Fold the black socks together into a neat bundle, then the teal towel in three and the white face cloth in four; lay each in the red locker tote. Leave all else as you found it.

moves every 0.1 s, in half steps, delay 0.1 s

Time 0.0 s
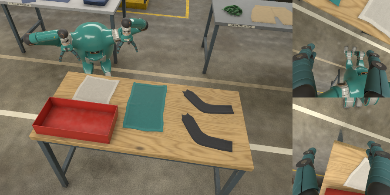C546 R356780629501600500597499522126t500425646i512574647m488574647e284743639 L472754627500600500403500478126t500575645i512426647m488426647e502731686

hold
R500494500 L500496500
R500484500e503504488 L499484502e497482505
R501470503e507500481 L500468504e497464508
R499458502e508488484 L501456503498500499500e496456507
R500450500e511482486 L500448500e491454503
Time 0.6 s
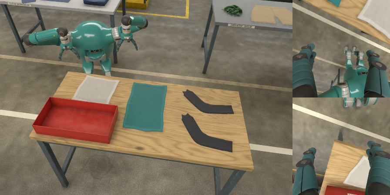C546 R356775629501600499597499522126t500425646i512574647m488574647e285743637 L472748628500600500403500478126t500575645i512426647m488426647e501727687

R500448500497500501500e512480489 L500448500e490456501
R500454500e510476492 L500456500e492458502
R500462500500500500500e506476494 L500460500e493460503
R500462500e506476494 L500462500e495460504
R501460498e508474495 L501460498e495460504
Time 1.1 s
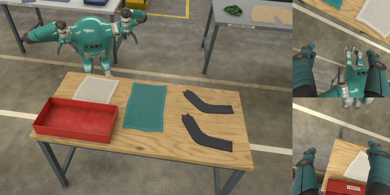C546 R356762629501600499597499523126t500425646i512574647m488574647e288737634 L472735628501600499403500478126t500575645i512426647m488426647e499715687

R501458498e509474494 L501458498e493460503
R500460500e509476494 L498460499e494460501
R500462500e508474495 L498462499e496460502
R500464500e503470499 L501464498e498460503
R501474498e498468503 L501476498e500464504
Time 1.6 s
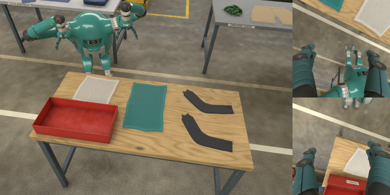C546 R356751629501600499597499522126t500425646i512574647m488574647e290730633 L472724627501600499403500478126t500575645i512426647m488426647e497704688

R501488498502500501500e498480503 L501490498502500501500e501480503
L501500498
hold
R500498500
hold
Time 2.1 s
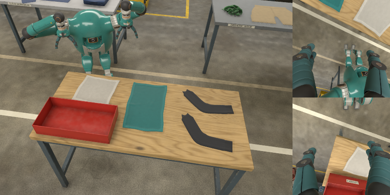C546 R356749629501600500597500522126t500425646i512574647m488574647e290726633 L472722627500600500403500478126t500575645i512426647m488426647e497699688

hold
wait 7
B500501500
B501503499
B502505498
B502506498
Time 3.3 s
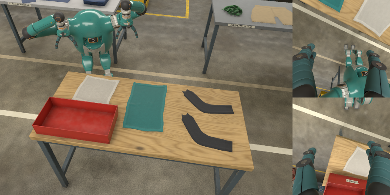C546 R356749629501600500597499522126t500425646i512574647m488574647e290726633 L473722627500600500402500478126t500575645i512426647m488426647e497699688

B502507498
B502508498
R500500500 B503509497
B503511496
B503513496
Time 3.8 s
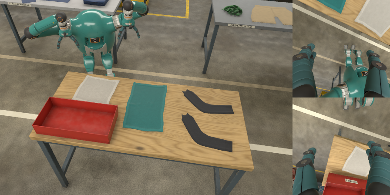C546 R360749629501600499598499521126t500425646i512574647m488574647e294726634 L476722626500600500402500479126t500575645i512426647m488426647e501699687

B504514496
B505515495
B505516495
B505517495
B505518494
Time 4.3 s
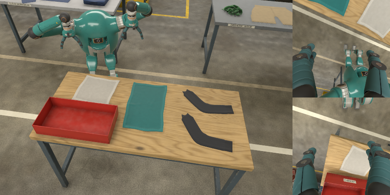C546 R367749628501600500598499520126t500425646i512574647m488574647e300726635 L483722623500600500402500481126t500575645i512426647m488426647e509699684

B506520493
B506521493
B507522493
B507524493
B507525492
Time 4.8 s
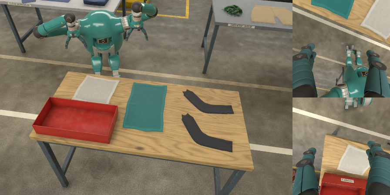C546 R376749628501600499599499517126t500425646i512574647m488574647e309726636 L492722620500600500401500483126t500575645i512426647m488426647e519699680

B508526492
B508526492
B508527491
B508529491
B509530491
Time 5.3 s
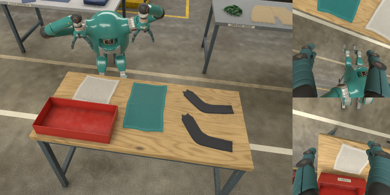C546 R388749627501600500599499514126t500425646i512574647m488574647e321726637 L504722615500600500401500486126t500575645i512426647m488426647e532699675

B509530490
B510531490
B510533490
B510534489
B510534489
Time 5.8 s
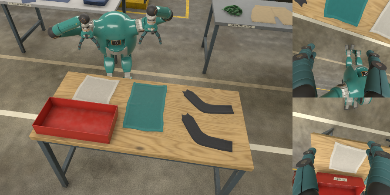C546 R402749626501600499600499510126t500425646i512574647m488574647e335726638 L517722609500600500400500490126t500575645i512426647m488426647e548699668

B510534489
B511535489
B511536489
B511536489
B511537488
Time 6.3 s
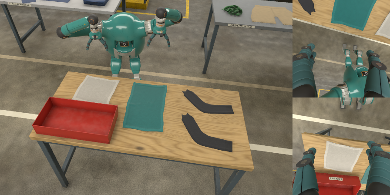C546 R418749623501600499600499506126t500425646i512574647m488574647e351726639 L532722602500600500400500494126t500575645i512426647m488426647e565699659

B511538487
B511538488
B512538488
B512539488
B512540487
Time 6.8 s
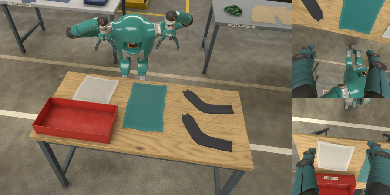C546 R434749620501600499600499501126t500425646i512574647m488574647e369726639 L548722593500600500400500499126t500575645i512426647m488426647e583699649

B512540487
B512540487
B512540488
B512540488
B512540487
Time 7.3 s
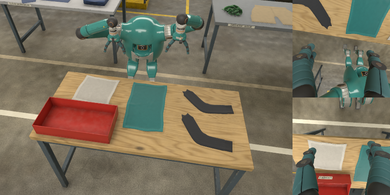C546 R452749616501600499600499496126t500425646i512574647m488574647e387726638 L564722584500600500400500504126t500575645i512426647m488426647e602699637

B512540487
B512540487
B513541487
B513541487
B512540487
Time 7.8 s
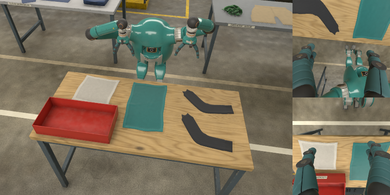C546 R467749612501600499600499491126t500425646i512574647m488574647e406726636 L578722574500600500400500509126t500575645i512426647m488426647e620699625

B512539488
B512540488
B512540487
B512539487
B512539488
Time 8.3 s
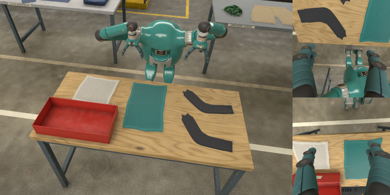C546 R486749605500600499599499486126t500425646i512574647m488574647e424726633 L594722561500600500401500514126t500575645i512426647m488426647e637699611

B511539488
B511538488
B511537488
B512537488
B511537488
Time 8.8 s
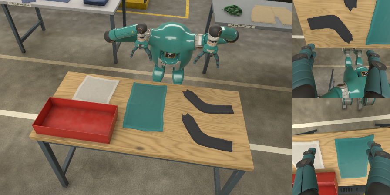C546 R502749598500600499598499481126t500425646i512574647m488574647e441726629 L608722550500600500402500519126t500575645i512426647m488426647e653699598

B511536488
B511535489
B510535489
B510534489
B510532490
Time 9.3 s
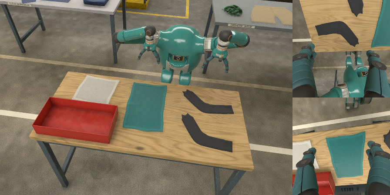C546 R516749592500600499597499477126t500425646i512574647m488574647e457726625 L620722539500600500403500523126t500575645i512426647m488426647e668699584

B510532490
B509532490
B509531490
B509529491
B509528491
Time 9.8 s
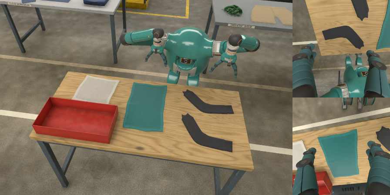C546 R529749585500600499596499473126t500425646i512574647m488574647e471726621 L631722528500600500404500527126t500575645i512426647m488426647e680699572

B508527491
B508527492
B507526492
B507524492
B507523492
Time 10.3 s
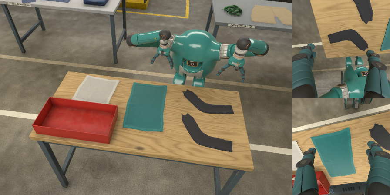C546 R539749579500600499595499470126t500425646i512574647m488574647e483726617 L639722519500600500405500530126t500575645i512426647m488426647e690699561

B507522493
B506521494
B506520494
B505519494
B505517494
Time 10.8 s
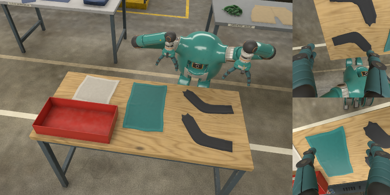C546 R548749574500600499595499468126t500425646i512574647m488574647e493726613 L646722512500600500405500532126t500575645i512426647m488426647e698699551

B505516495
B505515496
B504513496
B503512496
B503511496
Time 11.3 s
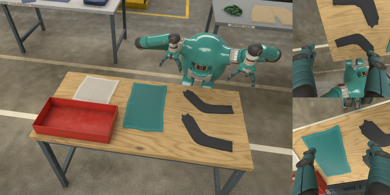C546 R553749571500600499594500466126t500425646i512574647m488574647e499726610 L650722506500600500406500534126t500575645i512426647m488426647e703699545

B503509497
B502508498
B502507498
B502505498
B501504499
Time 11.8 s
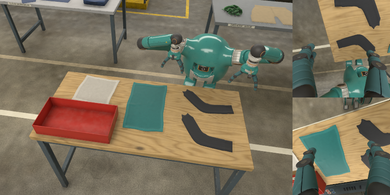C546 R556749569500600499594499465126t500425646i512574647m488574647e503726609 L653722503500600500406500535126t500575645i512426647m488426647e706699541

hold
B500501499
hold
hold
hold
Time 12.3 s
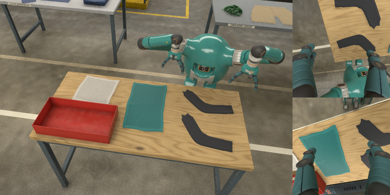C546 R557749569500600499594499465126t500425646i512574647m488574647e504726609 L653722503500600500406500535126t500575645i512426647m488426647e707699540

hold
R514516471500528500500t500506500i500494500m500494500e510482492 L495526482500516500500t500494500i500506500m500506500
R528532442500556500500t500512500i500488500m500488500e523466479 L489554462500534500500t500488500i500512500m500512500
R538540422499574502500e532464466 L484572447500544500500t500488500i500512500m500512500
R541544415499582502500t500510499i500490499m500490499e537478450 L482578443497550501500t500490500i500511500m500511500
R540546412497586501500t500507500i500489500m500489500 L482580443497552501500t500493500i500511500m500511500
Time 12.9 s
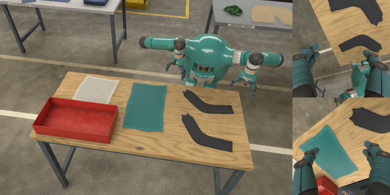C546 R562754558500600500575500434111t500435646i512563647m488563647e509720604 L651732496500600500416500555111t500565646i512437647m488437647e705703536

R540548412497586501500t500506500i500489500m500489500 L482580443497550501500t500495500i500511500m500511500
R543548411497586501500t500505500i500488500m500488500 L482580443497550501500t500495500i500511500m500511500
R543548411496586502500t500506500i500489500m500489500 L482580443497552501500t500494500i500511500m500511500
R543548411494586501500t500507500i500488500m500488500e561508439 L484580444498552499500t500493500i500511500m500511500
R543548411496588500500t500508500i500488500m500488500e566508442 L482580443498552499500t500492500i500511500m500511500
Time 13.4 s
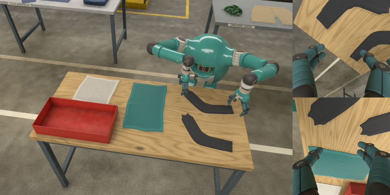C546 R573767533498600500503500400086t500445646i512548647m488548647e522721586 L645754480500600498452501588087t500556646i512452647m488452647e700714529

R543546411496586500500t500509500i500488500m500488500 L482580443497552501500t500491500i500512500m500512500
R543548411494586501500t500509500i500490500m500490500 L482580443497552501500t500491500i500511500m500511500
R543548411494586501500t500509500i500495500m500495500 L482580443498552499500t500491500i500505500m500505500
R542546413496584500500t500509500i500496500m500496500 L483578446497550498500t500491500i500504500m500504500
R537540424496574500500t500511500 L485566453496544500500t500489500
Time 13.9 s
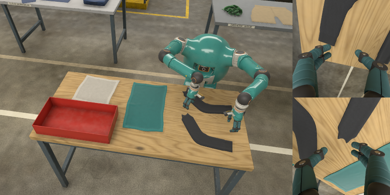C546 R585780509497600499428497431059t500457646i512533647m488533647e543726570 L640776464499600498499502600059t500543646i512467647m488467647e688727522

R531532441497558501500t500503499i500495499m500495499 L489552462497536501500t500497499i500505499m500505499
R519520467497534501500t500513497i500488497m500488497 L494530480498520499500t500487497i500512497m500512497
Rt500503500i500498500m500498500 Lt500497499i500502499m500502499
Rt500511498i500495499m500495499 Lt500488498i500506499m500506499
Rt500498501i500506501m500506501 L500498500500500500500t500502501i500494501m500494501
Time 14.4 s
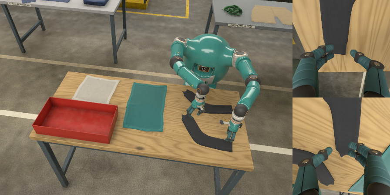C546 R592788496496600499405496468040t500469644i512525645m488525645e560733563 L638788455499600497525503597040t500532645i512474645m488474645e678735521

Ri500505501m500505501 Lt500502501i500495501m500495501
hold
R500506500 L499506502
R501536498 L501536498
R502566497 L503566495
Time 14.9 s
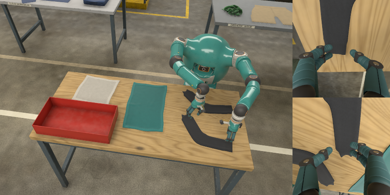C546 R592788496497600499405496468044t500469645i512530647m488530647e559733563 L638788456499600497525503597044t500531645i512470646m488470646e678735521

R504570498 L502570494
R503554499 L501554498
R503530499 L500528500
L500512500
hold
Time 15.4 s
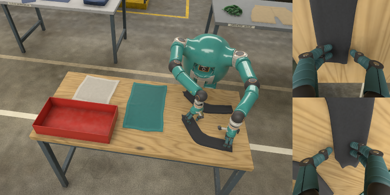C546 R592802496497600499405496468044t500469645i512530647m488530647e559741562 L638801455499600497525504597044t500531645i512469646m488469646e679742520

hold
Rt500499501 L501508498t500502501
R498504499 L501504498
Lm500500501
R500504500t500499501 Lt500502501
Li500500501
Rt500498501
Rt500504500i500496500m500496500 Lt500497501i500504501m500505500
Rt500505500i500495500m500495500 Lt500495500i500505500m500506500
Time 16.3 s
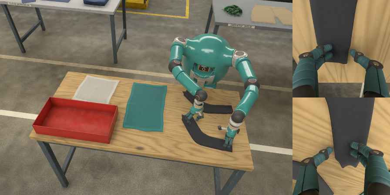C546 R592802496497600499405497468044t500469646i512530647m488530647e559741562 L638801455499600497525503597044t500531645i512469647m488470647e679742520

Rt500506500i500495500m500495500 Li500506500
R498504499t500506500i500495500m500495500 Lt500494500i500506500m500506500
Rt500506500i500495500m500495500 Lt500494500i500506500m500506500
Rt500506500i500495500m500495500 Lt500494500i500506500m500506500
Rt500506500i500495500m500495500 Lt500494500i500506500m500506500
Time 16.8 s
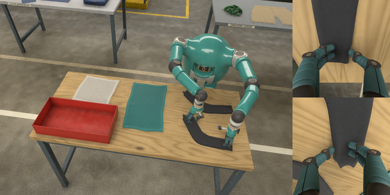C546 R592802496497600499405497468032t500475646i512524647m488524647e559741562 L638801455499600497525503597032t500526646i512476647m488477647e679742520

Rt500506500i500495500m500495500 Lt500494500i500506500m500506500
Rt500506500i500495500m500495500 Lt500494500i500506500m500506500
Rt500506500i500495500m500495500 Lt500494500i500506500m500506500
Rt500506500i500495500m500495500 Lt500494500i500506500m500506500
Rt500506500i500495500m500495500 Lt500494500i500506500m500506500
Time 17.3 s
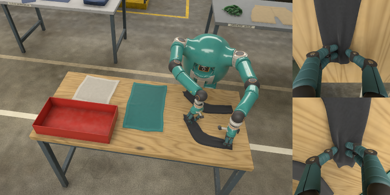C546 R592802496497600499405497468018t500482646i512518647m488517647e559741562 L638801455499600497525504597017t500519646i512484647m488485647e679741520

Rt500506500i500495500m500495500 Lt500494500i500506500m500506500
Rt500506500i500495500m500495500 L500506500t500494500i500506500m500506500
Rt500506500i500495500m500495500 Lt500494500i500506500m500506500
Rt500506500i500495500m500495500 Lt500494500i500506500m500506500
Rt500506499i500495500m500495500 Lt500493499i500506499m500506499
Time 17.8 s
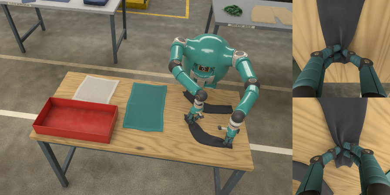C546 R592802496497600498405496468003t500491646i512511647m488511647e559741562 L638801455499600496525504597002t500511646i512492647m488493647e679741520

Rt500507499i500495500m500494500 Lt500492499i500507499m500507499
Ri500494500m500494500 Lt500490496i500507497m500507497
Rt500502499i500493499m500496499 Lt500478488i500516492m500517492
Rt500505498i500496499 Lt500467479i500525486m500526485
Rt500517491i500488494m500487494 Lt500465476i500527484m500528483
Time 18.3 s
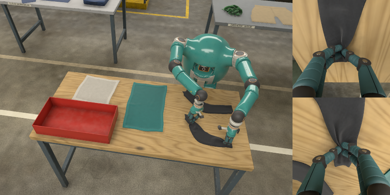C546 R592801495496600498405496468000t500492647i512507648m488508648e559740562 L638801455499600496525504597000t500509647i512495647m488495648e679741520

Rt500529483i500480489m500479489 Lt500466477m500528484
Rt500535476i500473484m500472484
Ri500474485m500473485
hold
hold
R503484499 L501486503
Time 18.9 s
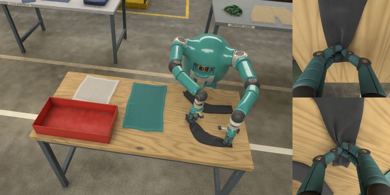C546 R592802495496600498405496468000t500495646i512506647m488506647e559740562 L638801455499600496525504597000t500508647i512495647m488495647e679741520

R506464502 L502466504
R506454502 L502454504
R505456503 L501456506e502472504
R503474502e505480503 L501474503e501482503
Le502492501
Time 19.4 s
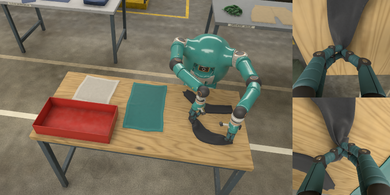C546 R593793496497600499405496468000t500495646i512506647m488506647e560736563 L638792456499600496525504597000t500508647i512495647m488495647e680737520

hold
hold
hold
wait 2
R491486525500494500500 L501486532500496500500
R482472550500490500500 L503470566500490500500
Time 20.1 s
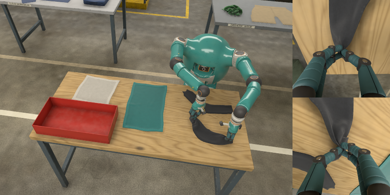C546 R593792496497600499405496468000t500495646i512506647m488506647e560735563 L639792456499600497525504597000t500508647i512495647m488495647e680736520

R477460566500486500500 L507458585500486500500
R475460572501484498500 L507460593502484501500
R473460571501484498500 L507460593502482501500
R475460572502486501500 L507458593502484501500e556462524
R481466574502486501500e449470538 L509464594502486501500e550464525
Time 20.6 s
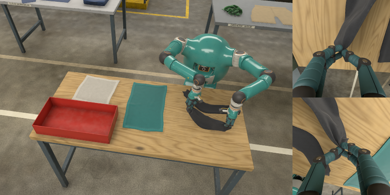C546 R587782513497600498410496456000t500495646i512506647m488506647e540727571 L640782478500600496513504599000t500508647i512495647m488495647e701726524

R488476573503486499500e455474537 L512474591503486499500
R502492568503490499500 L519490581503490499500
R515510562 L525510571502494501500
R526524560 L531522563
R531530558 L533528559
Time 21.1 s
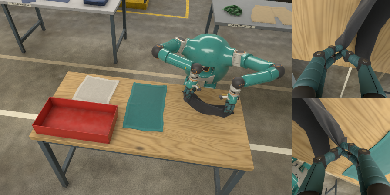C546 R586778532497600498415496447000t500495646i512506647m488506647e529722580 L645778501500600496502504600000t500508647i512495647m488495647e714720531

R532530557 L532530557
R532530554 L531532556
R529534547 L528534549
R525538542e503506495 L523536541
R519540534 L519540534
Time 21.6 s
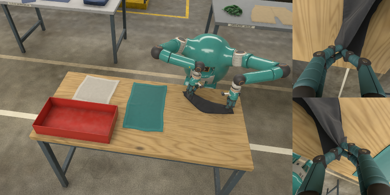C546 R595787547497600498415496447000t500495646i512506647m488506647e528724579 L653786517500600496502504600000t500508647i512495647m488495647e726723536

R513542525 L514544526e515506507
R510546521 L511546519
R508544517 L509542515
R506526509 L505526510
hold
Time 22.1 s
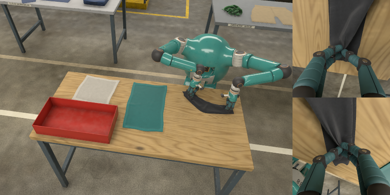C546 R598798555497600499415497447000t500495646i512506647m488506647e529729577 L657798523500600496502504600000t500508647i512495647m488495647e730726538

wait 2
Rt500528481i500479488m500479488 Lt500471481i500522487m500523487
Rt500503494i500501497m500501497 Lt500490492i500504495m500505495
Rt500474500i500525500m500528500 Lt500513498i500483499m500483499
Rt500466500i500532500m500535500 Lt500522499i500477500m500477500
Rt500463501i500533501m500535500 Lt500525501i500473501m500473501
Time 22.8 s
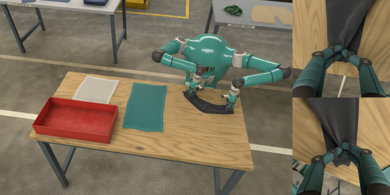C546 R599799555497600499415497447002t500492644i512510646m488510646e530729577 L657799524500600496502504600000t500509644i512493645m488493646e730726538

Ri500521499m500520499 Lt500515501i500484501m500484501
Rt500490499i500510499 Lt500505500i500494500m500494500
Rt500497500i500504500m500502500
Lt500499500i500501500
Lm500501500
hold
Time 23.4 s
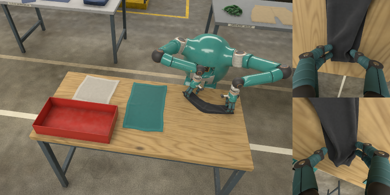C546 R599799555497600499415497447071t500456646i512543647m488543646e530729577 L657799524500600496502504600043t500531645i512471646m488471647e730726538

hold
R502490501 L502488501
R505470503 L501468506
R511454498498504499500 L506450506501502498500
R516450486498514499500 L510440499501506498500
R529462462500538500500 L523438484502512501500
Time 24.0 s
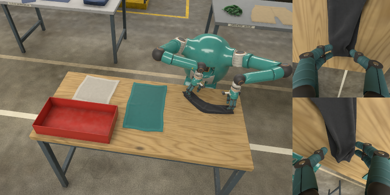C546 R600792554498600498414497450071t500456646i512543647m488543646e530726577 L658791525500600496503504600042t500530645i512471646m488471647e731724539

R543482430500566500500e557486470 L541440462503522499500
R551498409501584498500e574494462 L551442450503528499500
R553502403498592499500e578498464 L554442447503530499500
R546502418498580499500e573498471 L546450454503526499500
R536504440500560500500e569468490 L533462467501520498500
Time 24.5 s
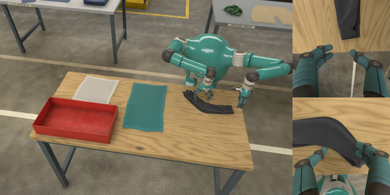C546 R613788534498600501401498516071t500456646i512543647m488543646e546723570 L670774514499600499526501597042t500530645i512471646m488471647e737723546

R527502455500546500500e577424509 L526472474501516498500
R515498469497530501500e561430516 L518482483501510498500
R505496484496512500500e527466510
R498502496498502499500e505492503 L498500499
Re499498502
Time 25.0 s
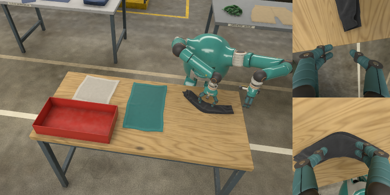C546 R618789525498600501411498545071t500456646i512543647m488543646e563711570 L675769509500600500535500594042t500530645i512471646m488471647e738722547

hold
hold
R503506502
R508532510e513494501
R511558516e529488502
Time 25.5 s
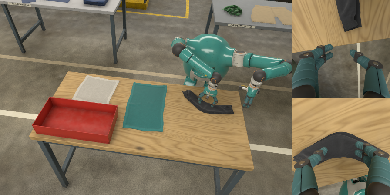C546 R618790525499600500411499545071t500456646i512543647m488543646e563711570 L675769509500600500535500594042t500530645i512471646m488471647e738722547

R507558514e526494500
R503546507e517504496
R499526502e509504497
hold
R500504500
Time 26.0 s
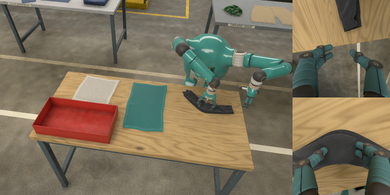C546 R620801528499600500410499545070t500456645i512543647m488543646e568710570 L675769509500600500535500594042t500530645i512471646m488471647e738722547

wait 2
Rt500505500i500495500m500495500
hold
Rt500505500m500495500
Rt500505500i500495500m500495500
Rt500505500i500495500m500495500
Rt500505500i500495500m500495500
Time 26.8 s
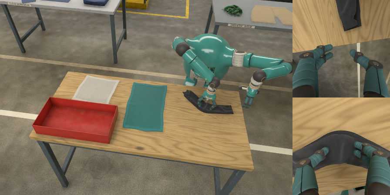C546 R620801527499600500410499545063t500459645i512539647m488539646e568710570 L675769509500600500535500594042t500530645i512471646m488471647e738722547

Rt500505500i500495500m500495500
Rt500505500i500495500m500495500
Rt500505500i500495500m500495500
Rt500505500i500495500m500495500
Rt500505500i500495500m500495500
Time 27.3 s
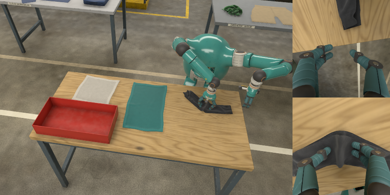C546 R620801527499600500410499545052t500465645i512533647m488534646e568710570 L675769509500600500535500594042t500530645i512471646m488471647e738722547

Rt500505500i500495500m500495500
Rt500505500i500495500m500495500
Rt500505500i500495500m500495500
Rt500505500i500495500m500495500
Rt500505500i500495500m500495500
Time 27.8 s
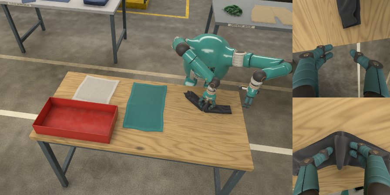C546 R620801527499600500410499545040t500471646i512528647m488528646e568710570 L675769509500600500535500594042t500530645i512471646m488471647e738722547

Rt500505500i500495500m500495500
Rt500505500i500495500m500495500
Rt500505500i500495500m500495500
Rt500505500i500495500m500495500
Rt500505500i500495500m500495500
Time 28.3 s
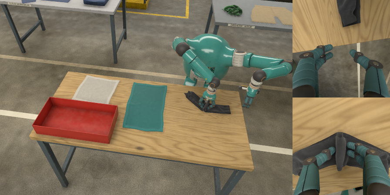C546 R620801527499600500410499545027t500477645i512521646m488522646e568710570 L675769509500600500535500594042t500530645i512471646m488471647e738722547

Rt500505500i500495500m500495500
Rt500505500i500495500m500495500
Rt500505500i500495500m500495500
Rt500505500i500495500m500495500
Rt500505500i500495500m500495500
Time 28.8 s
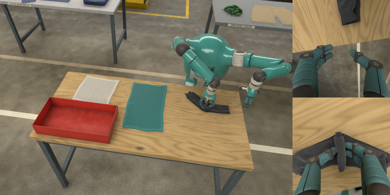C546 R620801527499600500410499545015t500483645i512515646m488516646e568710570 L675769509500600500535500594042t500530645i512471646m488471647e738722547

Rt500505500i500495500m500495500
Rt500505500i500495500m500495500
Rt500506500i500495500m500495500
Rt500501500i500494500m500494500
Rt500501499i500494499
Ri500493499m500493499
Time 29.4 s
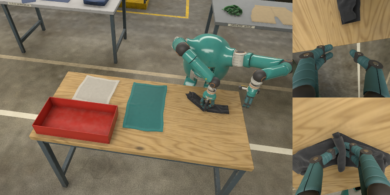C546 R620801528498600500410499545006t500487647i512509648m488510648e568710570 L675769509500600500535500594042t500530645i512471646m488471647e738722547

Ri500498499m500492499
Rt500513495i500491496m500491496
Rt500525488i500483491m500483491
Rt500534479i500475486m500476485
Ri500475486
hold
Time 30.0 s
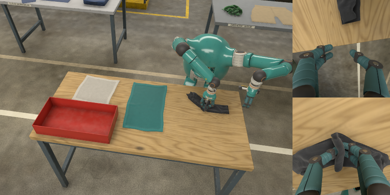C546 R620801527499600500410499545002t500488646i512507646m488507646e568710570 L675769509500600500535500594042t500530645i512471646m488471647e738722547

hold
R499478502
R499454502
R500442500
R500448500
R501468498
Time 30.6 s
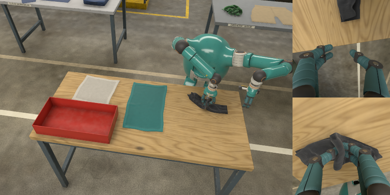C546 R620792528498600500410498545002t500488646i512506646m488507646e567707572 L675769509500600500535500594042t500530645i512471646m488471647e738722547

hold
R500500500
hold
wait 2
R498464499496500502500
R494426498492500502500e498456529
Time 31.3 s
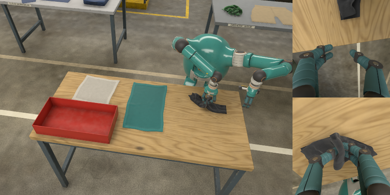C546 R620789528498600500410498544002t500488646i512506646m488507646e567705573 L675769509500600500535500594042t500530645i512471646m488471647e738722547

R491404499489498502500
R490398501488496504500
R491394499488498504500
R488398497490498505500
R468406494488498507500e477474528
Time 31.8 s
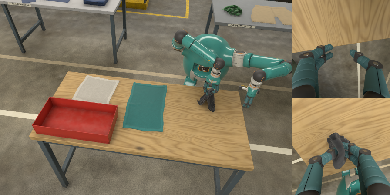C546 R617764527496599490410500543002t500488646i512506646m488507646e565693582 L675769509500600500535500594042t500530645i512471646m488471647e738722547

R447420490487498506500e455488521
R423444486488496504500e436500518
R407466483490496505500e426512514
R402476479490498505500e426518514 L500500500
R400480481491498503500e426524514
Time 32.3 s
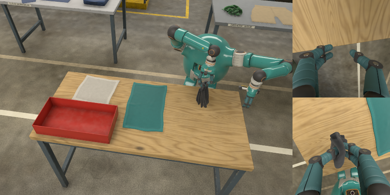C546 R600745524491597479409500540002t500488646i512506646m488507646e552691588 L675769509500600500535500594042t500530645i512471646m488471647e738722547

R400482481491498503500e430526517
R400482481491498503500
R399482480490498505500
R399480480490500505500
R400482481491500503500e451526521
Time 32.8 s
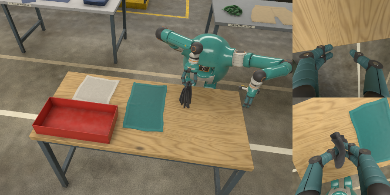C546 R572739518488594469408501539002t500488646i512506646m488507646e533696594 L675769509500600500535500594042t500530645i512471646m488471647e738722547

R400482481491498503500
R399482480490498505500
R402480479490498505500
R402480479490498505500
R400480481490498505500
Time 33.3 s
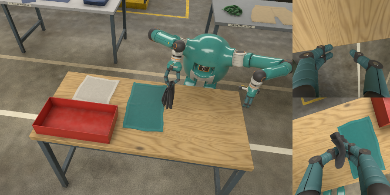C546 R544734512485591461407501537002t500488646i512506646m488507646e522702600 L675769509500600500535500594042t500530645i512471646m488471647e738722547

R399482480490498505500e482508517
R399482480490498505500
R400480481490498505500
R403482480491500503500
R414484482492500505500
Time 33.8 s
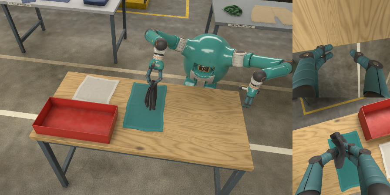C546 R516729507482586452406500535002t500488646i512506646m488507646e517706604 L675769509500600500535500594042t500530645i512471646m488471647e738722547

R429486485492498505500
R460492491
R488496497
hold
hold
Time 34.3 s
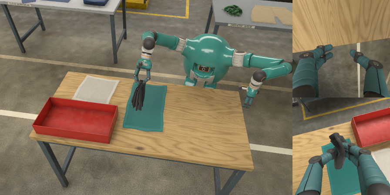C546 R500726503481583448406500535002t500488646i512506646m488507646e516708602 L675769509500600500535500594042t500530645i512471646m488471647e738722547

hold
hold
hold
B500497501
B500494502
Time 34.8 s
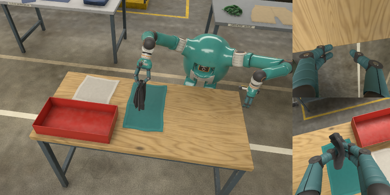C546 R501726503481583448406500535002t500488646i512506646m488507646e516708602 L675769509500600500535500594042t500530645i512471646m488471647e738722547

B500491503
B501488503
B501485504
B501483505
B501480506
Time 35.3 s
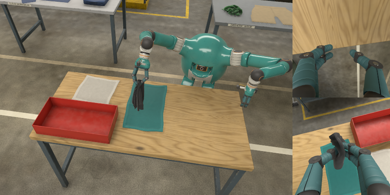C546 R497725503481583447406500534002t500488646i512506646m488507646e511708602 L671769511500600500534500594042t500530645i512471646m488471647e734722549

B501477507
B501475508
B501473508
B501471508
B501469509
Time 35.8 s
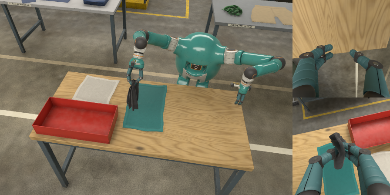C546 R489726504483583447405500531002t500488646i512506646m488507646e500708603 L663769516500600500531500595042t500530645i512471646m488471647e724722556

B502467510
B502466510
B502464511
B502463511
B501463511
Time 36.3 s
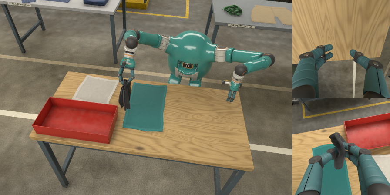C546 R476726503485583446404500528002t500488646i512506646m488507646e484708603 L650769522500600500528500596042t500530645i512471646m488471647e710722565

B501462511
B502462512
B502461512
B502461511
B502462511
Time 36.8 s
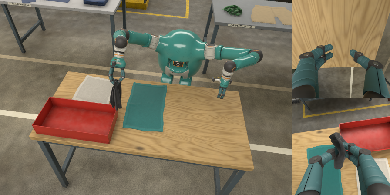C546 R462726503487583446403500523002t500488646i512506646m488507646e466708603 L635769530500600500523500597042t500530645i512471646m488471647e693722575

B502463511
B502463511
B502464511
B502465511
Rt500532480 B501467510
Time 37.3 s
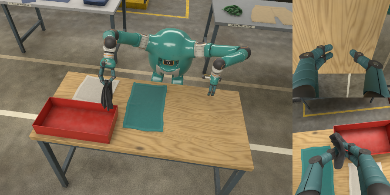C546 R449726501489583445402500519001t500488646i512506646m488507646e448708601 L620769536500600500519500598042t500530645i512471646m488471647e676722583

B501468509
R502500501 B501470509
B501472508
B501475508
B501477507
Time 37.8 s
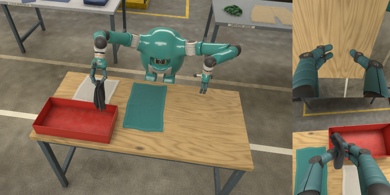C546 R437726500492583445401500515001t500488646i512506646m488507646e433708600 L607769540500600500516500599042t500530645i512471646m488471647e662722590

B501479506
B501482505
B501485505
B501487504
B500490503
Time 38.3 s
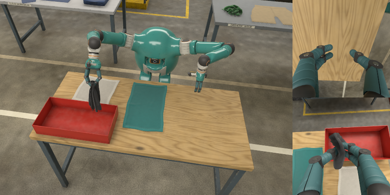C546 R430726499493583445401500513001t500488646i512506646m488507646e423708599 L599769543500600500513500599042t500530645i512471646m488471647e652722594

B500493502
hold
hold
hold
hold
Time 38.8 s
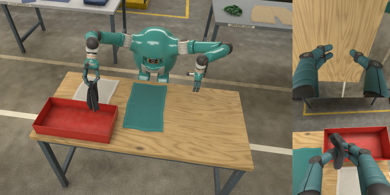C546 R428726499493583445401500513001t500488646i512506646m488507646e421708598 L596769544500600500513500599042t500530645i512471646m488471647e650722595

hold
hold
hold
hold
hold
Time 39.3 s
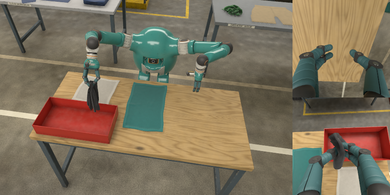C546 R428726499493583445401500513001t500488646i512506646m488507646e421708598 L597769544500600500513500599042t500530645i512471646m488471647e650722595

hold
hold
hold
hold
hold
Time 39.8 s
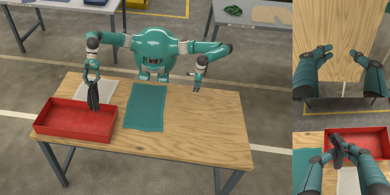C546 R428726499493583445401500513001t500488646i512506646m488507646e421708598 L597769544500600500513500599042t500530645i512471646m488471647e650722595

hold
hold
hold
hold
hold
R495532490507500500500
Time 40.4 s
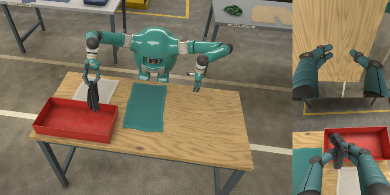C546 R428726499493583445401500513001t500488646i512506646m488507646e421708598 L597769544500600500513500599042t500530645i512471646m488471647e650722595

R488566478516500498500
R482584472518502498500
R483584470518502498500
R494584472518502498500
R512580474516502498500
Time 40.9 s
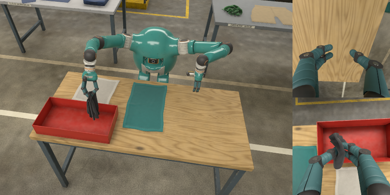C546 R425742493494590456401500513001t500488646i512506646m488507646e426715590 L596769544500600500513500599042t500530645i512471646m488471647e650722595

R533566478512500500500
R551550480507500500500
R560542484e523508484
R563542488503500499500
R559540490
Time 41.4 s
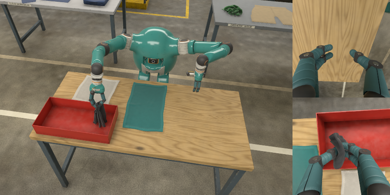C546 R437761487495594465401500514001t500488646i512506646m488507646e435722581 L597769544500600500513500599042t500530645i512471646m488471647e650722595

R557542489
R556544491
R552544493
R533546497
R508550498
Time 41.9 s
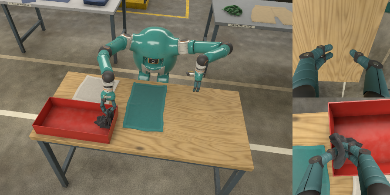C546 R452773485495594466401500514001t500488646i512506646m488507646e439726578 L597769544500600500513500599042t500530645i512471646m488471647e650722595

R479542503
R457532508
R450526508e470508509
R451530506e475508510
R455532507
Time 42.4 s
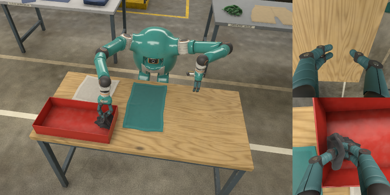C546 R445782486495594466401500514001t500488646i512506646m488507646e433730579 L596769544500600500513500599042t500530645i512471646m488471647e650722595

R458532506
R462534507
R465532506
R479520503
hold
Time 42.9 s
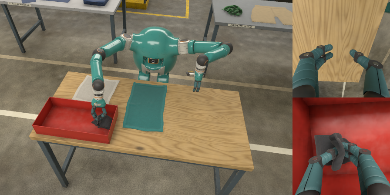C546 R433792488495594466401500514001t500488646i512506646m488507646e427735582 L597769544500600500513500599042t500530645i512471646m488471647e650722595

hold
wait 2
R497500501t500528483i500480489m500479489
R494500501t500511493i500497496m500496496
R493498500t500490499i500516500m500515500
R490498501t500482500i500522501m500521500
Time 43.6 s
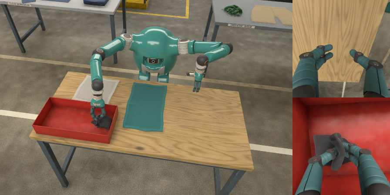C546 R432792488495594466401500514003t500488645i512508645m488508646e426735582 L597769544500600500513500599042t500530645i512471646m488471647e650722595

R473494504t500479501i500523501m500523501
R458484506t500486501i500514501m500514501
R463456505t500495500i500505500m500505500
R478428505t500501500
R492412505502498501500t500501500m500499500 L499500502
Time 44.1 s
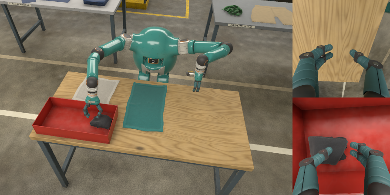C546 R424785489495594466401500514044t500469645i512530647m488530647e424734583 L596769544500600500513500599042t500530645i512471646m488471647e650722595

R505410510502494501500t500501500e515454503 L495500504
R528436537506482506500 L480500513
R548464569510470511500 L463498524
R560486584512462510500 L454496530
R564496589512460510500 L453498532
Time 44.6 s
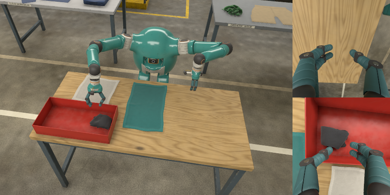C546 R431768500495595470400494497043t500470645i512530647m488529647e421723589 L591769547500600500513500599042t500530645i512471646m488471647e649722594

R567502591512458508500 L452500531
R568504589512458508500e474480536 L452500531
R568506589513458509500 L453502532
R567510588515456507500 L454506530
R565516587513456506500 L454514530e480488483
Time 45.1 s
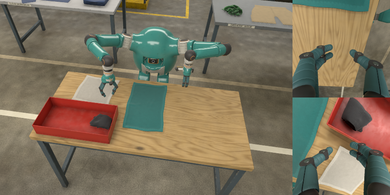C546 R449769525496598478410487457043t500470645i512530647m488529647e412718600 L578769556501600500513500599042t500530645i512471646m488471647e645720589

R565520587511458505500 L454518530
R567526588511458505500 L454522530
R565530587512458503500 L454528530
R563532586512460503500e504496498 L454532530
R563532583512460503500e507494493 L454532530
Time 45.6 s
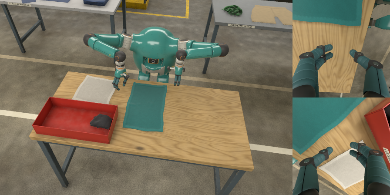C546 R467776549498599487435489424043t500470645i512530647m488529647e410718603 L565775565501600500513500599042t500530645i512471646m488471647e638718583

R563534583511458502500e511498486 L455534528
R563534586512458500500e517500480 L455534528
R564534584512460500500e525500473 L456534531
R562532581510460499500 L457532529
R553528572508464498500 L462528526
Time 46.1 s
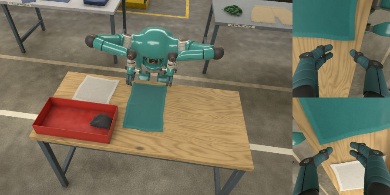C546 R485785573499600496470496405043t500470645i512530647m488529647e414717599 L553785573501600500513500599042t500530645i512471646m488471647e628717574

R541522558508472498500 L471522519
R523512531506486499500 L484512511
R508504510 L493504503
hold
hold
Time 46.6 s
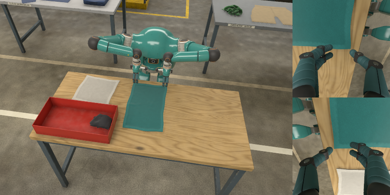C546 R493789584500600500486500401043t500470645i512530647m488529647e419718593 L547789576501600500513500599042t500530645i512471646m488471647e620718569

hold
hold
R498532506 L501530513500502500500e497508493
R497560515 L501560524e488518485
R499562513 L500562519500502500500
R500548504 L500548507
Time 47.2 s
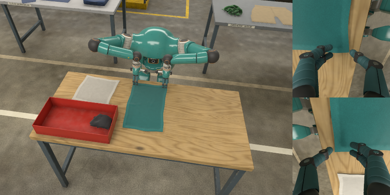C546 R492796585500600500486500401043t500470645i512530647m488529647e420721591 L547795579501600500514500599042t500530645i512471646m488471647e619720567

R500526500 L501526503
L500508500
R501504503
hold
Rt500504500i500497500m500496500 Lt500496500i500504500m500504500
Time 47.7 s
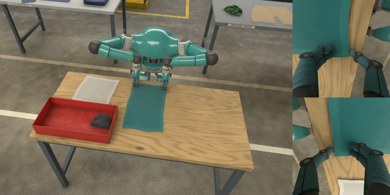C546 R492802586500600499486499401042t500470645i512529646m488529646e420724590 L547801580500600499514501599042t500530645i512471646m488471646e618724565

Rt500505500i500496500 Lt500495500m500505500
Li500504500
Rt500505500i500496500m500496500 Lt500495500i500504500m500505500
Rt500505500i500496500m500496500 Lt500495500i500504500m500505500
Rm500496500 Li500504500
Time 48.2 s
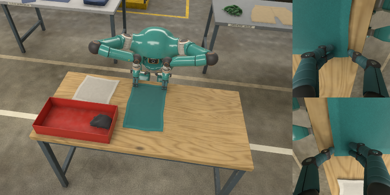C546 R492802585500600499486499401034t500476645i512526646m488526646e420724590 L547801579500600499514501599032t500524645i512475646m488475646e618724565

Rt500505500i500496500m500496500 Lt500495500i500504500m500504500
Rt500505500m500496500 Lt500495500i500504500m500504500
Ri500496500m500496500 Li500504500m500504500
Rt500505500m500501500 Lt500495500i500504500m500504500
Rt500505500i500497501 Lt500495500i500504500m500504500
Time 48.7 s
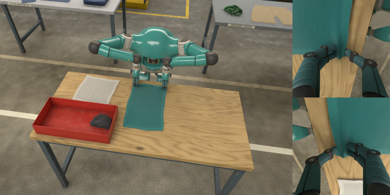C546 R492802586500600499486499401023t500482645i512522646m488522646e420724590 L547801579500600499514501599021t500518645i512480646m488480646e618724565

Ri500497501 Lt500495500i500504500m500504500
Rt500505500i500496501m500502501 Lt500495500i500504500m500504500
Rt500505500i500496500 Lt500495500i500504500m500504500
Ri500495500 Lt500495500i500504500m500504500
Rt500505500i500495500 Lt500495500i500504501
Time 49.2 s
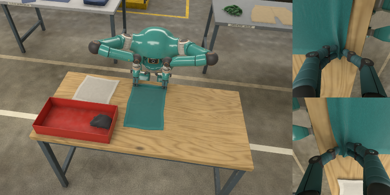C546 R492802586500600499486499401015t500489645i512520647m488523646e420724590 L547801579500600499514501599011t500512646i512484646m488484646e618724565

Rt500505500 L502504501t500494499i500504500m500505500
Rt500505500i500495500 Lt500494499i500505500
Rt500505500i500495500 Lt500498499i500506499m500505500
Rt500505500i500495500 Lm500501500
Rt500511494i500491497m500492498 Li500507499
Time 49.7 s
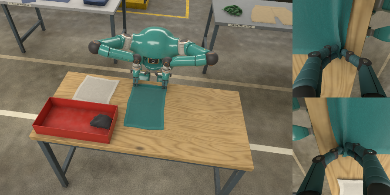C546 R492802586500600499486499401008t500495646i512517647m488523646e420724590 L547801580500600499514501599006t500509646i512486647m488485647e618724565

Rt500521486i500481492m500482494
Rt500529478i500474487m500474490 Li500502499m500502499
Rt500526481i500475489 Lt500486494i500510496m500511496
Rm500479492 Lt500475486i500519491m500520492
Lt500469479i500526486m500526487
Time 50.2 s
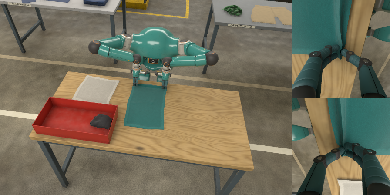C546 R492802586500600500486500401000t500500644i512515646m488517645e420724590 L547801579500600499514501599005t500509646i512488647m488486646e618724565

Lt500471481
Li500525487m500523488
Lt500473482
Lm500523489
hold
R498498499 L503498499
R498474492 L501474491
R498452484e495470516 L500452486
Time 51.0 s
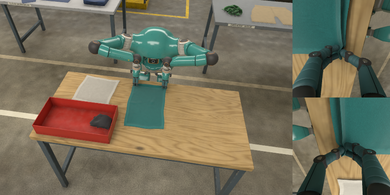C546 R492802586500600500486500401000t500499644i512515646m488517645e420724590 L547801579500600499514501599000t500505644i512489646m488488646e618724565

R498462489 L499462490
R498486496
hold
L501500498
R499498497 L499496497
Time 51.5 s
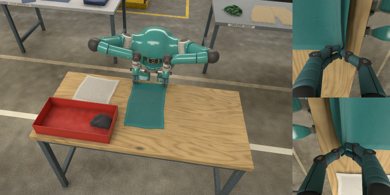C546 R492795583500600500486500401000t500499644i512515646m488516645e419720592 L547794577500600500514500599000t500505644i512489646m488489646e619720567

R497478479 L497478479
R492456457 L495456456
R490450441 L492450438500498500500e503482509
R490454434 L490454431e495484504
R489462429500498500500 L490462427e491496496
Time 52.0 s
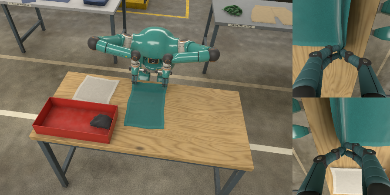C546 R491787575500600500486500401000t500499644i512515646m488516645e419718593 L546787569500600500513500599000t500505644i512489646m488489646e620718569

R488474426 L491474425e485500493
R488494426 L491494425e482506488
R488510426 L490510427498498499500
R490528431499498502500 L491528430
R491542437 L492542435
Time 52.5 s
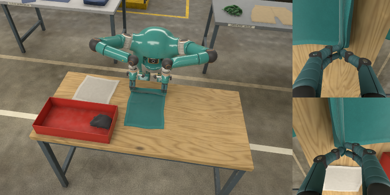C546 R488783553500600501487501401000t500499644i512515646m488516645e422719590 L542782547500600500512499599000t500505644i512489646m488488646e615719566

R493550445 L494550446
R492554454e511524483 L496556455
R493556462e509522487 L496556462499498502500
R495552468498500499500 L496554469
R496534481 L499536480
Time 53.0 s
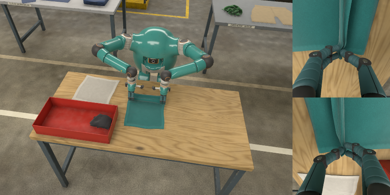C546 R486796540500600501488501401000t500499644i512515646m488516645e426727584 L541796534500600501511499599000t500505644i512489646m488488646e610727561

L500514493498500499500
hold
hold
hold
R499502497t500521485i500479491m500484494 L501504498t500478486i500519490m500518491
R499502494t500500496i500494497m500496498 L500504496t500497496i500504497m500503497
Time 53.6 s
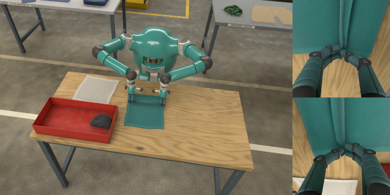C546 R485799538500600500488500401000t500499644i512515646m488516645e427729583 L540798532500600500512500599000t500505644i512489646m488488646e609729560

R497502493t500478501i500509500m500509501 L499504494t500518501i500487500m500488501
R498502489t500472502i500515501m500513502 L499504490t500524502i500482501m500483501
R497502472t500470502i500518501m500515502 L497504472t500526502i500480501m500481501e486500496
R494498453t500484501i500510501m500508501 L493498452t500515501i500488501m500489501e475498494
R493484448i500503500 L491482447t500505500i500496500m500496500
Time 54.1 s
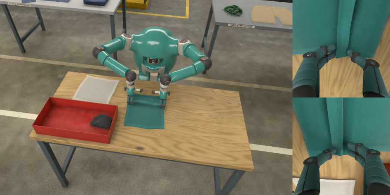C546 R485799534500600500488500401035t500475645i512526646m488527646e428730582 L540799528500600500511500599034t500526645i512475647m488474646e607730559

R494466453500496500500t500501500 L492466454500498500500t500499500
R496438469500484500500 L495440468497484501500m500501500
R499426483500466500500t500502500 L498426482498466499500
R499450483500438500500e516482498 L499448483500438500500
R500486478500412500500e516498494 L498484477500412500500
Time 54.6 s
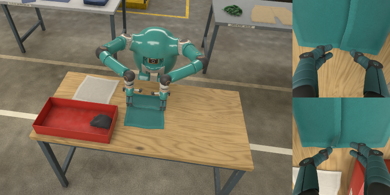C546 R483789524500600501497501400043t500469645i512529646m488529646e434728580 L538789518500600500503500600043t500531646i512470647m488470647e601726559

R499504476500400500500e514512490 L497504475500400500500
R497506475500398500500e515516488 L497506475500398500500
R499506476500398500500e516514489 L499506476500398500500
R499506476500398500500 L499508476498400499500
R499506476500396500500 L497506475498398499500e477494499
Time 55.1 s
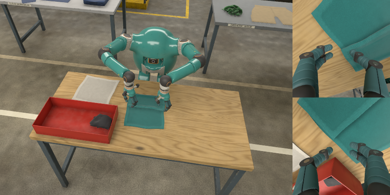C546 R483786518500600500573500432043t500470645i512529646m488529646e438730577 L538785511500600501426499567043t500530646i512470647m488471647e595724558

R498506477501396498500 L496504476500398500500
R498506477501398498500 L499506476500398500500
R499506476500398500500e521510490 L499508476498398499500
R499506476500398500500e522504492 L497506475498398499500
R499506476500398500500 L497504475500398500500
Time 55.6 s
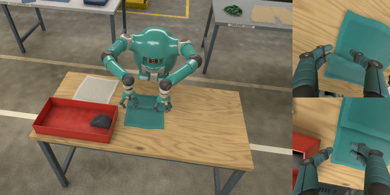C546 R482787511500600500595500532043t500470645i512529646m488529646e443734574 L537787504500600500405500468043t500530646i512470647m488471647e589724558

R499506476500398500500 L499506476500400500500
R499504476500400500500 L499506476498400499500
R499504480500412500500 L498506477498412499500
R498504484500428500500 L499504483500430500500
R499504490500458500500 L498502492500460500500
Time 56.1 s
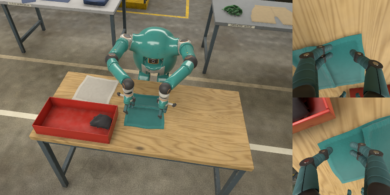C546 R482789504500600500531500595043t500470645i512529646m488529646e450737572 L537789497500600500469500405043t500530646i512470647m488471647e581727557

L499502497500486500500
R500500500500498500500
hold
hold
B501500500
B510500499
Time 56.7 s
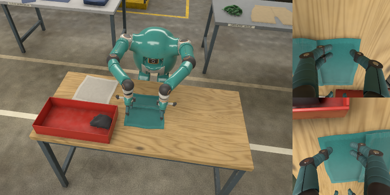C546 R482789503500600500513500599043t500470645i512529646m488529646e452738571 L537789496500600500487500401043t500530646i512470647m488471647e580728557

B523500497
L499504494500500500500 B531500495
L500506493 B529500496
B517500498
hold
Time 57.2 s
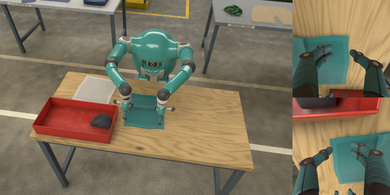C546 R478790491500600501514499599043t500470645i512529646m488529646e449738561 L533790484500600500486500401043t500530646i512470647m488471647e577727545

hold
hold
hold
hold
hold
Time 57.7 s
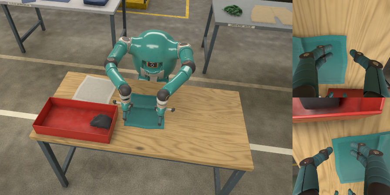C546 R478789491500600500514500599043t500470645i512529646m488529646e449738560 L533789484500600500486500401043t500530646i512470647m488471647e577727544

hold
hold
hold
R503532488500492500500 L508532503500492500500
R506560480500486500500 L515562507500486500500
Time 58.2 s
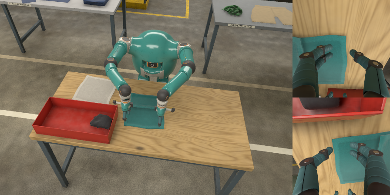C546 R478789491500600500514500599043t500470645i512529646m488529646e449738560 L533789484500600500486500401043t500530646i512470647m488471647e577727544

R506564483500490500500 L512564503
R503546492 L504546500500496500500
R500524500 L501526503
R500508500 L499508502
Rm500500501
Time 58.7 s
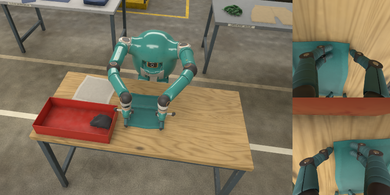C546 R480802488500600500508500600042t500470645i512528646m488529646e453745558 L535801484500600500493500400042t500530646i512471646m488472646e581732542

Ri500501501
Rt500504500i500497501m500497501 Lt500496500i500503501m500503501
Rt500505500i500496500m500496500 L498506499t500495500i500504501m500504501
Ri500495500m500495500 L498504499t500495500
Rt500505500i500495500m500495500 L499504497t500495500i500505500m500505500
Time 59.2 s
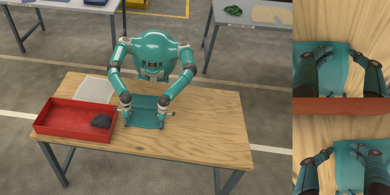C546 R480802488500600501508499600038t500472645i512527647m488528647e454745558 L535801485500600500493500400037t500528646i512473647m488473647e581732542

Rt500505500m500495500 Lt500495500i500506500m500505500
Ri500496500m500495500 Lt500495500m500506500
Rt500505500i500495500m500495500 Lt500495500i500505500m500505500
Rt500505500m500495500 Lt500495500i500506500m500505500
Ri500496500 Lt500495500m500505500
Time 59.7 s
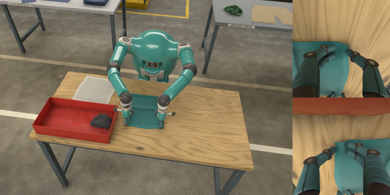C546 R480802488500600501508499600027t500479645i512523646m488523646e454745558 L535801485500600500493500400025t500521646i512479647m488479647e581732542

Rt500505500i500496500m500496500 Lt500495500i500505500m500505500
Rt500505500i500496500m500496500 Lt500495500i500506500m500505500
Ri500496500m500496500 Lt500495500m500505500
Rt500505500i500496500m500496500 Lt500495500i500506500m500505500
Rt500505500i500496500m500496500 Lt500495500i500506500m500505500
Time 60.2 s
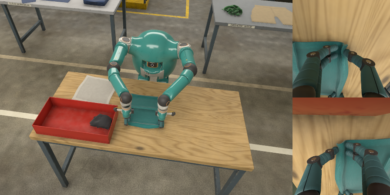C546 R480802488500600500508500600015t500486645i512518646m488518646e454745558 L535801485500600500493500400012t500514646i512485647m488485647e581732542

Rt500505500i500496500m500496500 Lt500494500i500506500m500506500
Rt500506499i500496500m500496500 Lt500494499i500507499m500506499
Rt500502499i500495500m500495500 Lt500493499i500507499m500507499
Rt500503499i500499500m500499500 Lt500497499i500505499m500507499
R498506499t500514494i500490497m500490497 Lt500498499i500502499m500507499
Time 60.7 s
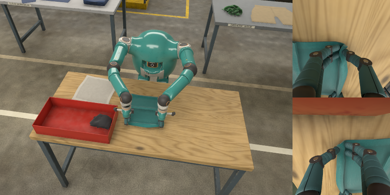C546 R480801488500600500508500600012t500487646i512517647m488516647e454745558 L535801485500600500493500400004t500510647i512489648m488489647e581732542

Rt500526486i500481492m500482492 Lt500491496i500507497m500506497
Rt500533479i500475488m500475488 Lt500478489i500517493m500515493
Ri500475488 Lt500469481i500525488m500523488
Rt500525483 Lt500468478i500526486m500524486
R497502498
Lm500524487
R498502499
hold
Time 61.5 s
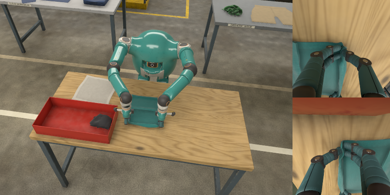C546 R480802488500600500508500600000t500496643i512513645m488513645e454745558 L535801485500600500493500400000t500508646i512491646m488492646e581732542

Ri500478490
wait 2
R497474508 L503476507
R497450515 L503450514
R500460512 L502458511
hold
R498500499
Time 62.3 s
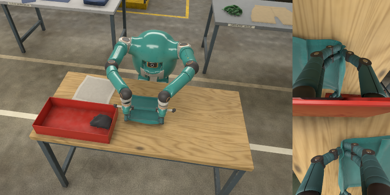C546 R480795490500600500508500600000t500495643i512513646m488513645e450741559 L535794486500600500493500400000t500508646i512491646m488492646e583727544

L501500498
R498496503 L501498503
R501478520 L502480518500502500500
R504456538e457468515 L506462535
R504446553e445464522 L506452549
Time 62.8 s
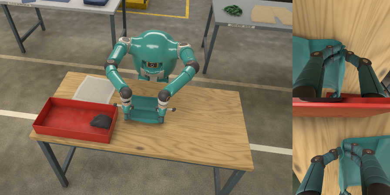C546 R480793492500600500508500600000t500495643i512513646m488513645e448740560 L535793488500600500492500400000t500508646i512491646m488492646e584726544

R505450563500502500500e447468523 L507454559500502500500e541450522
R507456571e448470526 L508458565
R507460574500504500500 L507462566502502501500
R507478578 L508478572
R508488579 L509488575502502501500
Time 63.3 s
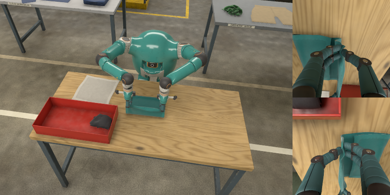C546 R482780509500600499509501600000t500495643i512513646m488513645e434732566 L537781504500600500491500400000t500508646i512491646m488492646e596714550

R508508576503502499500 L509506570501504498500
R507522566 L508518562
R504534560503502499500 L506532556502502501500
R505544555502502501500e474510514 L507540552502502501500
R506550549502502501500e482510510 L506546547
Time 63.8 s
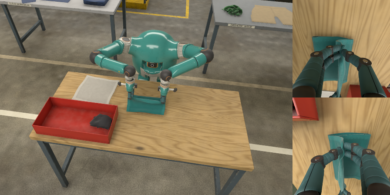C546 R484783528500600499511501599000t500496643i512513646m488513645e423732572 L539783522500600499489499401000t500508646i512491646m488492646e605710554

R503552543 L504548541
R502552537 L503548535
R503546533 L503542528
R501530520 L502528518500502500500
R500512507 L503510507
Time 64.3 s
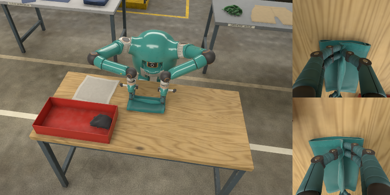C546 R485796539500600500512500599000t500496643i512513646m488513645e419737574 L540796532500600500488500401000t500508646i512491646m488492646e608713554

hold
hold
R500500504500502500500m500479490 L501500503t500469479m500523487
R500500507t500515490i500486493m500487494 L500500507t500479487i500516492m500514492
R501498510t500493499i500504499m500504499 L501500510t500503497i500495499m500494499
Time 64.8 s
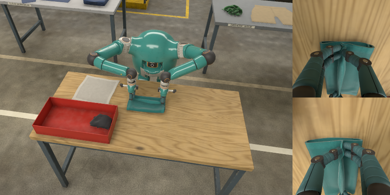C546 R485798540500600500513500599000t500496643i512513646m488513645e419738574 L541797533500600500487500401000t500508646i512491646m488492646e608713553

R501500517t500474502i500517501m500517501 L502500516t500522500i500479500m500479500e501490506
R502500537t500471503i500521502m500520502 L502500537t500527500i500476500m500475501
R504494553t500474503i500518502m500518502 L503494554t500525501i500478501m500478501
R507470548497498501500t500489501i500508501m500508501 L496470550497498501500t500511500i500490500m500490500
R511448526493496500500t500498500i500502500e499466509 L484450535493496500500t500502500i500497500m500497500
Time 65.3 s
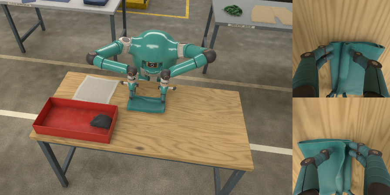C546 R486798547500600500513500599038t500472645i512528647m488527646e416737576 L541797540500600500487500401037t500528645i512474646m488474646e609711555

R522456495483494501500e514468497 L461458513483494501500
R527478472475492503500 L444476495475492503500
R519494474482492502500 L459490493482494502500
R507500490
L498500499
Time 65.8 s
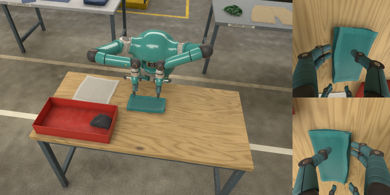C546 R491789547499599485507515599049t500467646i512532647m488532647e419731575 L532788544499599484493484401049t500533645i512467646m488468646e602703557

hold
R500506500 L501504498
R506530506500506500500 L508528498500506500500
R512554510500510500500 L516554498500508500500e505520489
R510556507 L513558499500506500500e499520487
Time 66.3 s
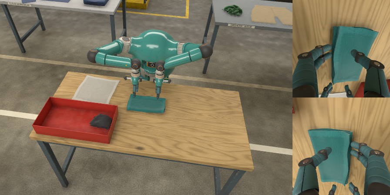C546 R491790547498599484507516598048t500467646i512532647m488532647e420733574 L532789544499599484492484402049t500533645i512467646m488468646e602704556

R502546504 L504546500
R501526503 L499526502
L499508502
hold
hold
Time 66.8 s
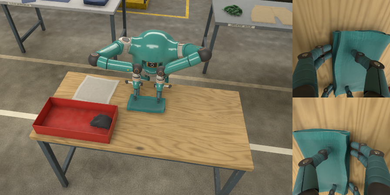C546 R493801549498599484511516598048t500467646i512532647m488532647e421738572 L534800544498599484489484402049t500533645i512467646m488468646e601708554

Rt500504500i500496500m500496500 Lt500496500i500504500m500504500
Rt500505500i500495500m500495500 Lt500495500i500505500
R498502499t500505500i500495500 Lm500505500
Rt500505500i500495500m500495500 Lt500495500i500505500m500505500
Rt500505500i500495500m500495500 Lt500495500i500505500
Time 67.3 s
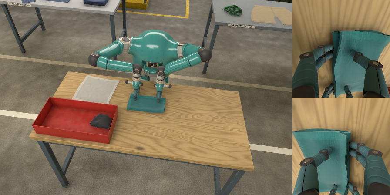C546 R493801549498599485511516598040t500470646i512527647m488528646e421738572 L534800544498599484489484402041t500529645i512472646m488472646e601708554

Rt500505500i500495500m500495500 Li500505500m500504500
R500500500t500505500i500495500m500495500 Lt500495500i500505500m500504500
Rt500506500i500495500m500495500 Lt500495500i500505500m500504500
Rt500506500i500495500m500495500 Lt500495500i500505500m500504500
Rt500506500i500495500m500495500 Lt500495500i500505500m500504500
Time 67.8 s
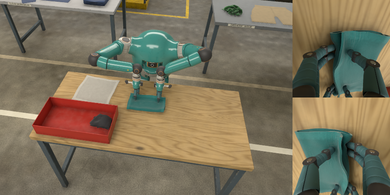C546 R493801549498599484511516598027t500476646i512521647m488521647e421738572 L534800544498599484489484402028t500523646i512479646m488477646e601708554

Rt500506500i500495500m500495500 Lt500495500i500505500m500504500
Rt500506499i500495500m500495500 Lt500495500i500505500m500504500
Rt500507499i500495500m500495500 Lt500494500i500505500m500504500
Rt500507499i500494500m500495500 Lt500494500i500505500m500504500
Rt500504500i500494500m500494500 Lt500494499i500505500m500505500
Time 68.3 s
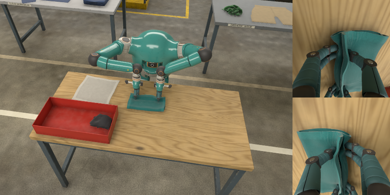C546 R493801549498599484511516598016t500482646i512514647m488515647e421738572 L534800544498599484489484402017t500518646i512485647m488482646e601708554

Rt500501499i500494499m500494499 Lt500493499i500505500m500505500
Ri500493499m500494499 Lt500493499i500506500m500505500
Ri500493499m500494499 Lt500496499i500506499m500505500
Rm500495500 Lt500499499i500507499m500505500
Rt500502499i500493499m500495500 Li500507499m500506500
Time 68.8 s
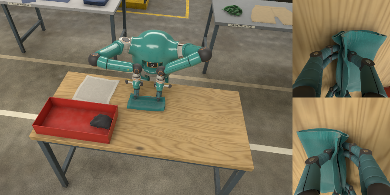C546 R493801549498599484511516598012t500480646i512509647m488510647e421738572 L534800544498599484489484402010t500515647i512490647m488487647e601708554

Rt500502499i500493499m500494499 Li500507499m500506499
Ri500493499m500493499 Li500507499m500507499
Rt500502499i500493499 Li500508499m500507499
Rt500502499m500494499 Lt500497499
Rt500508498i500493497m500494498 Li500504499m500507499
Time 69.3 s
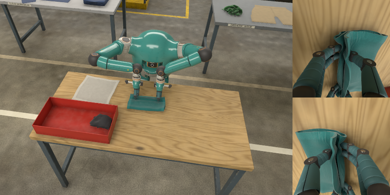C546 R493801549498599484511516598011t500477646i512504648m488506647e421738572 L534800544498599484489484402008t500518647i512494648m488491648e601708554

Rt500521492i500485492m500486493 Lm500507499
Rt500532484i500477486m500478487 Lt500496499m500508499
Rt500535481i500475484m500475485 Lt500485494i500513494m500511495
Lt500473487i500522488m500519489
Rt500533483m500477487 Lt500464479i500529483m500526483
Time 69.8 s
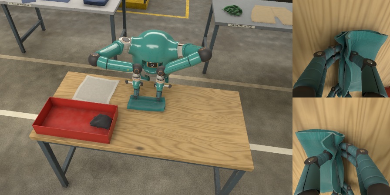C546 R493801549498599484511516598005t500480645i512502646m488503646e421738572 L534800544498599484489484402006t500519647i512496648m488495648e601708554

Lm500525485
hold
Lt500466481
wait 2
R499478494 L502476494
R498452489 L500452488
R498442489 L499442487
R497446491e500470507 L499448490
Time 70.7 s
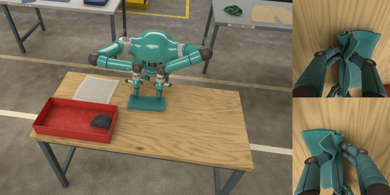C546 R493796547498599485511515598005t500480645i512501646m488503646e421735573 L534795543498599484489484402003t500517646i512497647m488496646e603706555

R497468493e498478506 L500468493
R499488497
hold
L500498500500500500500
hold
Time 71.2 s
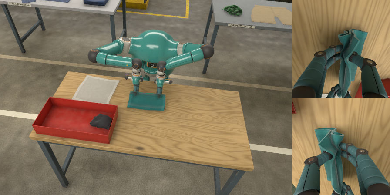C546 R492788546498599485511515598005t500480645i512501646m488503646e421731574 L534788542498599484489484402003t500517646i512497647m488496646e604704557

hold
R497466491493500500500 L498466489494500501500
R493428481487502501500 L494430480489500502500e515494510
R491408477487502501500 L494410477487500501500e517500506
R491406473486500503500i500477486 L493410474486500500500e512502503
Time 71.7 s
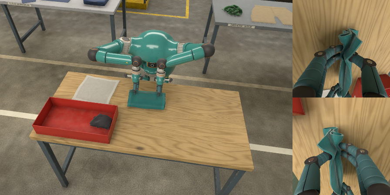C546 R492781544497598480512520597005t500480645i512501646m488503646e421727575 L533780539497598480489480403003t500517646i512497647m488496646e606703559

R488408464483500504500 L489410462483502501500e502496504
R483414453482500502500 L485414450482502502500
R476428434482502502500 L478428434482500502500
R471444419482502502500 L472444418482500502500
R467460407482500502500t500533482e504492500 L468462406482500502500
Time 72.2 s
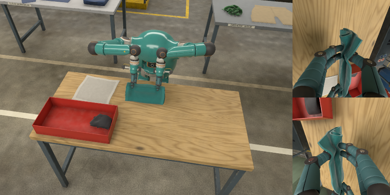C546 R488757532495594466511534593005t500480646i512501646m488502645e422718578 L529756527495594466489466407003t500517646i512498647m488497646e606701560

R467472400482500502500e507496497 L468474398480500501500
R465478399482502502500 L467480396480502501500
R465484399482502502500 L467484396482502502500
R465490396482500502500 L466490395482500502500
R463496395482500502500 L467494393482500502500e440516483
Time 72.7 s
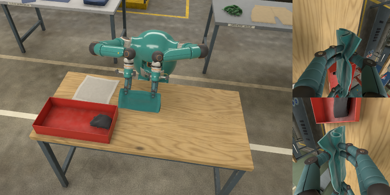C546 R479748505493588452512548587004t500480646i512500645m488501645e425718576 L520748500493587452488452413002t500517646i512498647m488497646e594703555

R463500395482500502500 L467498393483500501500m500522487
R465502396483500504500e527510480 L466498395483500501500i500525485
R463502395484502502500 L465502392483500501500
R464502398484502502500m500480488 L467502396483502501500
R470504414484500502500 L472500411484502502500
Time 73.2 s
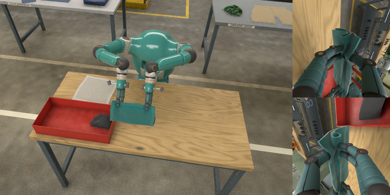C546 R469747477492580441511560579004t500480646i512500645m488501645e432721570 L510747471492580441489440421002t500518646i512499646m488498645e574711550

R473502430486500503500 L478500427487500501500
R481502452 L485500450490500501500
R491502477494502501500
R497502493 L501498491
hold
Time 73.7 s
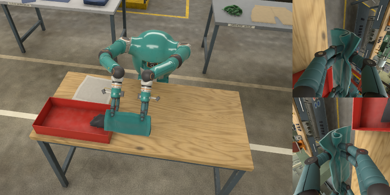C546 R464747461491575435510566575004t500479646i512500645m488501644e441725565 L505747456490576435489434425002t500518646i512499646m488498645e555720550

hold
hold
B500497500
B499494500
B499490500
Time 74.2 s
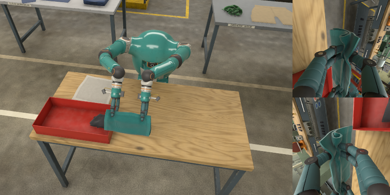C546 R464747461490574434510567574004t500479646i512500645m488501644e440725565 L505747455490575435489434426002t500518646i512499646m488498645e555720551

B499487500
B499484500
B499482500
B498479500
B498476500
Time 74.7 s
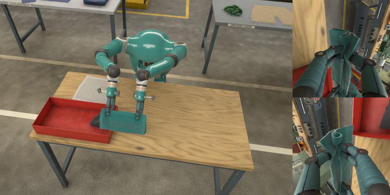C546 R456747462490574434510567574004t500479646i512500645m488501644e433725567 L497747457490575435489434426002t500518646i512499646m488498645e548720552

B498474500
B498472500
B498469500
B498467500
B497466500
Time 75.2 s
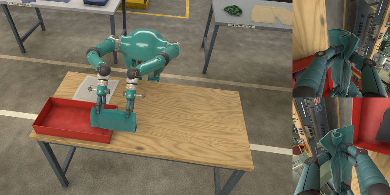C546 R442747466490574434510567574004t500479646i512500645m488501644e418725570 L483747460490575435489434426002t500518646i512499646m488498645e533720555

B497465500
B497464500
B497463500
B497462500
B498462500
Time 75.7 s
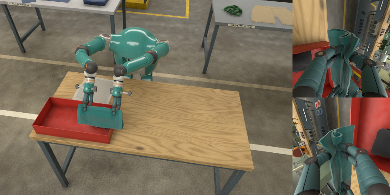C546 R422747470490574434510567574004t500479646i512500645m488501644e399725574 L463747464490575435489434426002t500518646i512499646m488498645e514720560

B498461501
B497462501
B497462500
B497462500
B497463500
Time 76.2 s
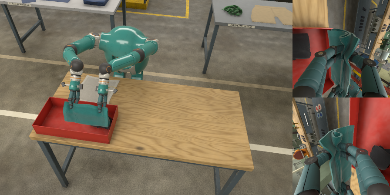C546 R401747474490574434510567574004t500479646i512500645m488501644e378725579 L442747469490575434489434426002t500518646i512499646m488498645e493720564

B497465500
B498467500
B498468500
B498470500
B498472500
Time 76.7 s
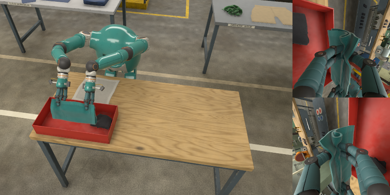C546 R382747478490574434510567574004t500479646i512500645m488501644e359725583 L423747473490575434489434426002t500518646i512499646m488498645e474720568

B498474500
B498477500
B498480500
B498482500
B499485500
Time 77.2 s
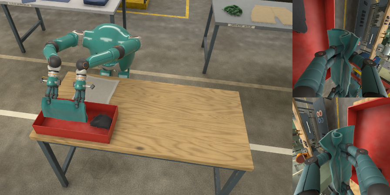C546 R369747481490574434510567574004t500479646i512500645m488501644e346725586 L410747476490575434489434426002t500518646i512499646m488498645e460720571

B499488500
B499491500
B500494500
hold
hold
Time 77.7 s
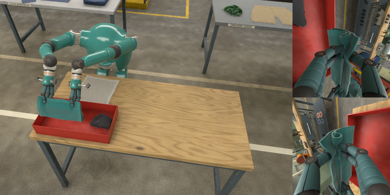C546 R363747483490574434510567574004t500479646i512500645m488501644e340725587 L404747477490575434489434426002t500518646i512499646m488498645e454720573

hold
hold
hold
hold
hold
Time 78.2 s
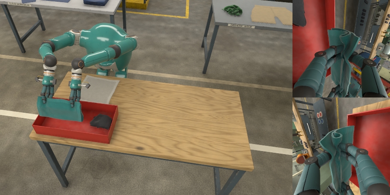C546 R363747483490574434510567574004t500479646i512500645m488501644e340725587 L404747477490575434489434426002t500518646i512499646m488498645e454720573

R498536496503500499500 L498534496503500499500
R494572494506500499500 L495570492506500499500
R492592490506500499500 L495592490506500499500
R491594492506500499500 L495590490506500499500
R493592500510500499500 L498588496508500498500
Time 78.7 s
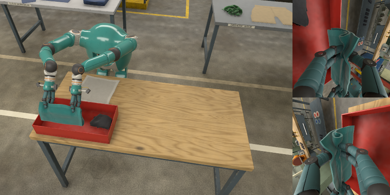C546 R362759482491577436511564576004t500479646i512500645m488501644e338731586 L403759476491577437489437423002t500518646i512499646m488498645e454726571

R495588508513500499500 L498584506511500498500
R499582516517500496500 L502578516516500498500
R501574524521500497500e503520495 L505572522518498498500
R500566529523500498500 L507564526519498496500
R501560532521502497500 L507558530521500497500
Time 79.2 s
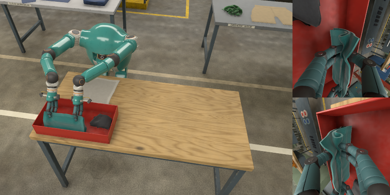C546 R362781485493585448511553584004t500480646i512501645m488501645e338739584 L403781479492585448488447416002t500518646i512499647m488498645e452736569

R503556533521502497500 L507552530521500497500
R503546533521500497500 L507544530519500496500
R503544533520500499500 L507542530519500496500
R502540530518500498500 L508538529518500498500
R500526519 L505524518
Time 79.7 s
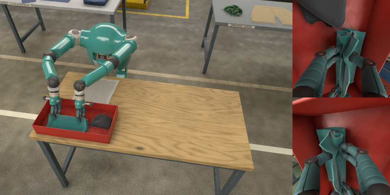C546 R363795494495593465513536593004t500480645i512501646m488502645e338744584 L404794488495594465487465407002t500517646i512498647m488497646e450742569

Rt500532483
L503504499501500498500
hold
hold
hold
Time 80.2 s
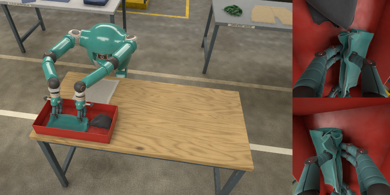C546 R363797496496595468513532594004t500481645i512501646m488502645e338745584 L404797490495595470487469406002t500517646i512498647m488497646e450743569

R498506503i500477486 L503504502t500467481m500522487
R498504506t500523489i500488492m500490493 L504502505t500476488i500514491m500511493
R498498511t500505497i500510499m500511500 L505496508t500496496i500491498m500491499
R500490512t500491500i500525500m500524501 L503488509t500511500i500479500m500477501
R500472512t500488501i500526501m500526502 L503470509t500515500i500475500m500474501
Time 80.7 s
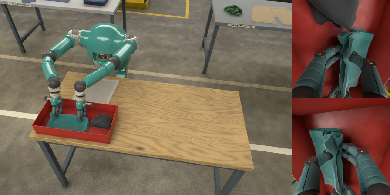C546 R363797497496595469513532594006t500481645i512504646m488505645e337745584 L404796492495595470487469406004t500516645i512496646m488495646e454741568

R501454513t500486501i500524500m500523500 L502450511t500517501i500475500m500476500
R504430512t500493501i500510500m500510500 L501428510t500508500i500487500m500490500
R506414513501506498500t500498500i500503500m500502500 L501416513501506498500t500502500i500496500m500498500
R511424535503528492500t500501500 L513424532503526492500t500498500
R517446559504550483500i500498500 L525444554503548485500i500502500m500502500
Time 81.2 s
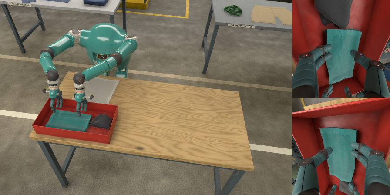C546 R364781501496595469515531594045t500469645i512531646m488531646e335737586 L405781495496595470485469406046t500532645i512469646m488469646e457732568

R523466575504566479500i500499500m500499500 L534466572503566481500
R526482588505578477500 L538484584505578477500
R527492594505584477500 L541494588506584475500
R527496598505588477500 L543496592508590477500
R529498599507592478500e470470528 L544498595509592479500
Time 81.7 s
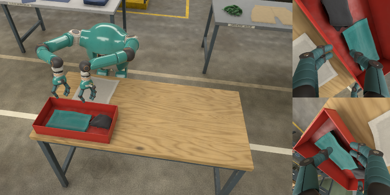C546 R370772522496597475573520566043t500470645i512529646m488530647e325734592 L415772515497597475427480434042t500530645i512471646m488471646e481721568

R530504601507592478500e473468528 L544504595509590479500e568488513
R530510601509592479500e477486521 L544510595507592481500
R529518599507592481500e480498516 L542516594509592482500
R530526601506594483500e482492517 L544526595509594482500
R530530601508594484500e487486516 L544528595509594487500
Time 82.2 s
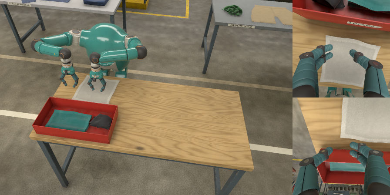C546 R378774550497599483599501486043t500470645i512529646m488529646e317729598 L427774541498599483401500514042t500530645i512471646m488471646e500719571

R530530601509594487500e490488512 L544528595510592488500
R530532601508596488500e496492507 L545530593509592489500
R529532599509596489500e498494503 L543530592508592491500
R529530599509594489500e502494501 L544530595510592492500
R530530601509594494500e512490493 L544528595510594492500
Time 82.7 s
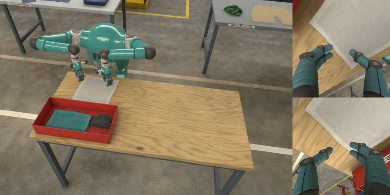C546 R386782578498600492551494414043t500470645i512529646m488529646e315726601 L439782567498600492449506586042t500530645i512471646m488471646e515722575

R527528591508588495500e515490491 L539526587509588497500
R524524577507576497500e516490489 L533524574508574498500
R514516552507552497500 L523516548507548497500
R506506520 L509506520503520499500
L501502503
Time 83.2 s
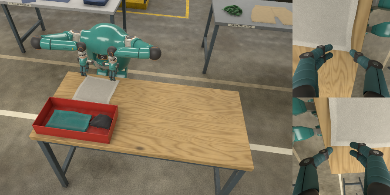C546 R392789600499600499484499401043t500470645i512529646m488529646e318724599 L449788588500600499517501599042t500530645i512471646m488471646e523726579

R500500500500500500500
L501500498501500498500
hold
hold
R502504501 L499502502
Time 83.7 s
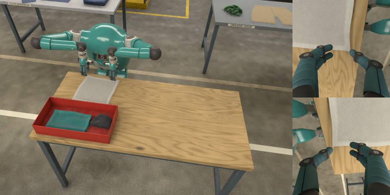C546 R393789601500600500479500402043t500470645i512529646m488529646e318724599 L450789589500600500521500598042t500530645i512471646m488471646e524726579

R503508502 L501508503
R504512505500502500500 L504514505
R504514505 L504514505
R502514504 L502512504
R502514504 L502512504500502500500
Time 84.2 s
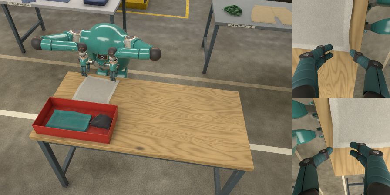C546 R394792602500600500478500402043t500470645i512529646m488529646e319725598 L450791590500600500521500598042t500530645i512471646m488471646e524727579

R504512505 L502514504
R505512503 L501516506500504500500e498526492
R505514503 L499516509499508497500e490580472
R502514504500502500500 L499514509e481634466
R502514504 L503512502501496503500e483658482
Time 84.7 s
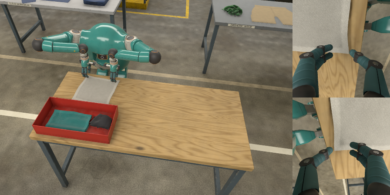C546 R395795603500600500478500402043t500470645i512529646m488529646e321727596 L450795591501600500525500597042t500530645i512471646m488471646e523736576

R502522504 L507520497e473680497
R502532504 L506528499502496501500e466658509
R501530503 L503522499e479584510
hold
hold
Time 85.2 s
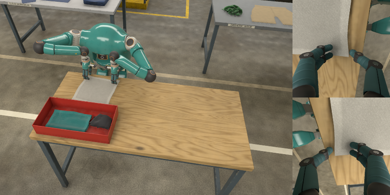C546 R395802604500600500477500403043t500470645i512529646m488529646e322731594 L451800591500600501522499597042t500530645i512471646m488471646e517774575

R500506500
Ri500500501 L500500500
Ri500500501 L498502499498500499500
Rm500500501 L494508498498500496500
L491510499499500494500e485494490
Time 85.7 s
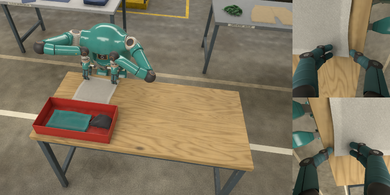C546 R395802604500600499477499403042t500470645i512529646m488529646e322731594 L451800591501600500522500597042t500530645i512471646m488471646e517774574

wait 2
Rm500500501 L500502500500500500500
hold
Rt500505500i500496500m500495500 Lt500495500i500504500m500504500
Le504490500
R500504500i500495500 Lm500504500
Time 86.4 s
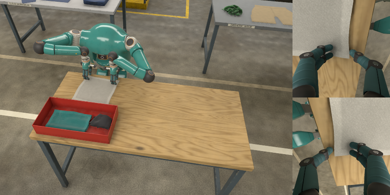C546 R395802604500600499477499403041t500470645i512529646m488529647e322731594 L450801591503600499522500598040t500529645i512472646m488472646e515773573

R501504503t500504500m500495500 Lt500495500i500504500m500504500
Rt500504500i500496500m500495500 Lt500495500i500504500m500504500
Rt500504500i500496500 Lm500504500
Rt500504500i500496500m500496500 Lt500495500i500504500m500504500
Rt500504500i500496500m500496500 Lt500496500i500504500m500504500
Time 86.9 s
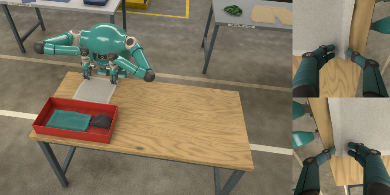C546 R395802604500600499477499403029t500477645i512524646m488524646e322731594 L450801591503600499522500597027t500521645i512477646m488477646e515772573

Rt500504500i500496500m500496500 Lt500496500m500504500
Rt500504500m500496500 Lt500495500i500504500m500504500
Rt500504500i500496500m500496500 Lm500504500
Rt500504501 Lt500496500i500504500m500504500
Rt500504501i500497501m500496501 Lt500496500m500504500
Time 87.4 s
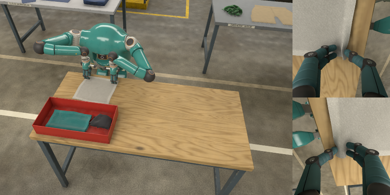C546 R395802604500600499477499403020t500483645i512520646m488519646e322731594 L450801591503600499522500597017t500515645i512481646m488482646e515772573

Rt500505500i500497501 Lt500496500i500504500m500504500
Rt500506500i500496501m500496501 Lt500496500m500504500
Rt500506499i500495500m500495500 Lt500495500i500504500m500505500
Rt500506500i500495500m500495500 Lt500495500m500505500
Rt500506500i500494500m500494500 Lt500495500i500504501m500505500
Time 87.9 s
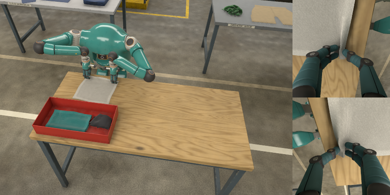C546 R395802604500600499477499403010t500489646i512516647m488516647e322731594 L450801591503600499522500597008t500511646i512484646m488486647e515772573

Rt500506500i500499500m500495500 Lt500494499i500504500m500506499
Rt500507499m500494500 Lt500498499i500505500m500507499
Rt500502498m500494499 L500504500i500506499m500507499
Rt500508496i500494498m500495498 Li500506499m500502499
Rt500520489i500484494m500486493 Li500507499
Rt500530481i500476489m500478488
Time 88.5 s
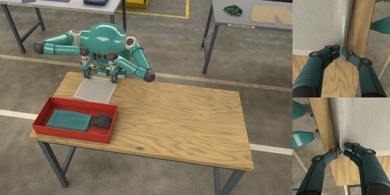C546 R395802604500600499477499403003t500494646i512516647m488512647e322731594 L450801591503600499522500598005t500510647i512488647m488488647e515772573

Rt500532478i500473487m500475487 Li500501499m500502499
Lt500487494i500509496m500510496
Lt500476486i500518491m500519491
Rt500530479 Lt500467478i500525486m500526486
Lt500469479i500524487
Li500523488m500522489
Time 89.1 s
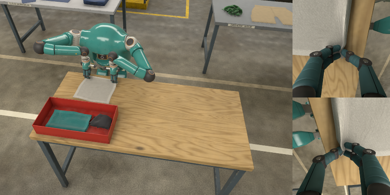C546 R395802604500600499477499403000t500496645i512515646m488512646e322731594 L450801591503600499522500597000t500508645i512491646m488492645e515772573

Lt500470480
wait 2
R494476487 L497474486e505454492
R493452474 L494448472e509420487
R496462481 L494460480e505442492
R499486494 L499488494
hold
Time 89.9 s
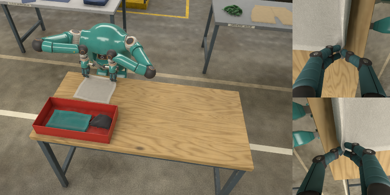C546 R394795600500600500477500403000t500496645i512515646m488511646e320727596 L449794588503600499522500597000t500508645i512491646m488493645e516761571

hold
R494476480 L497476479e503464499
R489452457 L491452459e508430498
R488448445 L488448445501500503500e508426503
R487458439 L487458439e507434504
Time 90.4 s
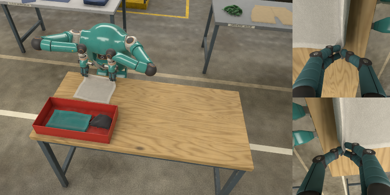C546 R393789596500600500477500403000t500496645i512515646m488511646e319725598 L448789583503600499522500597000t500508645i512491646m488493645e517753571

R484468433503500499500 L487466432e501444503
R485478428 L486476429e494454501
R485496428 L485494428499500502500e493466500
R485514431 L485512431
R485530438 L487528435
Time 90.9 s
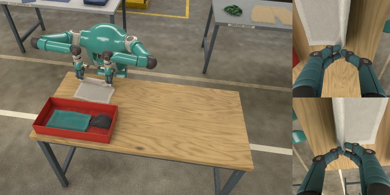C546 R389782577500600501478501403000t500496645i512515646m488511646e318725599 L444781565501600500522499597000t500508645i512491646m488493645e516739572

R486540441 L489540440
R488548449 L489548450
R490550460e504522491 L493552460499498502500
R493552467 L494552465
R494546472 L495546471
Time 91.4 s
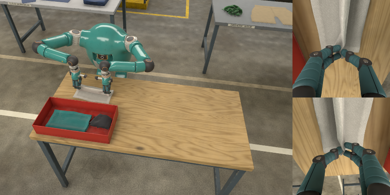C546 R386793562500600501477501403000t500496645i512515646m488511646e319732596 L441792550501600501522499598000t500508645i512491646m488493645e512745569

R496528483 L496528483
R499510494
hold
hold
R498500499i500474488 L499502497497500501500
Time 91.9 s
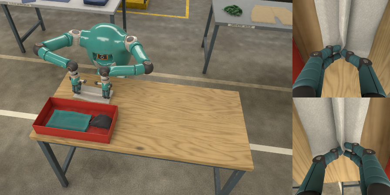C546 R385799558500600501478501403000t500496645i512515646m488511646e320735594 L440798546500600500522500598000t500508645i512491646m488493645e511749568

R499500494497500501500t500519487i500482492m500484492 L500500493494500501500t500480488i500514493m500512494
R498500492494500501500t500494498i500501499m500504499 L498498492494500501500t500503497i500495499m500493499
R496500488492500502500t500473500i500516500m500519500 L498498489494500501500t500522500i500479501m500478501
R492496471483500504500t500470501i500519500m500523501 L494498472483500504500t500526501i500476502m500475502
R490492456472500506500t500470500i500519500m500521501 L489492455472502506500t500525502i500478502m500478502
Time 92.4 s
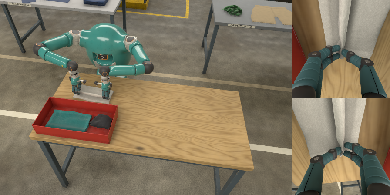C546 R385799556499600497477497403010t500489644i512517646m488515645e320735594 L440798544499600496521504598008t500512643i512487645m488487645e511749568

R490476453471500508500t500479499i500509500m500510500 L488474452471502508500t500511500i500490500m500490500
R491456459475498505500t500487499i500503500m500503500 L493454460477498506500t500503500i500497500m500497500
R495436478486492503500t500497500i500499500e501464510 L507432478487482506500t500499500
R499428497498482503500t500506501 L523420498499464509500i500501500
R501454510506468506500t500509501 L546440513506436516500e533464519
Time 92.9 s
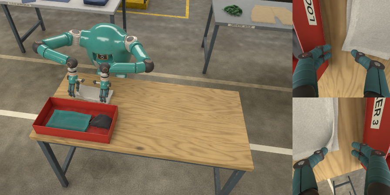C546 R382790545495597476481476405060t500457644i512534646m488534646e320730596 L438788533495597475516525595049t500534645i512467647m488467646e512744569

R504486517508456505500 L565468518511410519500
R505506518510452507500 L572484521513400520500
R502510518510450507500 L574488522514398519500
R504508519509450504500 L572486521515398517500
R504506519509450504500 L572484521514398516500
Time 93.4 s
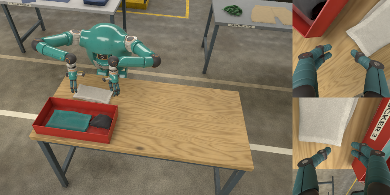C546 R383785549498598481521482404051t500465645i512533646m488533646e319728597 L455778538496598481438513578048t500533645i512468647m488468647e525739577

R503506521509450504500 L572486521512396515500
R504508519508450503500 L572486521511396512500e546482544
R502508518507450500500 L572486521512396510500e542478546
R502508518507450500500e492504505 L572486521512396508500e541482548
R502508518507450500500 L572486521510396507500e536484547
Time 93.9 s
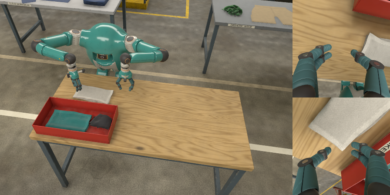C546 R384787555503599489564490424051t500466645i512533646m488533646e317730598 L476774544497599489400496491048t500533645i512468647m488468647e539735589

R504504519506448499500 L574484519510396507500e533484548
R504508519506448499500 L575486520509396504500e531484548
R504508519506450499500 L572486521511398502500
R504506517504458498500 L562488519509410501500
R501506513502466497500 L551490514507426500500
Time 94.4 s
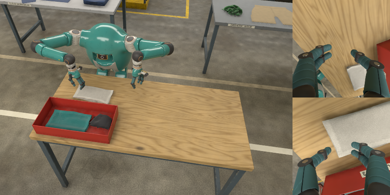C546 R385789560507600496592492462051t500466645i512533646m488533646e315732598 L496770550499600497453497412048t500533645i512468647m488468647e548730602

R500502507501480498500 L528494508504458498500
L508498503501488498500
R500500500
L500500500500500500500
L500500500
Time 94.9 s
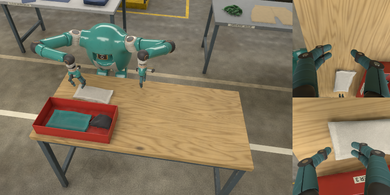C546 R385789562509600499597491477051t500466645i512533646m488533646e315734599 L503769552500600500487500401048t500533645i512468647m488468647e550729607

R500506500
R496530500500498500500
R491554499
R491556499
R496544500
R500524500
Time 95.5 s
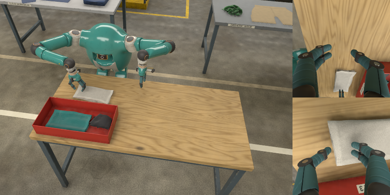C546 R384799562508600499597491478051t500466645i512533646m488533646e313738599 L503769552500600500486500401048t500533645i512468647m488468647e550729607

R500508500
hold
Rm500500501
Rt500504501i500497501m500497501
Rt500505500i500496500m500496500
R500504500i500495500m500495500
Rt500506500i500495500m500495500
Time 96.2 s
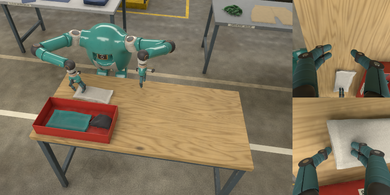C546 R384801562509600498597491478049t500466646i512532647m488532647e313740599 L503769552500600500486500401048t500533645i512468647m488468647e550729607

Rt500505500i500495500m500495500
Rt500505500i500495500m500495500
R497504501502500501500t500505500i500495500m500495500
Rt500505500i500495500m500495500
Rt500505500i500495500m500495500
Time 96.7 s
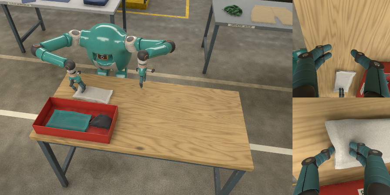C546 R384801562509600498597491478036t500475646i512527647m488528647e313740599 L503769552500600500486500401048t500533645i512468647m488468647e550729607

Rt500505500i500495500m500495500
Rt500505500i500495500m500495500
Rt500505500i500495500m500495500
Rt500505500i500495500m500495500
Rt500505500i500494500m500495500
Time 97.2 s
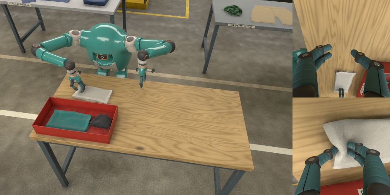C546 R384801562509600499597491478024t500482646i512523647m488523647e313740599 L503769552500600500486500401048t500533645i512468647m488468647e550729607

Rt500505500i500494500m500495500
Rt500505500i500494500m500495500
Rt500506500i500494500m500494500
Rt500506499i500493499
Rt500507499i500498499m500494499
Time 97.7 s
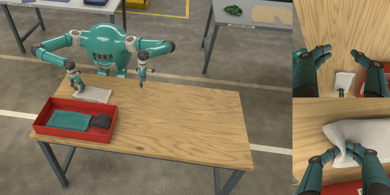C546 R384801562509600498597491478016t500487646i512519647m488520647e313740599 L503769552500600500486500401048t500533645i512468647m488468647e550729607

Rt500502499i500498499m500493499
hold
Rt500513494i500488496m500490496
Rt500525486i500479492m500481492
Rt500533479i500473488m500475488
Rt500527482
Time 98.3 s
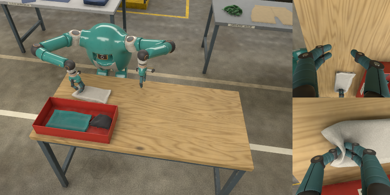C546 R384801562509600499597491478004t500494644i512515646m488515646e313740599 L503769552500600500486500401048t500533645i512468647m488468647e550729607

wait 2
R506476499e508480495
R514450497
R512460496
R506486499
R500498500
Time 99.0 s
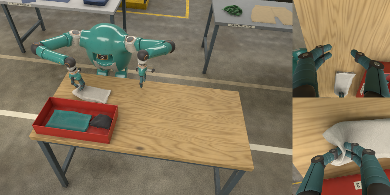C546 R386794562509600499597491478001t500495644i512513646m488514645e315736598 L503769552500600500486500401048t500533645i512468647m488468647e550730607

hold
R503496499
R522478495
R543458489501498503500
R556452486501498506500
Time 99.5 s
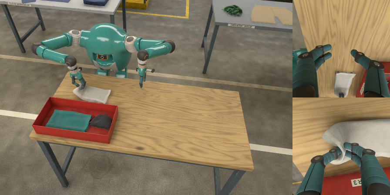C546 R389791561508600499597492479001t500495644i512513646m488514645e317735597 L503769552500600500486500401048t500533645i512468647m488468647e550730607

R564458486501498506500
R565466485
R566474483501498503500e568478472
R569490482500496504500
R570506483
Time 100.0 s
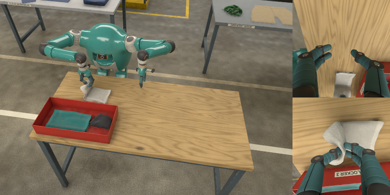C546 R405782557505600500598495480001t500495644i512513646m488514645e334729588 L503769552500600500486500401048t500533645i512468647m488468647e550729607

R565524487501498503500
R558534487501498503500
R550542489501498503500
R541548491499498502500
R536550492499498502500
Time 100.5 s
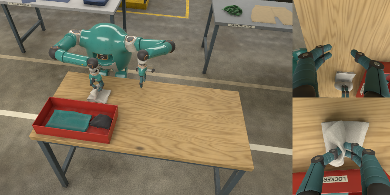C546 R422788554501600501598499483001t500495644i512513646m488513645e352732582 L503769552500600500486500401048t500533645i512468647m488468647e550729607

R530544493
R518526498
R506510499500500500500
Re499494502
hold
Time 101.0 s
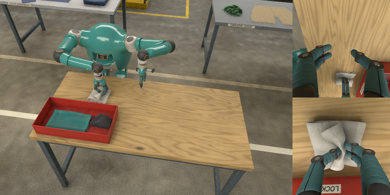C546 R428797552500600501599500483001t500495644i512513646m488513645e359737580 L503769552500600500486500401048t500533645i512468647m488468647e550729607

R500500500
hold
R503500499t500514490i500487494m500487494
R506500499t500491499i500505499m500505499
R509502497t500474502i500518501m500517501
R517502496t500472502i500520501m500520501
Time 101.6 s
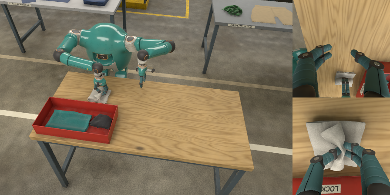C546 R429797552500600501599500483003t500493643i512513645m488513645e360736580 L503769552500600500486500401048t500533645i512468647m488468647e550729607

R533500493t500473502i500517502m500518502
R548494488t500489501i500508501m500508501
R551476488t500498500i500502500m500502500
R541456491498496499500t500501500i500498500 L497502501
R515436503497478498500t500507499i500494499m500494499 L476508504499502502500
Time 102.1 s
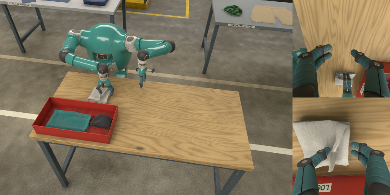C546 R439795550500600501599500483052t500464646i512533647m488533647e370737580 L503769552500600500486500401048t500533645i512468647m488468647e550729607

R490430512494456498500t500502500i500499500m500499500e481458507 L450516508497502505500
R470456521489430498500i500501500e450474504 L420524513493504507500
R460488529488408497500e428496501 L400530519492506509500
R456502531488398500500e428506501 L390534519492506512500
R456506531486398503500e433506504 L390536519492504512500
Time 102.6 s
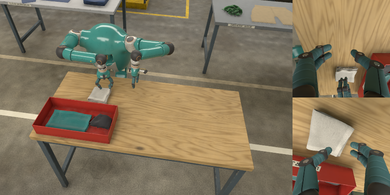C546 R436783554503600494594499535047t500467645i512531647m488531646e363730581 L486774555495600495483495402048t500533645i512468647m488468647e548731601

R458506532483400504500e435502508 L392536520491504511500
R457506534484408506500 L389534521491506511500
R458508532488430507500 L387526520495504508500e441518433
R459512531492456505500 L390518519497502505500e426510431
R463510528496476502500 L401512517
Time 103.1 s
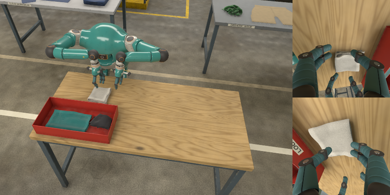C546 R424784563508598484534512593047t500467645i512531647m488531646e345732583 L455783560486598488480486403048t500533645i512468647m488468647e535736585

R469508523499488502500 L422508514
R482506512 L457504508
hold
hold
hold
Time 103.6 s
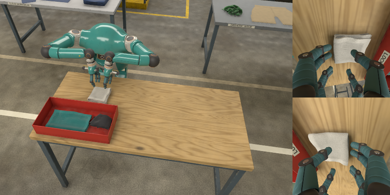C546 R417786567509598483523515596047t500467645i512531647m488531646e337733586 L438785563485598487480484403048t500533645i512468647m488468647e521737574

R499526494500498500500 L497526498501498503500
R495550490498496499500 L492550497501496503500
R497554491501496498500 L495556497
R499544494 L498546499500498500500
R498538499500498500500 L499538502
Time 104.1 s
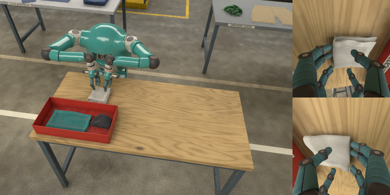C546 R417794566510598483521514597047t500467645i512531647m488531646e336738585 L437793562484598487482484403048t500533645i512468647m488468647e521742574

R499532502 L499532502
R500518500 L500518500
hold
R500504500
Ri500501500 L501502498
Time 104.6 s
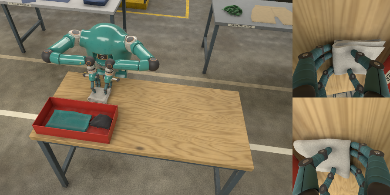C546 R417800565510598483520514597047t500467645i512531646m488531646e336742585 L437800562484598487482484403048t500533645i512468647m488468647e521746573

hold
Rt500503500i500497500m500497500 Lt500497500i500504500m500503500
Rt500505500i500496500m500496500 Lt500495500i500505500m500505500
Rm500496500 L500500500i500505500
R500502500t500505500i500496500m500496500 Lt500495500i500505500m500505500
Rt500505500i500496500m500496500 Lt500495500i500505500m500505500
Rt500505500i500496500m500496500 Lt500495500i500505500m500505500
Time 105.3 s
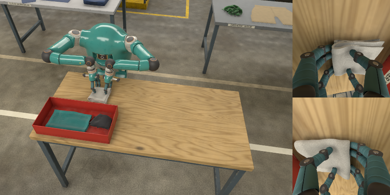C546 R417801565510598483520515597041t500470645i512528646m488527646e336742585 L437800562484598487482484403040t500530645i512473647m488472647e521746573

Rt500505500i500496500m500496500 Lt500495500i500505500m500505500
Rt500505500i500496501m500496501 Lt500495500i500505500m500505500
Rt500506499i500496500m500496500 Lt500495500i500505500m500505500
Rt500506500i500495500m500495500 Lt500494500i500506500m500505500
Rt500506500i500494500m500494500 Lt500494500i500506500m500505500
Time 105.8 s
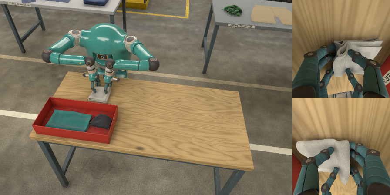C546 R417800565510598483520515597032t500473646i512523647m488522647e336742585 L437800562484598487482484403028t500525646i512480647m488479647e521746573

Lt500494500i500506500m500505500
Rt500500499i500494500m500495500 Lt500494499i500506499m500505500
Ri500494499m500494499 Lt500493499i500506499m500505500
Ri500493499 Lt500498499i500506500m500505500
Ri500494500m500495500 Lm500505500
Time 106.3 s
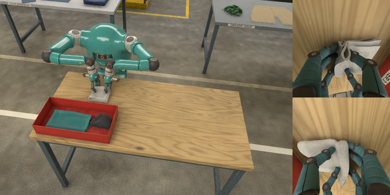C546 R417800565510598483520515597024t500475646i512517647m488516647e336742585 L437800562484598487482484403017t500520646i512487647m488485647e521745573

Ri500494500m500495500 Li500506500m500506500
Rt500499500i500494499 Li500507499m500506499
Ri500493499m500495500 Lt500499500i500507499m500506500
Ri500493499m500495500 Li500508499m500506500
Rm500495500 Li500508499m500506500
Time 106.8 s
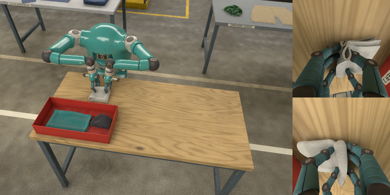C546 R417800565510598483520515597021t500474645i512512647m488510647e336742585 L437800562484598487482484403013t500521646i512491648m488491647e521745573

Ri500493499m500494499 Lm500507499
Rt500499500i500493499m500494499 Lt500492498i500507497m500506498
Ri500493499m500494499 Lt500479492i500516492m500514493
Ri500492499 Lt500468484i500524486m500522487
Rt500512497i500490495m500492496 Lt500465481i500527484m500525485
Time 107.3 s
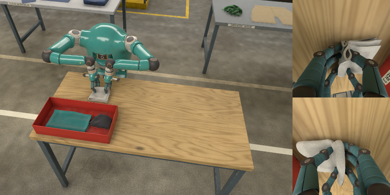C546 R417800566511598483520515597018t500471645i512507648m488504647e336742585 L437800562484598487482484403009t500521646i512495648m488496647e521745573

Rt500525492i500482490m500484491 Lm500523486
Rt500535485i500475484m500477485
Ri500477486
Rt500532485m500479487
hold
hold
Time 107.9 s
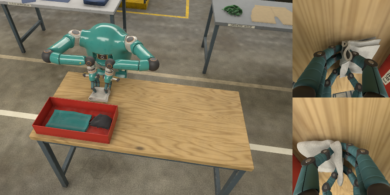C546 R417800565511598483520515597009t500475645i512502646m488500645e336742585 L437800562484598487482484403005t500519645i512496647m488498646e521745573

R496478495e501478503 L502478494
R497452491 L500454488
R496442488 L499444487
R495446490 L499446490
R495466492 L500468496
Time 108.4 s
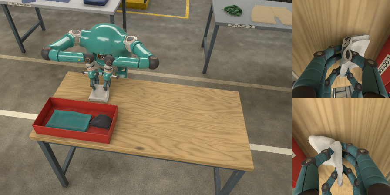C546 R417791563511598484520514597009t500475645i512502646m488500645e337737585 L437790560484598487482485403005t500519645i512496647m488498646e521742573

L501490498
hold
hold
R494466491493502500500 L497468491493500500500e496478500
R489432481487502501500 L491434480487498501500e491462503
R485414476484500502500 L487414475484498502500
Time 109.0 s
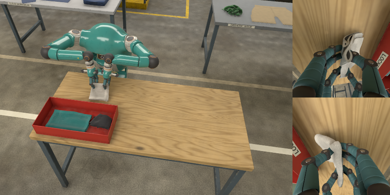C546 R416786562511598482520516597008t500475645i512502646m488500645e336733586 L436785559484598486482483403005t500519645i512496647m488498646e520738573

R482412472483500504500 L485412471484498502500
R476412460483500504500 L479414463483496504500
R469420449482500502500m500480488e491460518 L472422451482496502500
R461436435482500502500e484470518 L466436435480498501500
R454450423481500504500 L457450422482498502500
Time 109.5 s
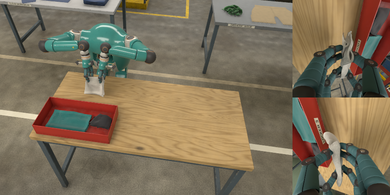C546 R411763552509594467519531593008t500475645i512501645m488499645e334722590 L431762550482594471486468406005t500519645i512496647m488498645e513728572

R450466415482500505500 L454466413482496502500
R449474410482500502500 L452474409482496502500
R447482409482500502500 L452480409482498502500
R445484408483502504500 L452482409482498502500
R447488409484502502500e496508500 L453488408482496502500
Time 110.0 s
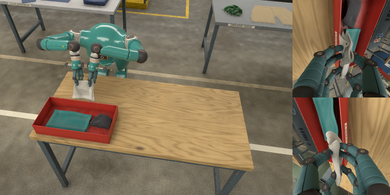C546 R398753529506588453517545587008t500475645i512501645m488499644e331722592 L418752526480588457488454412005t500520646i512497647m488499645e498725568

R445494408484500502500e499506497 L452492405482496502500
R444498407483500504500 L450496404483498504500
R445500405483500504500 L449498405483498504500
R446502406484500502500 L451498406482496502500
R445504408484502502500 L453500408483496504500
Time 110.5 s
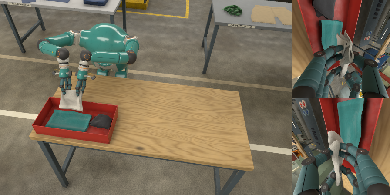C546 R384751504505581442516557581007t500475645i512501645m488498644e332725590 L404750501479581445491443418005t500520646i512497646m488499645e479726566

R451516418486502503500 L459512416486498503500
R458528428491500503500 L465524425490498501500
R469546444 L476544442
R480570465500500500500e511530486 L486568462498498499500
R489582484506500499500 L497582479504500498500i500524486
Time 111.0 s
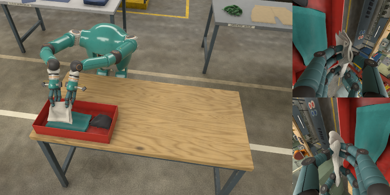C546 R373757483504576436515563576007t500475645i512501645m488498644e339731586 L393755481479576439494436423004t500520646i512497646m488499645e454730570

R495584497511500498500 L503582492510500499500
R498578511517500499500 L506576506516500498500
R500566522520500499500 L507568519519500496500
R500558529521500497500 L507558526519500496500
R501552532523500498500 L508552529521500497500
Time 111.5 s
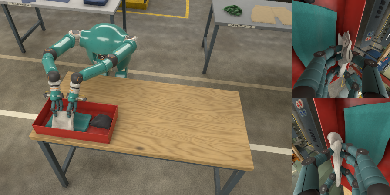C546 R372778483506584446515553583007t500476644i512501645m488498644e340740584 L392776481480583449492446416004t500520646i512497646m488499645e448739570

R501548532523500498500t500530486 L509546530521500497500
R501542532520500499500 L508544531519500496500
R501540532518500498500 L507540530519500496500i500525485
R501538532518500498500 L508538529518500498500
R499528523513500499500 L508528522514500497500
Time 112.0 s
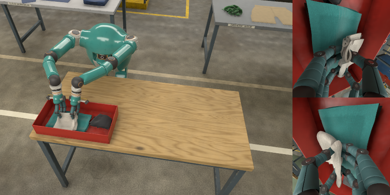C546 R373790492508592463516536592007t500476644i512502646m488499645e340744583 L394788490482592465490463408004t500519645i512497647m488498645e448743570

R500514512507500500500 L507514507
Ri500477486
hold
hold
R497500501t500526489i500483489m500485490 L504500500t500472486i500520488m500516490
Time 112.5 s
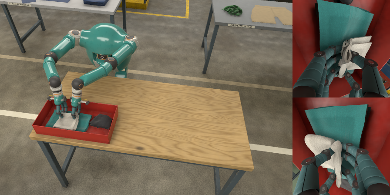C546 R374794496509594468515530594007t500477644i512502646m488499645e340745583 L394791493483594471489469406004t500519645i512497647m488498645e447744570

R498500503t500512496i500502497m500505498 L505500503t500489495i500500496m500497498
R499498509t500496501i500523501m500523502 L506498506t500507500i500479500m500477501
R498494511t500491502i500524501m500529502e487490506 L505494508500500500500t500513500i500474500m500473501
R500480512t500488502i500526500m500529501e490482505 L503480509t500516501i500474500m500473501
R502462511i500516499m500517500 L501464513i500485500m500485500
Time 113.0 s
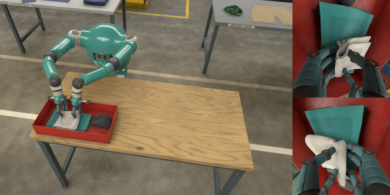C546 R374793497509595469515530594019t500477644i512514647m488512646e339744584 L394791494483594471489469406017t500520645i512487646m488486646e452744568

R503442509t500497500i500507499m500506499 L501440510t500504501i500495500m500495500
R502424508i500501500 L501422510
R496414521502500501500t500501500i500498500m500498500 L506414520501500498500t500499500m500502500
R492420542503500502500 L517422540502500497500
R488438566505500503500e454464527 L530440560506500494500
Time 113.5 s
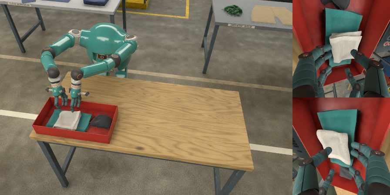C546 R373776501508595469516529594048t500467645i512532646m488532646e337736585 L395774498483594471489469406047t500533646i512468647m488468647e455735568

R483460585508500505500e442470534 L541464577507500493500
R479474596510500507500e440476538 L546476587507498493500
R479474603510500507500 L549478594508498491500
R479478606512502508500 L550480596511500490500
R478476605512502508500 L548478595511500490500e559478505
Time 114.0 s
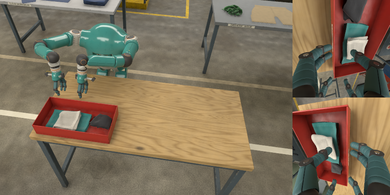C546 R369764524504597475514524596046t500468645i512531646m488531646e322728595 L407762519490596475488474404046t500532646i512469647m488469647e476731565

R479478598513500506500 L545480589508500491500e558456514
R483482585511500505500 L540484578508500491500e546448518
R488488559507500504500 L529488554509500494500
R494494527 L513496525
hold
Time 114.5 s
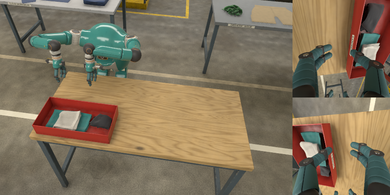C546 R364758548498598483514518597046t500468645i512531646m488531646e311724605 L419757541497598482486481403046t500532646i512469647m488469647e490722568

hold
hold
hold
hold
L500500500
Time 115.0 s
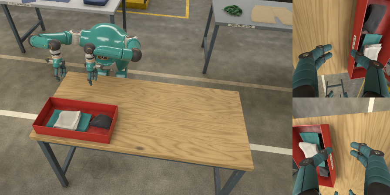C546 R363758549498599483514517598046t500468645i512531646m488531646e311724605 L419758542497598483486483403046t500532646i512469647m488469647e490722568

hold
hold
hold
hold
hold
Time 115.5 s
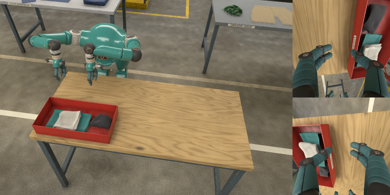C546 R363758549498599483514517598046t500468645i512531646m488531646e311724605 L419758542497598483486483403046t500532646i512469647m488469647e490722568

done
